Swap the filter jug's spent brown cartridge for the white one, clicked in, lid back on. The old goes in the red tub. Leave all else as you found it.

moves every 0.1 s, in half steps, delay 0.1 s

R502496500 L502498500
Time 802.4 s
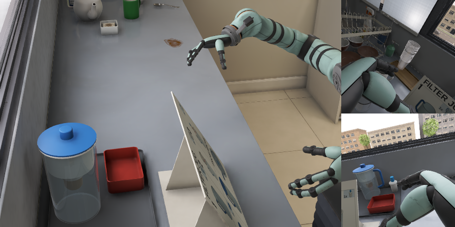C532 R526662579479552417402490518081t513490603i518589604m503590605e616678640 L561646436422543546541480589081t513510603i518411604m503411605e653630382

R504490499 L504490499e507486505
R506476499e506474501 L506476499e518464512
R506464499500500502500e508456503 L506464499500500502500e527438520
R504464501e508454503 L506466499e530428528
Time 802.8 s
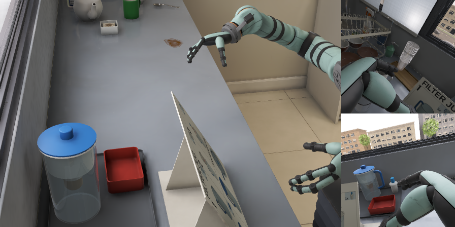C532 R526659579479552417402490518081t513490603i518589604m503590605e616676640 L561643436422543546541480589081t513510603i518411604m503411605e655626383

R502480500500500500500e504466501 L504478499e524440527
L500494498500500498500e511468519
R498500498
R498498498
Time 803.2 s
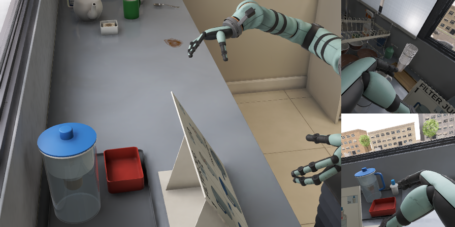C532 R526656579479552417402489518081t513490603i518589604m503590605e618669640 L561639436422543546541480589081t513510603i518411604m503411605e660614388

hold
hold
B504501501
B515504505
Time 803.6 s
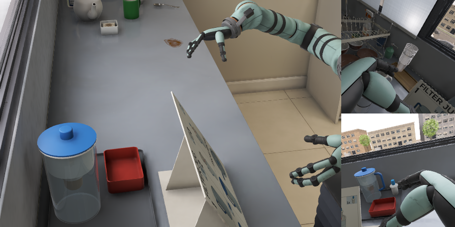C532 R526656579479552417402489518081t513490603i518589604m503590605e617669640 L561639435422543546541480589081t513510603i518411604m503411605e660614388

B528507510
B535509513
B533508512
B521505507
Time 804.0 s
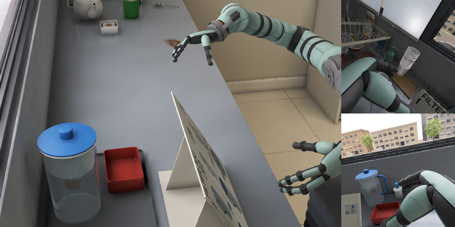C532 R512656569482552416402489515081t513490603i518589604m503590605e604669635 L551639427421543544539480590081t513510603i518411604m503411605e653614384

hold
hold
hold
hold
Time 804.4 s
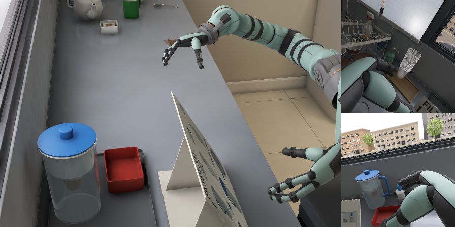C532 R511655568482551416402489514081t513490603i518589604m503590605e599670632 L551638426420542543538480590081t513510603i518411604m503411605e650615382

hold
hold
hold
R506494499500500500500
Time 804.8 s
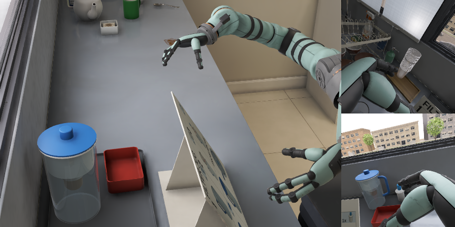C532 R508656567483552416402490514081t513490603i518589604m503590605e598669632 L548640425421543543538479590081t513510603i518411604m503411605e650614382

hold
hold
L500498498
L495494490
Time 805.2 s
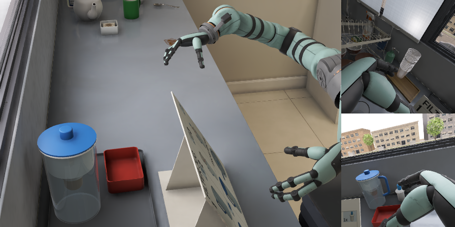C532 R509656567482552416402490514081t513490603i518589604m503590605e598669632 L549639426421543543538480590081t513510603i518411604m503411605e650614382

L492486481502502502500
L489480471507504505500e502530478
L484476463507506507500e499538474
L478474458507510507500e491550469
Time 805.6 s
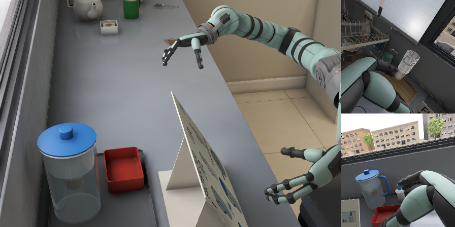C532 R508656567483552416402490514081t513490603i518589604m503590605e598669632 L546636421421540546541478589081t513510603i518411604m503411605e650618379

L467478455507514507500e480560464
L453484459505518508500e464564464
L441494470503524508500e444566466
L429502491499530506500e425564472
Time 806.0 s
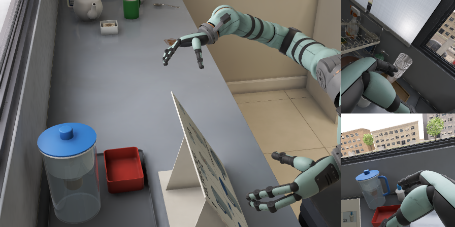C532 R509656567483552416402490514081t513490603i518589604m503590605e598669632 L535633412427533560555477580081t513510603i518411604m503411605e642635370

L415510515491536507500e406552484
L404518546483540508500e391536497
L399522577473544507500e379514515
Re500498500 L402524605463546508500e373494533
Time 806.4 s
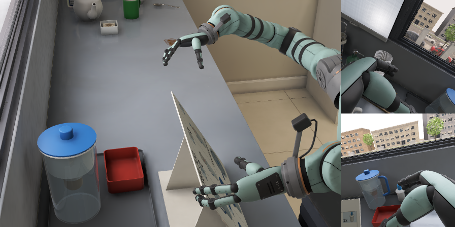C532 R508656567482552416402490514081t513490603i518589604m503590605e598669632 L515637422447540575578488561081t513510603i518411604m503411605e618642369

L410522622453546511500e377472551
L421522629443544514500e386452566
L435516625438540519500e403438576
L445512612432536521500e419430587
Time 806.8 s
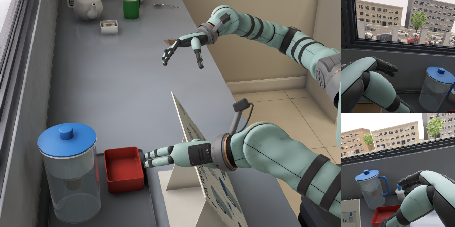C532 R508656567482552416402490514081t513490603i518589604m503590605e598668632 L499643446466563570593512535081t513510603i518411604m503411605e598636379

L455502593430532523500e437424591
L463494572432526523500e457426589
L471484553438520525500e472432583
L478478537444514522500e486442574
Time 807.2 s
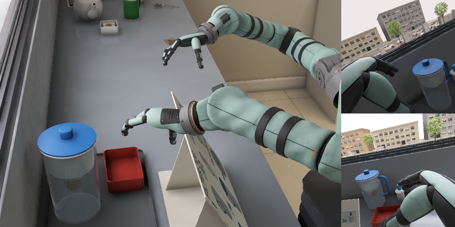C532 R508656567482552416402490514081t513490603i518589604m503590605e598668632 L488645464467586538593536499081t513510603i518411604m503411605e584620398

L482476522454510519500e491454563
L487476513465508516500e497466547
L495482507479504510500e499478530
L500490500490502505500e500490516
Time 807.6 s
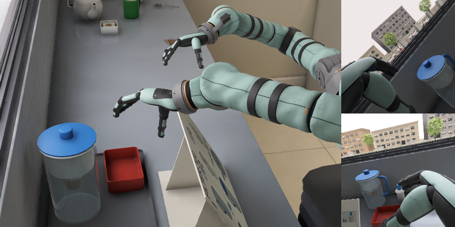C532 R508656567483552416402490514081t513490603i518589604m503590605e598668632 L484640468457589513587545479081t513510603i518411604m503411605e582610411

hold
hold
hold
hold
hold
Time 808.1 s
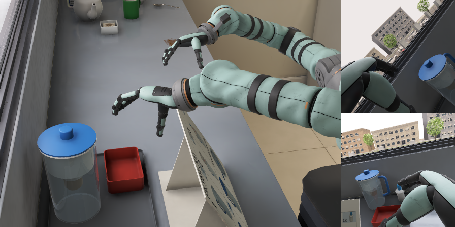C532 R509656567483552416402490514081t513490603i518589604m503590605e598668632 L484640468456589511586545477081t513510603i518411604m503411605e582608413

hold
L506494497
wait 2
L504498498
hold
R502496498t500502501i500498501m500498500
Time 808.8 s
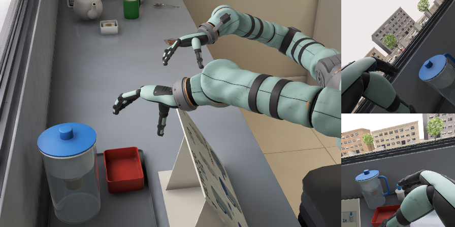C532 R509656567483552416402490514081t513490603i518589604m503590605e598669632 L484639468456589511586545477081t513510603i518411604m503411605e583608413

R495496490502502500500t500507501i500493501m500492500
R484496480502504498500t500511501i500489501m500488500
R462496460504508496500t500513500i500488500m500488500
R444494442506510495500t500512500i500489500m500488500e444416484
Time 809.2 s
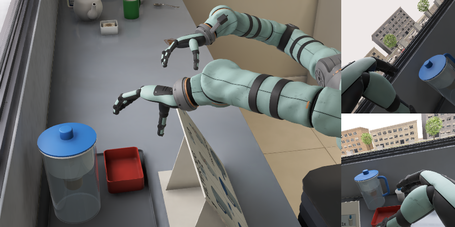C532 R505656564482553417402491516069t513498605i518580606m503580605e596666632 L484639468456589511586545477081t513510603i518411604m503411605e583608413

R442494442506512495500t500504500i500499500m500499500e441416476
R447492451506514497500t501517499i500489499m500492499e439458474
R447492455506514497500t500504500i500496500m500496500e422506468
R438492444506514495500i500496500m500495500e400530452
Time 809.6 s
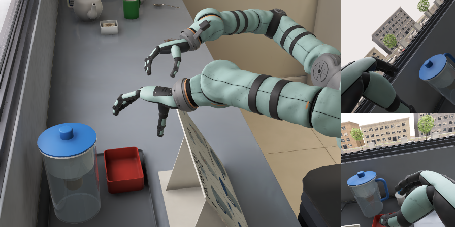C532 R492655552477557421403494524046t513512604i518569605m503572605e583651627 L484640468456589511586545477081t513510603i518411604m503411605e583608413

R426492429508516495500e389530435
R421492422508516495500e389514419
R423492418508516495500
R423492418508516495500
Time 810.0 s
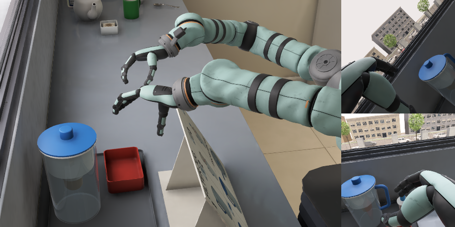C532 R475655538472563427406497534046t513510604i518569605m503569605e561656614 L484640468456589511586545477081t513510603i518411604m503411605e583608413

R423490420510518495500
R423492422510518495500
R423492422508516495500
R428494425508516495500
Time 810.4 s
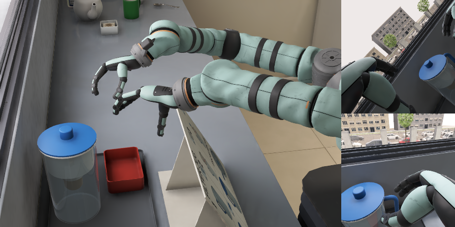C532 R457654521467569435410499544046t513510604i518569605m503569605e543653592 L484639468456589511586545477081t513510603i518411604m503411605e583608413

R434494430508516495500
R452494447506512497500e481472399
R472496467e491474435
R490494485502504502500
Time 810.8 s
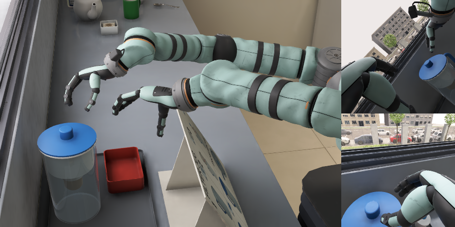C532 R444654508465573441415501552046t513510604i518569605m503569605e536646568 L484640468456589511586545477081t513510603i518411604m503411605e583607413

hold
hold
hold
hold
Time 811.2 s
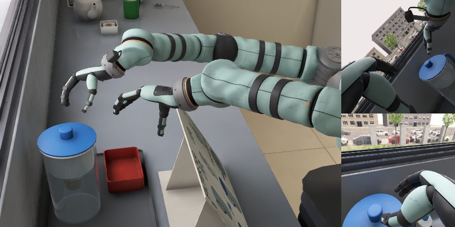C532 R443653508464573442415500553046t513510604i518569605m503569605e536644565 L484639468456589511586545477081t513510603i518411604m503411605e583607413

hold
hold
R506494499
hold
hold
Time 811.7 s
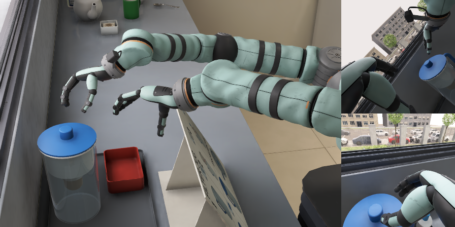C532 R443653507464573442415500553046t513510604i518569605m503569605e536644565 L484639468456589511586545477081t513510603i518411604m503411605e583607413

hold
R504496498
Re506478499
Re508460501
Re510458499
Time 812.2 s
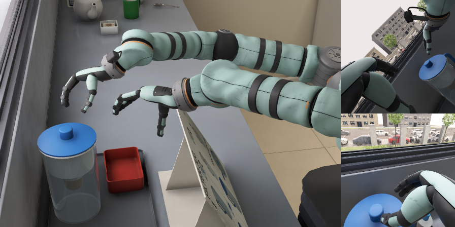C532 R443653507463573442415500553046t513510604i518569605m503569605e536642565 L484640468456589511586545477081t513510603i518411604m503411605e583607413

Re509456493
Re511458489 Le498500502
Re510458483
Re510464481
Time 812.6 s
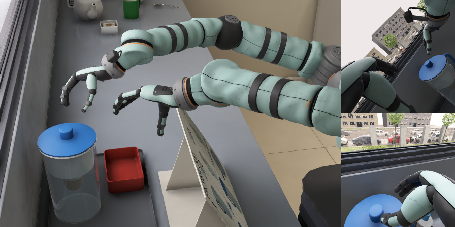C532 R443653507464573442415500553046t513510604i518569605m503569605e539632565 L484640468456589511586545477081t513510603i518411604m503411605e583607413

Re512464479
Re511468475
hold
Re501496488
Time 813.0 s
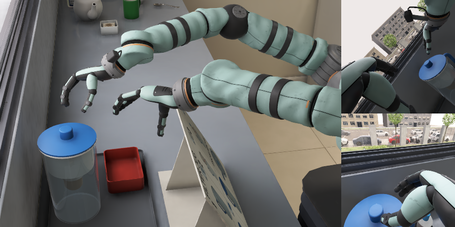C532 R443653507463573442415500553046t513510604i518569605m503569605e542623562 L484640468456589511586545477081t513510603i518411604m503411605e583607413

hold
hold
hold
R499502494
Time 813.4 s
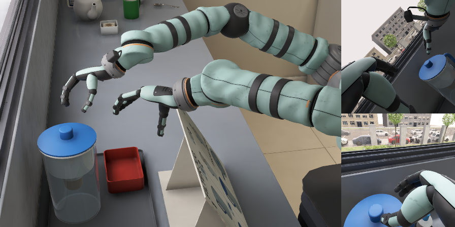C532 R443653507464573442415500553046t513510604i518569605m503569605e542622561 L484639468456589511586545477081t513510603i518411604m503411605e583607413

R496508484
R491520471
R484528463t500502500i500497500m500497500
R487534467t500504500i500495500m500495500
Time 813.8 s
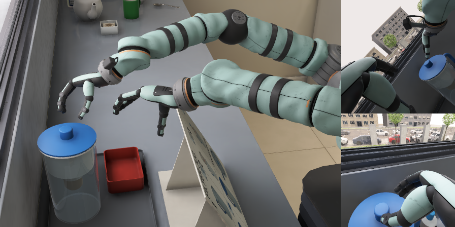C532 R440658502464573442415500553045t513510604i518568606m503568605e540627554 L484639468456589511586545477081t513510603i518411604m503411605e583607413

R491538475498500500500t500504500i500495500m500495500
R497530486t500504500i500495500m500495500
R501518494t500504500i500494500m500495500
R504508500t500504500i500494500m500495500
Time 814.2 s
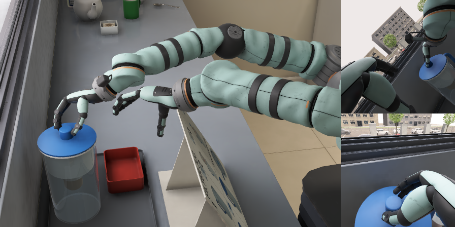C532 R438664498464573442415501553036t513514604i518562606m504563605e538631550 L484640468456589511586545477081t513510603i518411604m503411605e583607413

Rt500504500i500494500m500495500
Rt500504500i500494500m500495500
Rt500499500i500494500m500495500
Rt500504499i500497499m500499499
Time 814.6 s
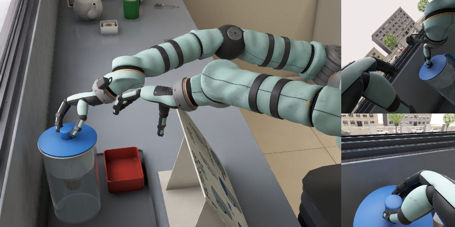C532 R438665498464573442415500553028t513517605i518556606m504558606e538632550 L484639468456589511586545477081t513510603i518411604m503411605e583607413

Rt500510498i500495498m500499499
Rt501516496i500493497m500498498
Rt501515497m500497499
Ri499491498m500495499
hold
R506496501
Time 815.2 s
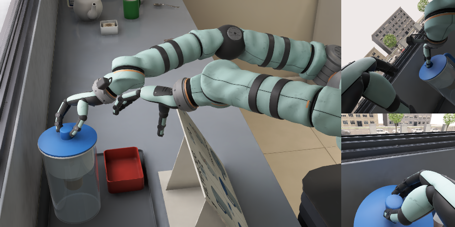C532 R438665498464573442415500553025t513519604i518556605m503558605e538632550 L484639468456589511586545477081t513510603i518411604m503411605e583607413

hold
R506496501
hold
hold
R506484501 L496506504
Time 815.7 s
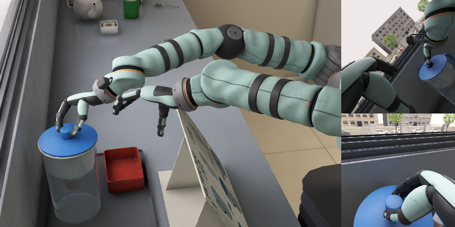C532 R438665498464573442415500553025t513518604i517555606m503557605e538632550 L484639468456589511586545477081t513510603i518411604m503411605e583607413

R507470505 L485518510
R515460531500504500500 L468536519
R526456560500506500500 L453554529
R533470585500506500500 L444566538
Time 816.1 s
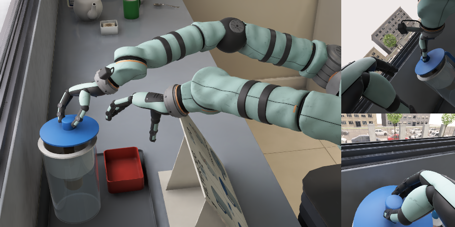C532 R440659502463573443416500555025t513518604i517555606m503557605e539628553 L478646471457589512586545477081t513510603i518411604m503410605e579610416

R537490601500506500500 L440570540
R533508605500506500500 L441568536500498502500
R531524603502506498500 L447560532
R528538598502506498500 L462542522
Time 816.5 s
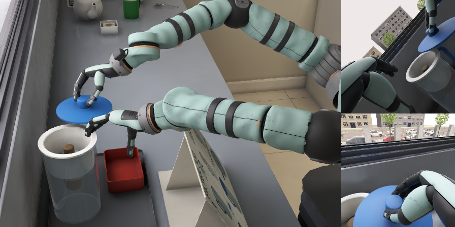C532 R446659524460572444419500558025t513518604i517555606m503557605e545620572 L465661479457590511587545478081t513510603i518411604m503410605e568622427

R524546594500508500500 L479524512
R521552590500508500500e516516553 L494508503
R519560586502508498500e513522545 L502500500
R516566581502506498500e508530541
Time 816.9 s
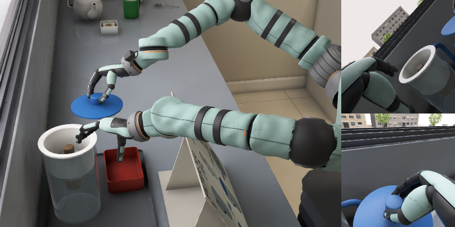C532 R450670545457573447422500563025t513518604i517555606m503557605e551621588 L460667482456589511586545478081t513510603i518411604m503410605e564630434

R512570579500506500500e506534538
R510574575500508500500
R509576571500508500500
R509578565502508500500
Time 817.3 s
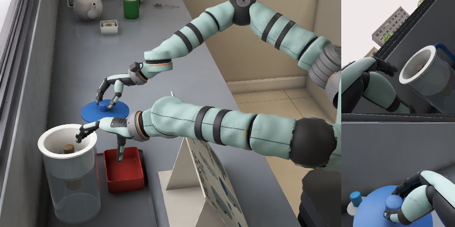C532 R452687562454573449426500567025t513518604i517555606m503557605e553628597 L460666482456589511586545478081t513510603i518411604m503410605e563630434

R507582564502508500500
R504586556500506500500
R503584548500506500500 L506498497
R504570534500506500500
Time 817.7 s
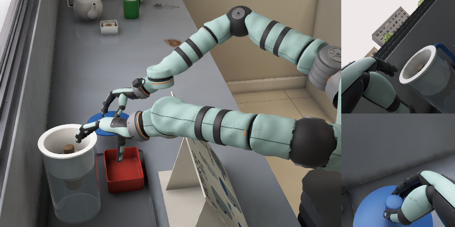C532 R452706576452573452429500571025t513518604i517555606m503557605e553639602 L460666482456589511586545478081t513510603i518411604m503410605e563630434

R504554518500504502500
R505536506
R504522500t501510498i500493498m500497499
R504508498500502500500t500504500i500498500m500499500
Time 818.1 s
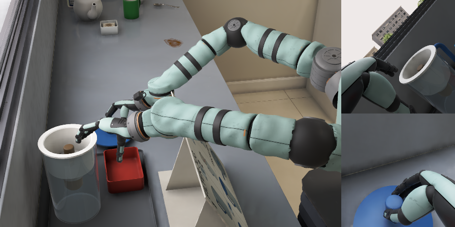C532 R452718580451573453431500572025t513518604i517555606m503557605e551648603 L460667482456589511586545478081t513510603i518411604m503410605e564630434

Rt500499500i500501500m500501500
Rt500499500i500501500m500501500
Rt500498500i500502500m500502500
Rt500498500i500502500m500503500
Rt500495500i500507500m500506500
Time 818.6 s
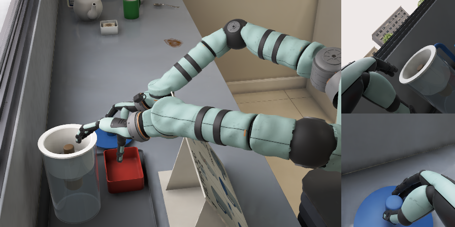C532 R452719579450573453431500573030t512516605i518558606m503559606e551649603 L460667482456589511586545478081t513510603i518411604m503410605e564630434

Rt500493500i500511500m500509500
Rt500495500
R502496498
R502496496
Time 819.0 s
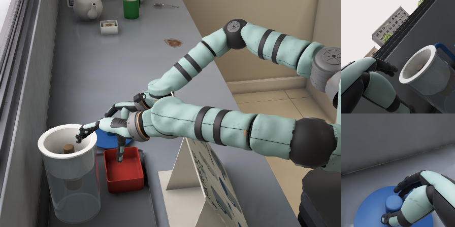C532 R452719579450573453431500573046t512510605i518568606m503568606e551649603 L460667482456589511586545478081t513510603i518411604m503410605e563630434

hold
hold
hold
R502484498t501504500i500499500m500497500 L500506500
R502468496i500496500m500496500e495478490 L496516502
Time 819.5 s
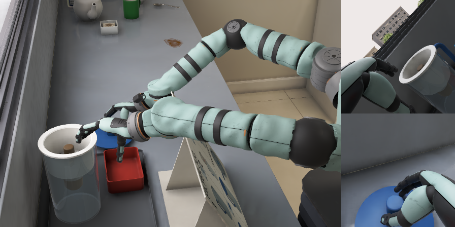C532 R452718579450573453431500573046t512510605i518569606m503569606e551649603 L460667482456589511586545478081t513510603i518411604m503410605e563631435

R502448484502496500500t500501500i500499500m500499500 L496524502
R503430468504492500500t500505499i500497499m500498499 L496528502
R501422448506490499500t500501500m500499500 L500524500
R499422432508486499500t500504500i500496500m500498500 L504520500
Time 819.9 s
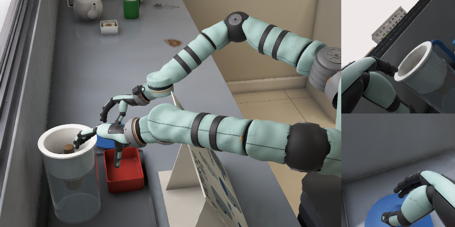C532 R451709576452574453429499571041t513513604i518566606m503566605e551642602 L458672483456589511586545478081t513510603i518411604m503410605e562634436

R498424422508484501500t500499500i500499500m500499500 L504520500
R497428418506484501500 L504516498
R495432418506484499500t500499500i500501500 L504508498
R493434416508484499500
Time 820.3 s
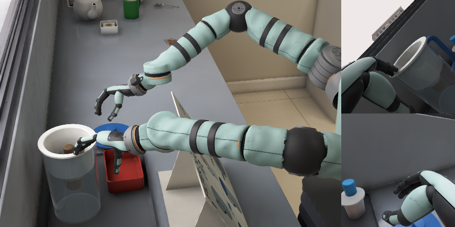C532 R451693560456576452422495562037t513514604i518564605m503564605e550632596 L458676483456589511586546478081t513510603i518410604m503409605e561637437

R493434414508484501500 Lm500502501
R493438412508484501500
R491440410508484501500 L504504500500502498500i500502501m500503501
R490442408508484501500
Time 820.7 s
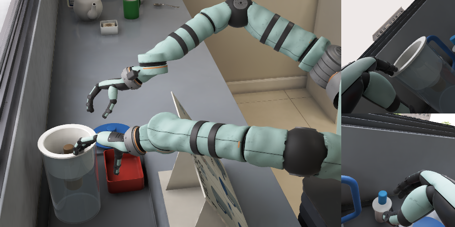C532 R449679541462579452415491552037t513514604i518564605m503564605e548625586 L457676483455589511586546478081t513510603i518410604m503408605e561637437

R490446407506486501500 Lm500504501
R490450407506486501500
R488454405508484501500 L506504499i500502501m500505501
R488458405508484501500
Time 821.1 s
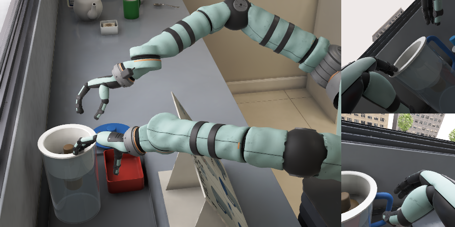C532 R446666519468582452409488540037t513514604i518564605m503564605e543622568 L457676483455589512586546477081t513510603i518410604m503409605e561637437

R487466411506486501500 Li500503501
R488474421504488502500 Lm501505502
R492482443504492502500 Lm501506502
R496488464502494502500
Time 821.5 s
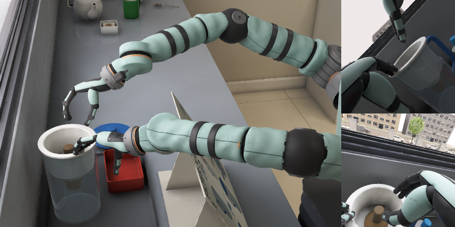C532 R443660500473584453406486530037t513514604i518564605m503564605e540626554 L457676483455588512586547477081t513510603i518410604m503409605e561637437

R498494484
Lm500506501
Lm500507501
hold
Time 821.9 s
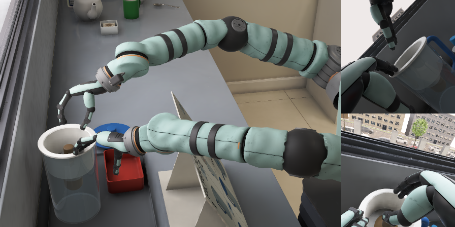C532 R443659497474584453405486528037t513514604i518564605m503564605e540627551 L457676483455588512585547477081t513510603i518411604m504409605e561637437

R504498500
hold
R500502502t500501500i500499500 Lm500507501
R494510505 L506508499
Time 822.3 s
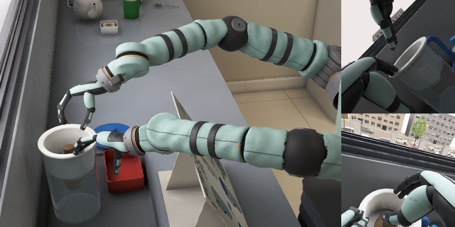C532 R443659497473584453405486528037t513514604i518564605m503564605e540627552 L457676483455588512585547477081t513510603i518411604m504409605e561637437

R489522507 L506510499i499503501
R481534508500500502500 L506512499m500508502
R481544506
R488548503
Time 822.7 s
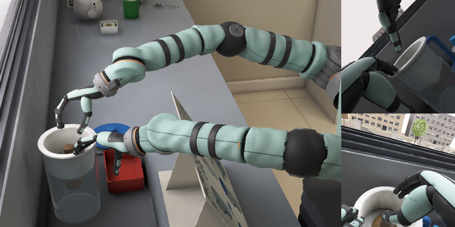C532 R439666498473584453405485528036t513515604i518564605m503564605e538634550 L457676483454588512585547477081t513510603i517410604m503409605e561638437

R496548498t500505500i500495500m500495500 Li500504501m500509502
R500548496
R502542496i500495500m500495500 Lm501510502
R502530496t500504500i500495500m500495500
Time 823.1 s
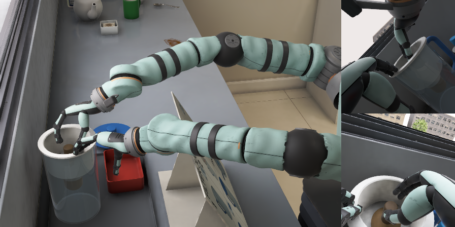C532 R438677498473584453405485528028t513519604i518559605m503560605e536639549 L457676483454588512585547477081t513510603i517411604m503409605e561638437

R502518498t500504500i500495500m500495500
Ri500495500m500495500
Rt500499500i500498500m500495500 Li500504501m500510502
Rt500501500m501500500
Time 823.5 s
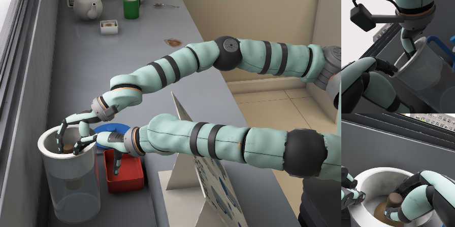C532 R438680498473584453405485528022t513521605i518556606m503555605e536640549 L457676483454588512585547477081t513510603i518411604m504409605e561638437

Rt500509498i500493498m500498499 Li500506501m500511502
Rt501518495i500488496m500496498 Li500507502
Rt502523493i499485495m500493497 Li500508502
Li500509502
Rt501518495i499487496 Li500510502
Rt501515496i500489497m500495499 Li500511503m500511502
Rt501517495i499488496m500494498 Li500512503
R502492502t501519494i499487496 Li499513503
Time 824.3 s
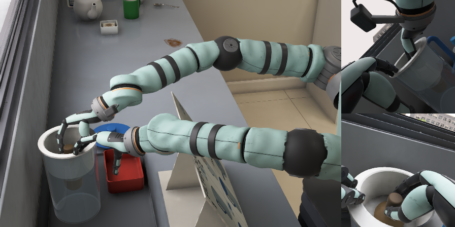C532 R438680498473584453405485528019t513522604i518554606m503554605e536640549 L457676483454588512585548477081t513511603i518413604m503410605e561638437

R502486502t501520493i499486495
R502480500t502521493
R502476500t503524491i499484494m501492497
R504474502t503527489i499483493
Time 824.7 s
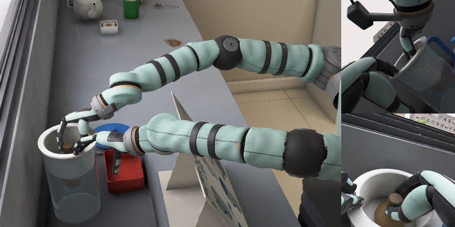C532 R438677498473584453405485528019t513522604i518553605m503554605e536639549 L457676483454588512585548477081t513511603i517415605m503412606e561637437

R504482500t503525491i499484494 Li500511502m501508501
R502488500t502520493i499486495m501493497
Rt502523492i498484494m501492497
R502498500t503526490i498483493m501491496 Lm501507501
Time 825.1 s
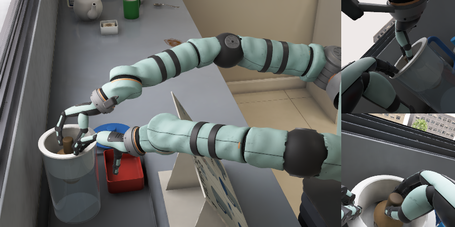C532 R438674498473584453405485528018t513523604i519553605m503554605e537638549 L457676483454588512585548477081t513510603i517415605m503412606e561638437

Rt503527489i498482493
hold
hold
R502500500 Lm501506501
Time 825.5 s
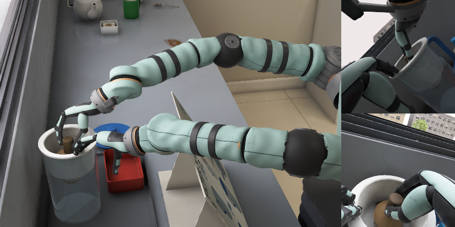C532 R438674498473584453405485528018t513523604i516554605m504554605e537638549 L457676483454588512585548477081t513510603i518415605m503412606e561638437

hold
R502500500
Lm501506501
Lm501505501
hold
R502492502t502525490i501483493m500492497
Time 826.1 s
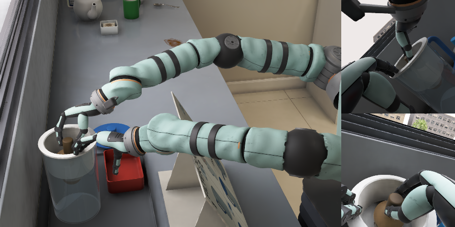C532 R438675498473584453405485528018t513523604i516554605m504554605e537638549 L457676483454588512585548477081t513510603i518414605m503411605e561638437

R504480502t501523491i501484494m500493497 Lm501505501
R506458501500500504500t501522492i501485494 L508510499
R508434501499500506500t501521493i500486495 L508500499m501504501
R515414505497500508500t501520493 L512484497
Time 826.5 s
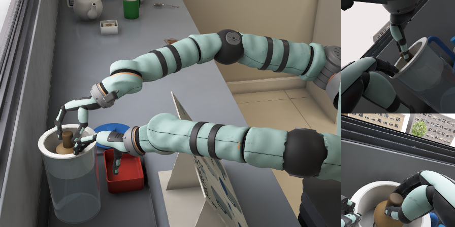C532 R438669498471584453405483528018t513523604i518553605m503554605e537635550 L457676483454588512585547477081t513510603i518415605m504412606e561637437

R525402505495500513500i499487496m501494498 L517462492i500511502
R531398509495500515500t501520494 L532446479i500507501m500498500
R537396510495498515500t501519494 L550440463i500493499m499496499
R541412526497496510500 L558450454i500488498m499496499
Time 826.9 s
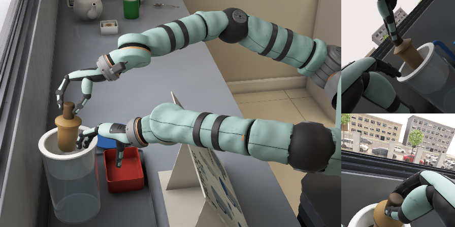C532 R442648500464579451407475529019t513522604i518554606m504554605e542623556 L461668479456589512586546477078t513511603i518426607m504414606e563631433

R542442554500494504500 L555466452i500487497
R540470578502492498500t502519494i499488496 L542480461
R540490592501490492500 L528488477
R538508599503488490500 L517494488
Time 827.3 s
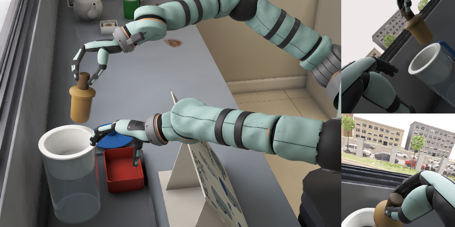C532 R452637515465578449406474523019t513522604i518553606m504554605e550614576 L471661470456589512586546477081t513511603i518412604m503411605e571621419

R538518597505488489500
R535538585505488489500e523518570 L506498499
R529562567505488491500
R523582546505490491500
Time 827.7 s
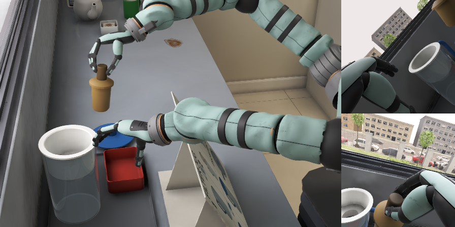C532 R459646534475582449403479514019t513522604i518553606m504554605e556617593 L472660470456589512586546477081t513511603i518411604m503411605e572620418

R515592525503492492500
R507594511503492494500
R505588508502494496500
R507570505502496496500
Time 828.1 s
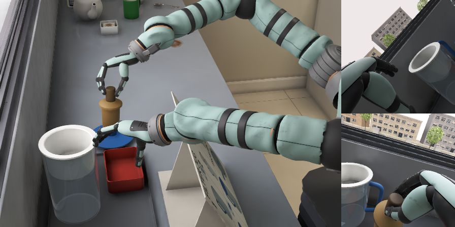C532 R460666538482584449402484509019t513522604i518553606m504554605e555624597 L471661470456589512586545477081t513511603i518411604m503411605e572620418

R506546503502496498500
R506522499
R506506497
hold
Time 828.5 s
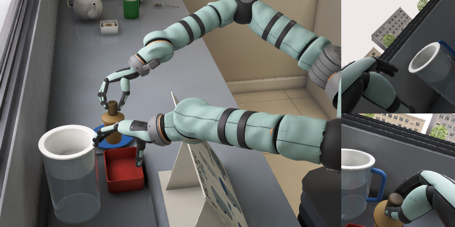C532 R461673539483585449401485507019t513522604i518553606m504554605e554627598 L472661470456589512586545477081t513511603i518411604m503411605e572620418

hold
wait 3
R506494497
R506492497
Rt503519494
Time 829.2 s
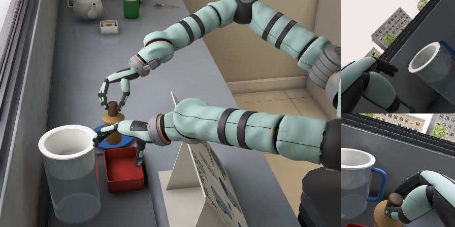C532 R461674538484585449401485507019t513522604i518553606m504554605e554627598 L471661470456589512586545477081t513511603i518411604m503411605e572620418

R504496498
hold
R504498498
R504506498502500498500
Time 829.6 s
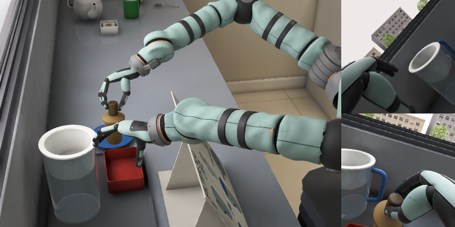C532 R461673538483585449401485507019t513522604i518554606m504554605e554627598 L471661470456589512586545477081t513511603i518411604m503411605e572620418

R506518497
R506538495504500498500e487508487
R508558495506500495500e482510482
R508570495504500496500
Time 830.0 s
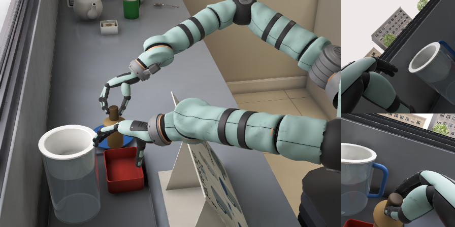C532 R461679538485586451401486506019t513522604i518554606m504554605e553628597 L472661470456589512586545477081t513511603i518411604m503411605e572620418

R506572495504500498500
R504556498
R504540500
R506524499
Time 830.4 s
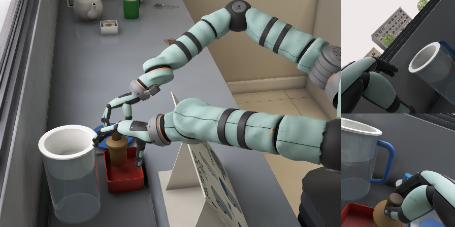C532 R461695538487587453401489506019t514522604i518554606m504554605e549633594 L471661470456589512586545477081t513511603i518411604m503411605e572620418

R506514497t501514496i500491497m500496498
R504506498500502500500t500505499i500497499m500498499
R504500498t500499500i500501500m500501500
Rt500499500m500501500
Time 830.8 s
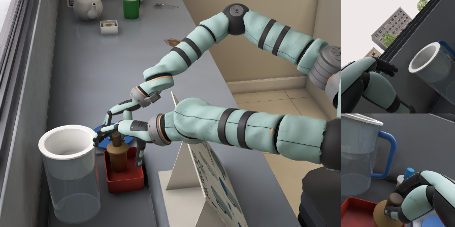C532 R462698538487587453401489507020t514521604i518554606m504554605e548634594 L472661470456589512586545477081t513511603i518411604m503411605e572620418

Rt500499500i500502500m500502500
Rt500498500i500502500m500503500
Rt500495500i500507500m500506500
Rt500492500i500509500m500508500
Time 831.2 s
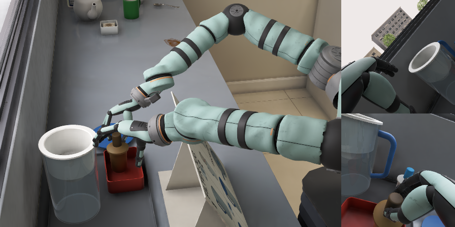C532 R462698538487587453401489507025t514519604i518557606m503557605e548634594 L472661470456589512586545477081t513511603i518411604m503411605e572620418

Rt499494500
Rt499498500m500504500
Ri500501500
R504488498
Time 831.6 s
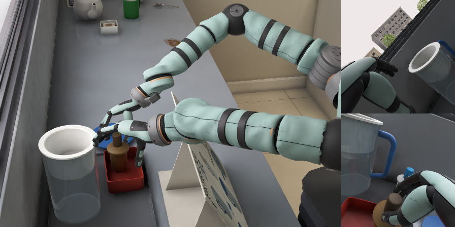C532 R462698538487587453401489507039t513513604i518565606m503564605e548634594 L472661470456589512586545477081t513511603i518411604m503411605e572620418

R504476498500502500500
R502456498500504500500
R494442499498508500500
R466442502498516502500
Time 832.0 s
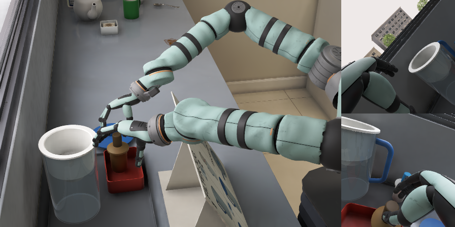C532 R460690538485587453401489510038t513514604i518565606m503565605e550631594 L472661470456589512586545477081t513511603i518411604m503411605e572620418

R438452502498526504500
R422470502498530504500
R416486503498530504500
R424498502498526504500
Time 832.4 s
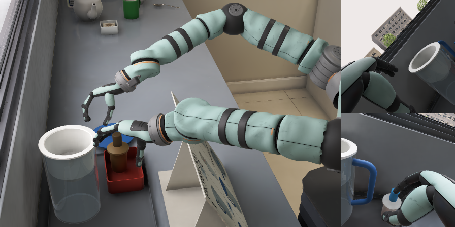C532 R444684539475586455405488530038t513514605i518565606m503565605e543632583 L471661470456589512586545477081t513511603i518411604m503411605e572620418

R436504503499522506500
R456502503499518506500
R476500502498512504500
R492500501
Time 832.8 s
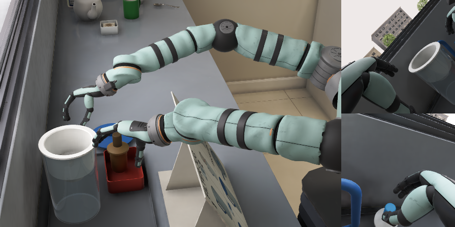C532 R433685540467584458410486542038t513514605i518565606m503565605e538639573 L471661470456589512586545477081t513511603i518411604m503411605e572620418

hold
hold
R504496498
R502498498
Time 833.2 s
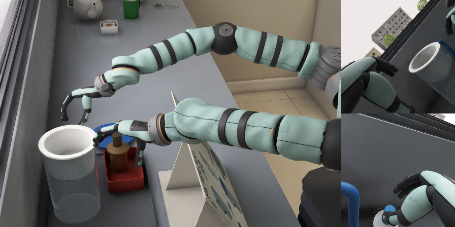C532 R432685540467584458411486542038t513514605i518565606m503565605e538640573 L472661470456589512586545477081t513511603i518411604m503411605e572620418

R500504500
R498510500
R490524501502500502500
R486538501t500503500i500496500m500498500
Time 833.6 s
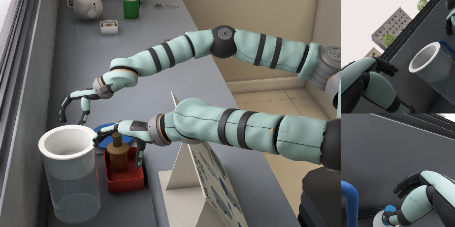C532 R431687540466584458411485542038t513514605i518565606m503565605e537641572 L472661470456589512586545477081t513511603i518411604m503411605e572620418

R490544501t500505500i500494500m500495500
R498542500t500505500i500494500
R504530500t500505500i500493500m500495500
R506518499t500504500i500493500m500495500
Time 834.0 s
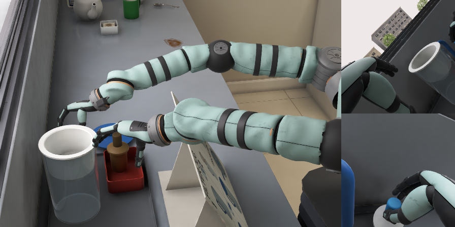C532 R428697540466585458410485542029t513518605i518559606m503560605e535650568 L471661470456589512586545477081t513511603i518411604m503411605e572620418

Rt500504500i500493500m500495500
R506498499t500502500i500493499m500495500
Rt500499500i500498499m500495500
Rm500495500
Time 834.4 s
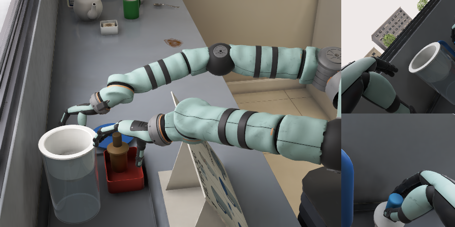C532 R428699540466584459411485542022t513519605i518553606m503554605e535653567 L472661470456589512586545477081t513511603i518411604m503411605e572620418

Rt500504499i499497499m500501500
Rt500512497i499493498m500499499
Rt501517496i499489497m500497498
hold
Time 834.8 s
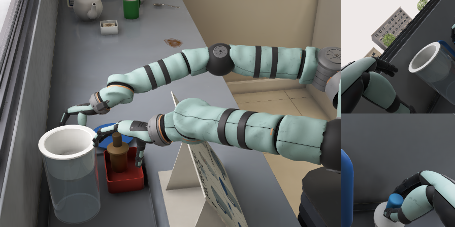C532 R428699540466584459411485542019t513521604i518552605m503554605e535653567 L472661470456589512586545477081t513511603i518411604m503411605e572620418

hold
Rm500496499
R510496499
Rt500515496i500489496
Rt500516496m501495498
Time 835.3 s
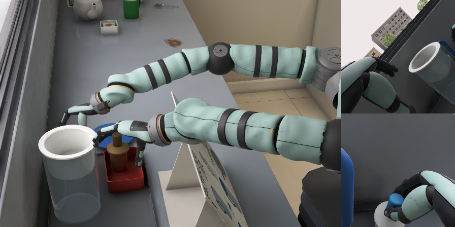C532 R428699540466584459411485542019t513521604i518552605m503554605e535652568 L472661470456589512586545477081t513511603i518411604m503411605e572620418

hold
Rt501516496
Rt501517495
R506490499i498489496
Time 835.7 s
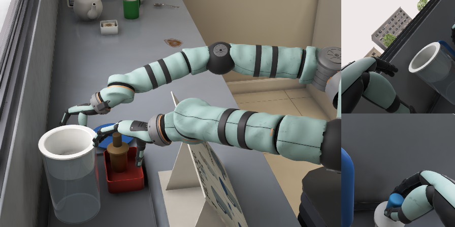C532 R428699540466584459411485542019t513521604i519551605m504553605e535652568 L472661470456589512586545477081t513511603i518411604m503411605e572620418

R506478499t501518495m500494498
R508456499t502518495i499488496
R508432499
R510410497t502519494m500493497
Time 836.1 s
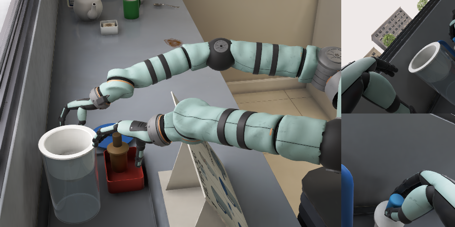C532 R428693541466584459411485542018t512521604i518551605m504554605e536649568 L471661470456589512586545477081t513511603i518411604m503411605e572620418

R510398497
R519394494500498502500
R535398486498496504500
R550406481499496506500e531424531
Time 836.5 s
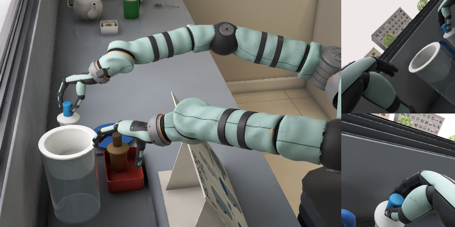C532 R430672540465584458410484541018t512522604i519551605m503553605e538638570 L471661470456589512586545477081t513511603i518411604m503411605e572620418

R562412473499496506500e537424530
R567418465498494504500e537434524
R568424455498494504500
R562432443498496504500
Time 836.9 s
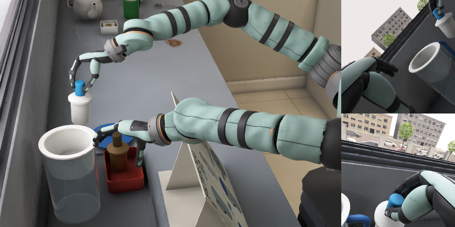C532 R444652532462581456410479538018t512522604i519551605m503553605e548618579 L472661470456589512586545477081t513511603i518411604m503411605e572620418

R553438430498496504500t503519494i498488495
R534450418498494504500
R510464406498494504500
R488480407498496504500
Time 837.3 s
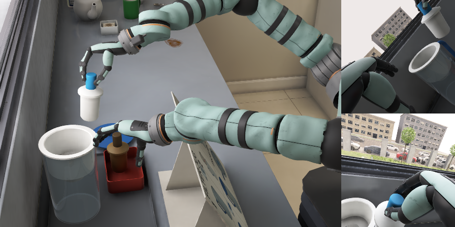C532 R451642518461580454410477536018t513521604i517551605m503553605e551612575 L472661470456589512586545477081t513511603i518411604m503411605e572620418

R473496416498496504500
R473504434498496504500
R480504460498498504500
R492500481
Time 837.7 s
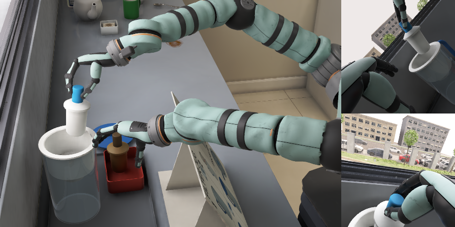C532 R445642500461579452409475534018t513521604i517551605m503553605e545617558 L471661469456589512586545477081t513511603i518411604m503411605e572620418

R499498494
hold
hold
R504498500500500502500
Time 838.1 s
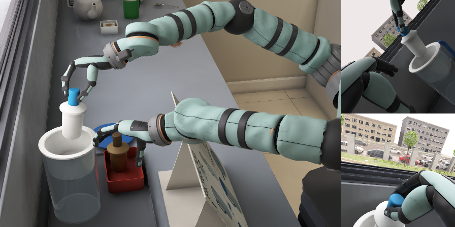C532 R444642500460578452409475534018t513521604i517551605m503553605e544617557 L472661470456589512586545477081t513511603i518411604m503411605e572620418

hold
hold
R500504500502500498500
R494516497503500494500
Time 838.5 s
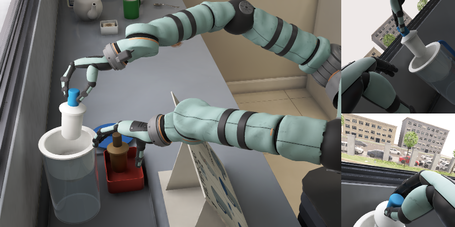C532 R444642499460578452409474534018t513521604i517551605m503553605e544617557 L471661469456589512586545477081t513511603i518411604m503411605e572620418

R485534490507500489500
R478548484508500485500
R480554486507500485500
R487554491505500489500
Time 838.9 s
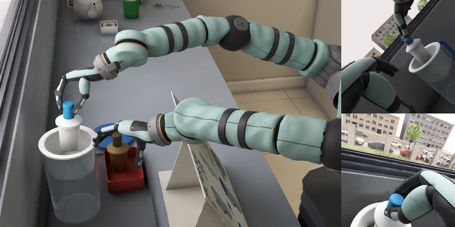C532 R440651497468584456407482532018t513521604i517551605m503553605e541625548 L472661470456589512586545477081t513511603i518411604m503411605e572620418

R496552496503500494500
R500550500504500496500
R504552502
R506554501500502498500
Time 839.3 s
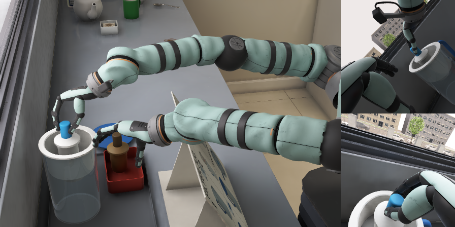C532 R437664496473587458406486532018t513521604i517551605m503553605e539635541 L472661469456589512586545477081t513511603i518411604m503411605e572620418

R506556501t501519494
R506558501
R506542501
R506526503
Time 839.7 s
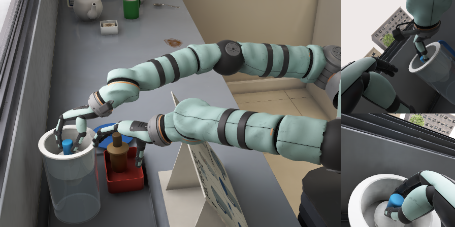C532 R437677496474587458406487532018t512521604i517551605m503553605e537640543 L471661469456589512586545477081t513511603i518411604m503411605e572620418

R508510503
R508500501
hold
hold
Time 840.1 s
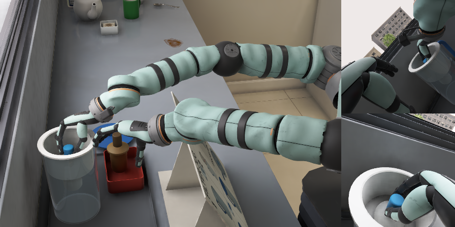C532 R437680496473587458406487532018t512521604i517551605m503553605e537641544 L472661469456589512586545477081t513511603i518411604m503411605e572620418

hold
hold
R506496503
hold
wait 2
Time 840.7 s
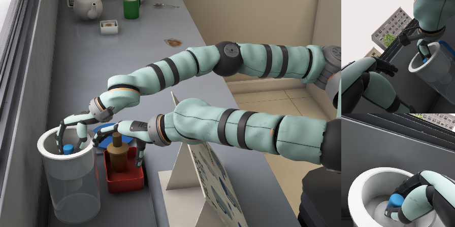C532 R437680496474587458406487532018t512521604i517551605m503553605e537641544 L472661469456589512586545477081t513511603i518411604m503411605e572620418

R506502501t503527490i500483493m501491496
R508506501502500500500t503531487i499480491m501489495
R508512501t503532487
R506516501i496481492m500488495
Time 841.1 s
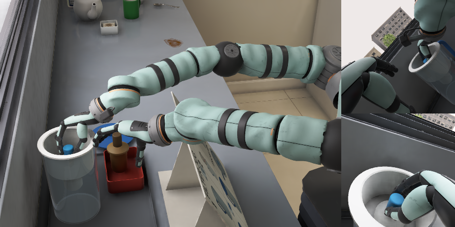C532 R437680496474587459406487532017t513522604i521550605m504553605e537641544 L472661469456589512586545477081t513511603i518411604m503411605e572620418

R506520501t502529488i494484493m500486495
R504524502i495482492m500485494
Rt503529487i497479490m501487495
Ri494481491m501488496
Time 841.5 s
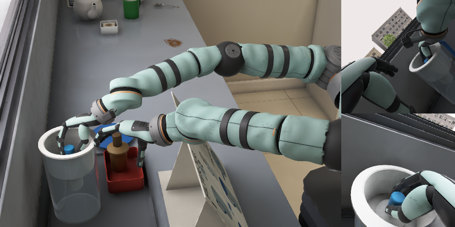C532 R438681496473587459406486532014t514525604i523549605m503555605e537642544 L472660469456589512586546477081t513511603i518411604m503411605e572620418

R500516502
R502510504
R502502504500500498500
R500494504
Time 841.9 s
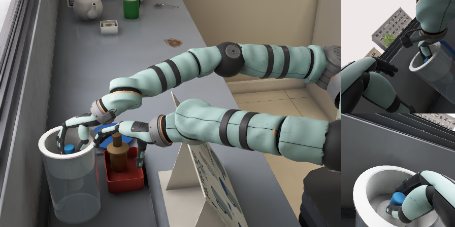C532 R438681496473587459406486532015t512526603i517550605m503556605e537641544 L472661469456589512586546477081t513511603i518411604m503411605e572620418

R502488504
R504484502
hold
hold
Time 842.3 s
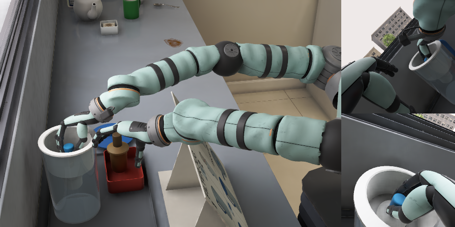C532 R437679496474587459406487532015t512525603i516550605m503556606e537641544 L471661469456589512586545477081t513511603i518411604m503411605e572620418

hold
hold
hold
R506500503
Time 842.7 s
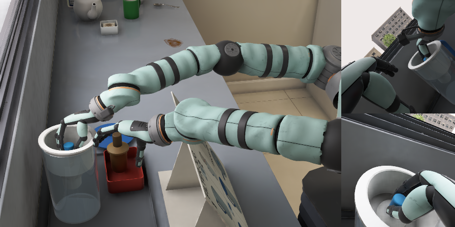C532 R438679496474587459406487532015t512525603i516550605m503556606e537640544 L472661469456589512586545477081t513511603i518411604m503411605e572620418

R506504503t503522492i500484494m501490497
Rt501508498i500495498m500497499
R508498501500502500500t500499500i500501500m500501500
Ri500502500m500502500
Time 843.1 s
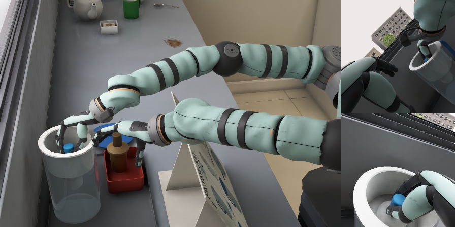C532 R437680496474587459406487532016t511524604i516550605m502555606e537641544 L472661469456589512586545477081t513511603i518411604m503411605e572620418

Rt500499500i500502500m500502500
Rt500499500i500502500m500502500
Rt501495500i500507500m500505500
Rt501491500i501512499m501506499
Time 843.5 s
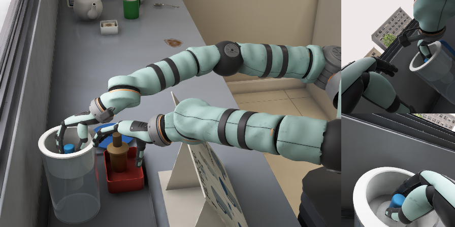C532 R438680496474587459406487533022t511522604i516554606m502559606e537641544 L472661469456589512586545477081t513511603i518411604m503411605e572620418

Rt501493500i501510499m501504499
R506498501t501497501i501505500
R506496501t500498500i501502500m500502500
R506486501t500498500i501502500m500502500
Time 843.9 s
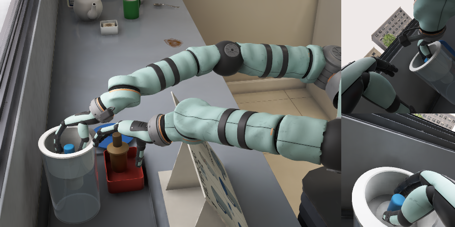C532 R438680496474587459406487533036t512515604i517564605m503563605e537641544 L472661469456589512586545477081t513511603i518411604m503411605e572620418

R506470501m500502500
R506444501
R509426507
R516434541496506500500
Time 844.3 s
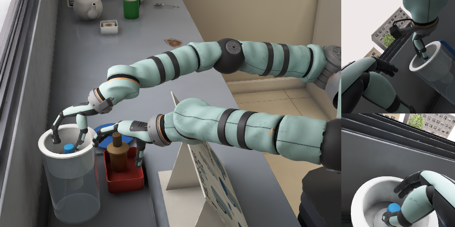C532 R438671497474587459406487533040t512513604i518566605m503565605e537639543 L471661469456589512586545477081t513511603i518411604m503411605e572620418

R522456578492512501500
R527482602492512501500
R529504608492512501500
R529518606492512499500e521474584
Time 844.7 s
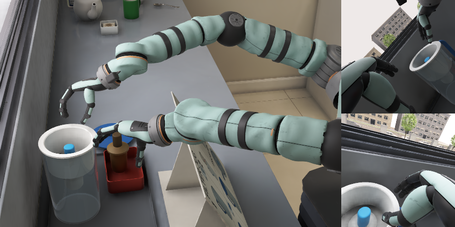C532 R442665516468584457410488542040t512513604i518566605m503566605e541625565 L472661470456589512586545477081t513511603i518411604m503411605e572620418

R528526600492514499500e522484574
R528536596492514501500
R528542594492512501500
R526548592492512499500
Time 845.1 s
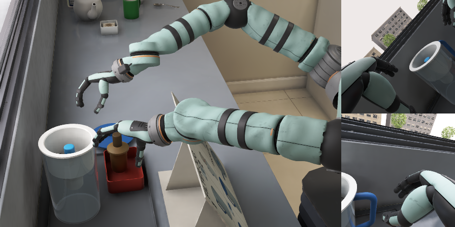C532 R447672538463581454415490551040t512513604i518566605m503566605e547622582 L472661469456589512586545477081t513511603i518411604m503411605e572620418

R525554588492514499500
R525558584492514499500
R527560582492512501500
R526562580492512501500
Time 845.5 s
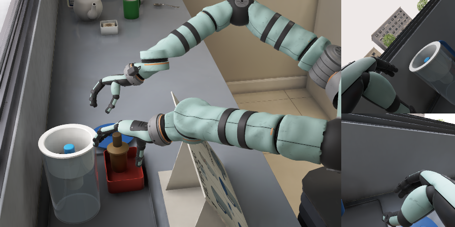C532 R452685557459578453420494560040t512513604i518566605m503566605e552628595 L472661470456589512586545477081t513511603i518411604m503411605e572620418

R524562578492514501500
R524564578492514501500
R526562578494512501500
R526554574494512501500
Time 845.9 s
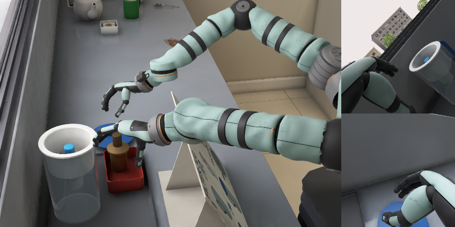C532 R456698573454575453426497567040t512513604i518566605m503566605e555634603 L472661470456589512586545477081t513511603i518411604m503411605e572620418

R523542566494510501500
R517528550496508500500
R513514531498504500500
R507502513498502500500
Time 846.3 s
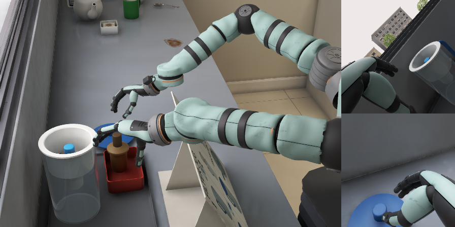C532 R459707586451573453431500572040t512513604i518566605m503566605e559640610 L472661470456589512586545477081t513511603i518411604m503411605e572620418

hold
hold
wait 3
R502496496
R499496494
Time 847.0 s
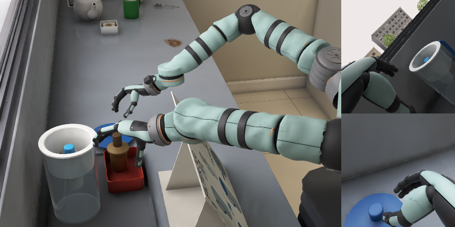C532 R460708587451573453431500572040t512513604i518566605m503566605e560641611 L472661470456589512586545477081t513511603i518411604m503411605e572620418

hold
hold
hold
R499500494t500497500i500503500m500503500
R493506487
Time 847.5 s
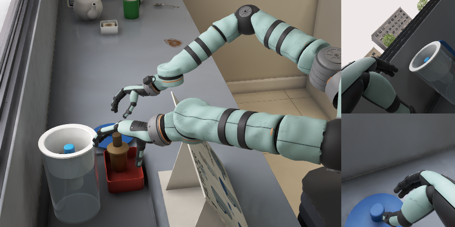C532 R459708586451573453431500572040t512513604i518566605m503566605e560641611 L472661470456589512586545477081t513511603i518411604m503411605e572620418

R484516478
R477526470t501504500i500497500m500497500
R479530472t501506500i500495500m500495500
R486534479i500495500e471528473
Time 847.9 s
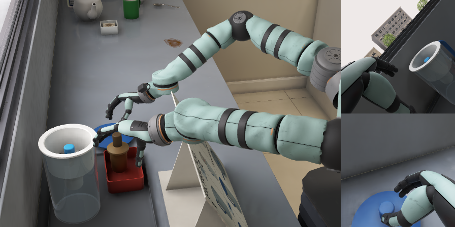C532 R455713581451573453431501572042t512512604i518567605m503567605e555644607 L472661470456589512586545477081t513511603i518411604m503411605e572620418

R493526487t500504500i500495500m500495500e478522478
R497516494t500503500m500495500
R502508498t500503500i500496500m500495500
Rt500503500i500496500m500495500
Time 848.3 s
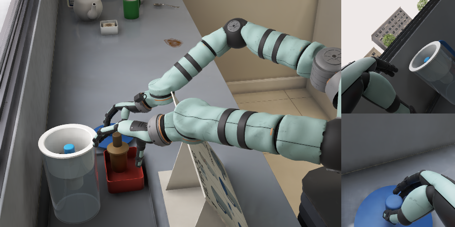C532 R452719579451573453431501572031t513517604i518561605m503560605e551649603 L472661470456589512586545477081t513511603i518411604m503411605e572620418

R504496498502500502500t500504500m501500500
Rt500499500i500497500m500501500
Ri500499500
Rt500504499i500498500m500497499
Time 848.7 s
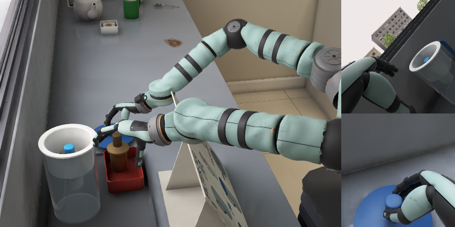C532 R452719579450573453431499572028t513518604i518558605m503559605e551649603 L471661470456589512586545477081t513511603i518411604m503411605e572620418

Rt500511498i500495499m500495499
Rt500508499i500497500m500496500
R502492500t500509499i499495499
R502482500m500496499
R502466496t501510498i499493498m500495498
R503440486500498500500t501511498m500494498
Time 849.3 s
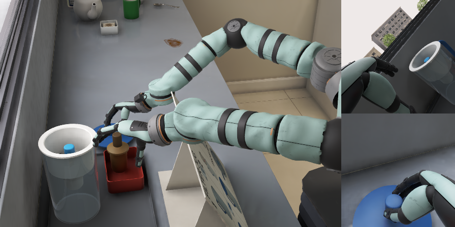C532 R452718579450573453431499572026t513519604i517558605m503559606e551648603 L471661470456589512586545477081t513511603i518411604m503411605e572620418

R501418474500496500500t501512497i500493498
R497408456500494500500t501513497i500492498
R494404444500494500500t501514496m501494498e495442470
R494404438498492500500
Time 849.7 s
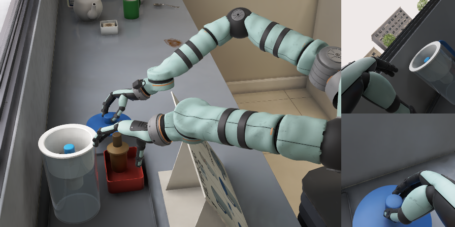C532 R452702574451573452429499570025t513519604i517557605m503558605e553639602 L472661470456589512586545477081t513511603i518411604m503411605e572620418

R493406432500492500500t501514497
R493412428500492498500
R492414426500492500500
R492418422500492500500
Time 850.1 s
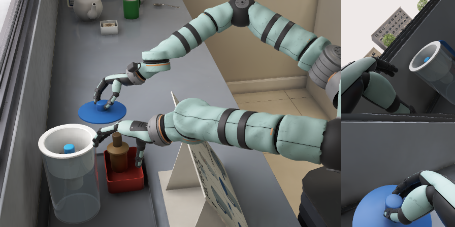C532 R449680558455573449425500566025t513520604i518557605m503558605e552626594 L471661470456589512586545477081t513511603i518411604m503411605e572620418

R491422416500492500500
R489430411500492500500
R486438407500492500500
R486448401500494500500
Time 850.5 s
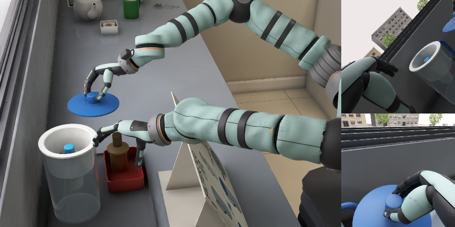C532 R447667542458573446421500562025t513520605i518557605m503558605e549621585 L472661470456589512586545477081t513511603i518411604m503411605e572620418

R483458397500494502500
R481474395500492502500
R481486393498492502500
R481494399498494502500
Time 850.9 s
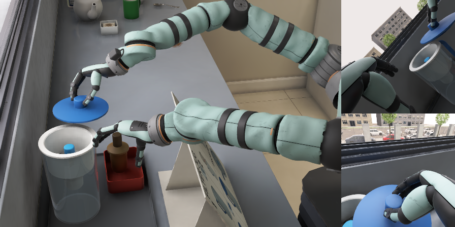C532 R442658519461574444418500557025t513520605i518557605m503558605e543622569 L472661470456589512586545477081t513511603i518411604m503411605e572620418

R483498411500494500500
R487498437
R494498462498498502500
R500496484
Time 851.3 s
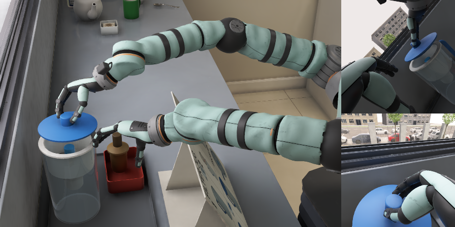C532 R438658499465574442415501553025t513520605i518557605m503558605e539630549 L471661469456589512586545477081t513511603i518411604m503411605e572620418

hold
hold
hold
hold
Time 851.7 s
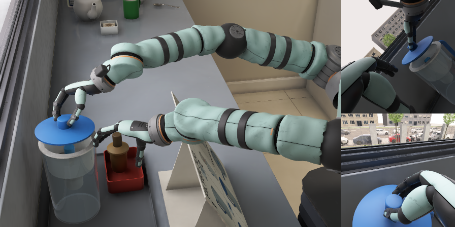C532 R437658498464573442415501553025t513520605i518557605m503558605e539630548 L472661470456589512586545477081t513511603i518411604m503411605e572620418

hold
R506498501
R506498503
hold
R506496503
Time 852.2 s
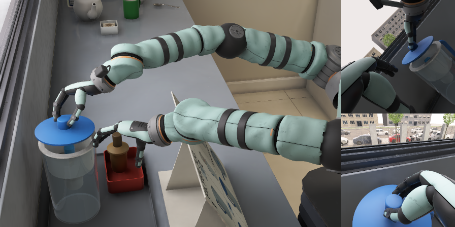C532 R437658498464573442415501553025t513520605i518557605m503558605e539630548 L472661469456589512586545477081t513511603i518411604m503411605e572620418

hold
hold
R508502499504500500500
R508510499506500499500
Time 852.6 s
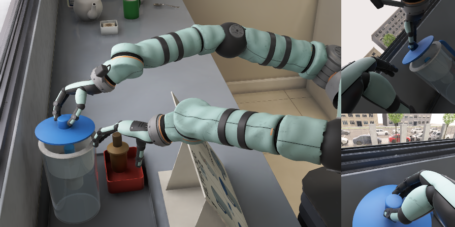C532 R437658498464573442415501553025t513520605i518557605m503558605e539630549 L472661469456589512586545477081t513511603i518411604m503411605e572620418

R508516499508500499500
R508520499508500497500
R508518499
R508516499
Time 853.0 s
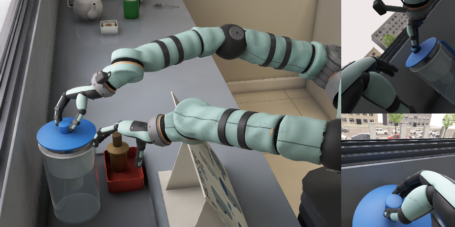C532 R438662498465576446415499553025t513520605i518557605m503558605e539631547 L472661469456589512586545477081t513511603i518411604m503411605e572620418

R506514501
R504512502t501511498i500494499m500495499
R504506502500502500500t500504500i500498500m500498500
Rt500499500i500501500m500501500
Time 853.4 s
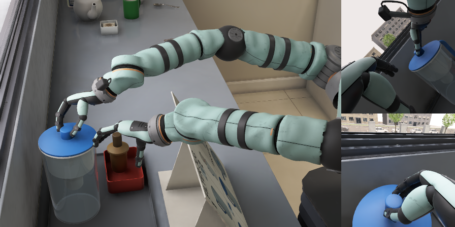C532 R438665498465576446415499553025t513519605i518557605m503558605e538632548 L472661469456589512586545477081t513511603i518411604m503411605e572620418

Ri500501500m500502500
Rt500498500i500502500m500502500
Rt500498500i500502500m500503500
Rt499495500i500506500m500508501
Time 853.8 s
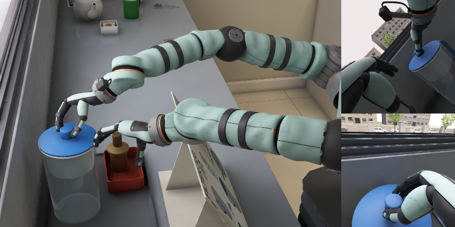C532 R438666498465576446416499554029t513517605i518559605m504559605e538632548 L472661469456589512586545477081t513511603i518411604m503411605e572620418

Rt499491500i500509500m499514501
Rt500493500i500508500m499515501
Rm499513500
Rm499509500
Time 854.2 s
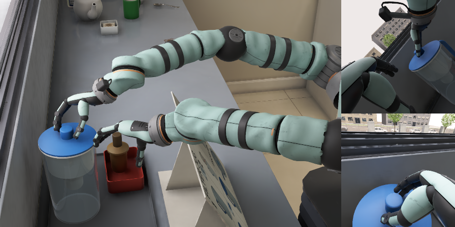C532 R438665498465576446416499554046t513510605i518568605m504570605e538632548 L472661469456589512586545477081t513511603i518411604m503411605e572620418

Ri500501500
R504494502
R506484501m499500501
R508462503m500497501
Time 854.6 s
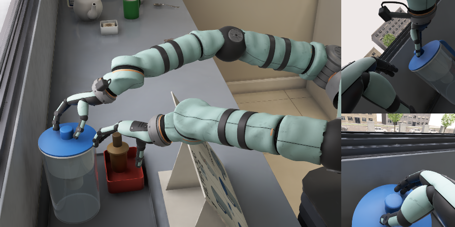C532 R438665498465577446416499554051t513509605i518569605m503576605e538632547 L471661469456589512586545477081t513511603i518411604m503411605e572620418

R513444509m500494500
R529440527
R545448550
R555460567e531438583
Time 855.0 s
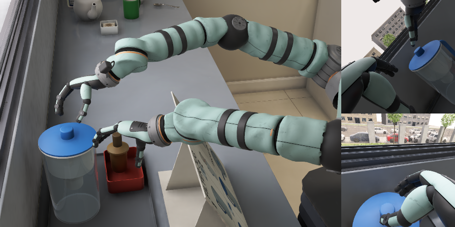C532 R442655502465576446416499554049t513509605i518569605m503571605e540626551 L471661469456589512586545477081t513511603i518411604m503411605e572620418

R558474574
R553486569
R546496560
R535500545
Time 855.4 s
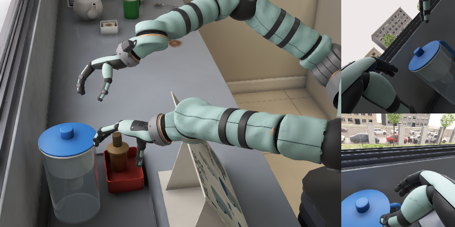C532 R453650517464576446416499554048t513509605i518569605m503570605e548614570 L472661470456589512586545477081t513511603i518411604m503411605e572620418

R523500528
R513498513
hold
hold
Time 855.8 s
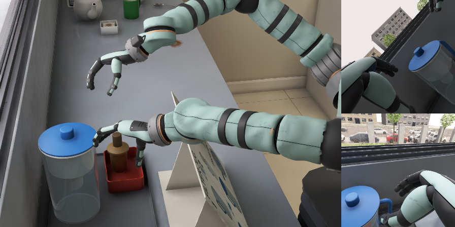C532 R456650523465576446416499554048t513509605i518569605m503570605e552612578 L472661470456589512586545477081t513511603i518411604m503411605e572620418

R504496500
hold
hold
hold
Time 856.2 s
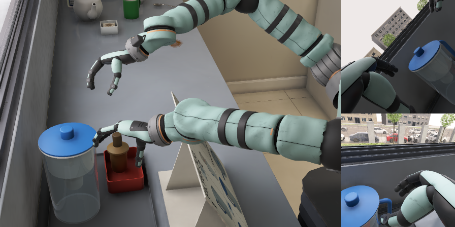C532 R457650523465577446416499554048t513509605i518569605m503570605e552611579 L472661470456589512586545477081t513511603i518411604m503411605e572620418

hold
hold
hold
hold
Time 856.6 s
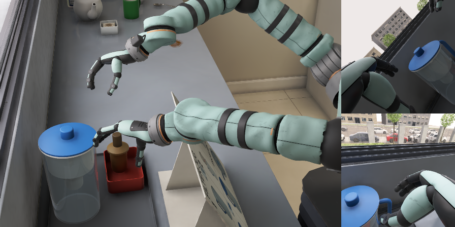C532 R457650523465577446416499554048t513509605i518569605m503570605e552611579 L472661470456589512586545477081t513511603i518411604m503411605e572620418

done
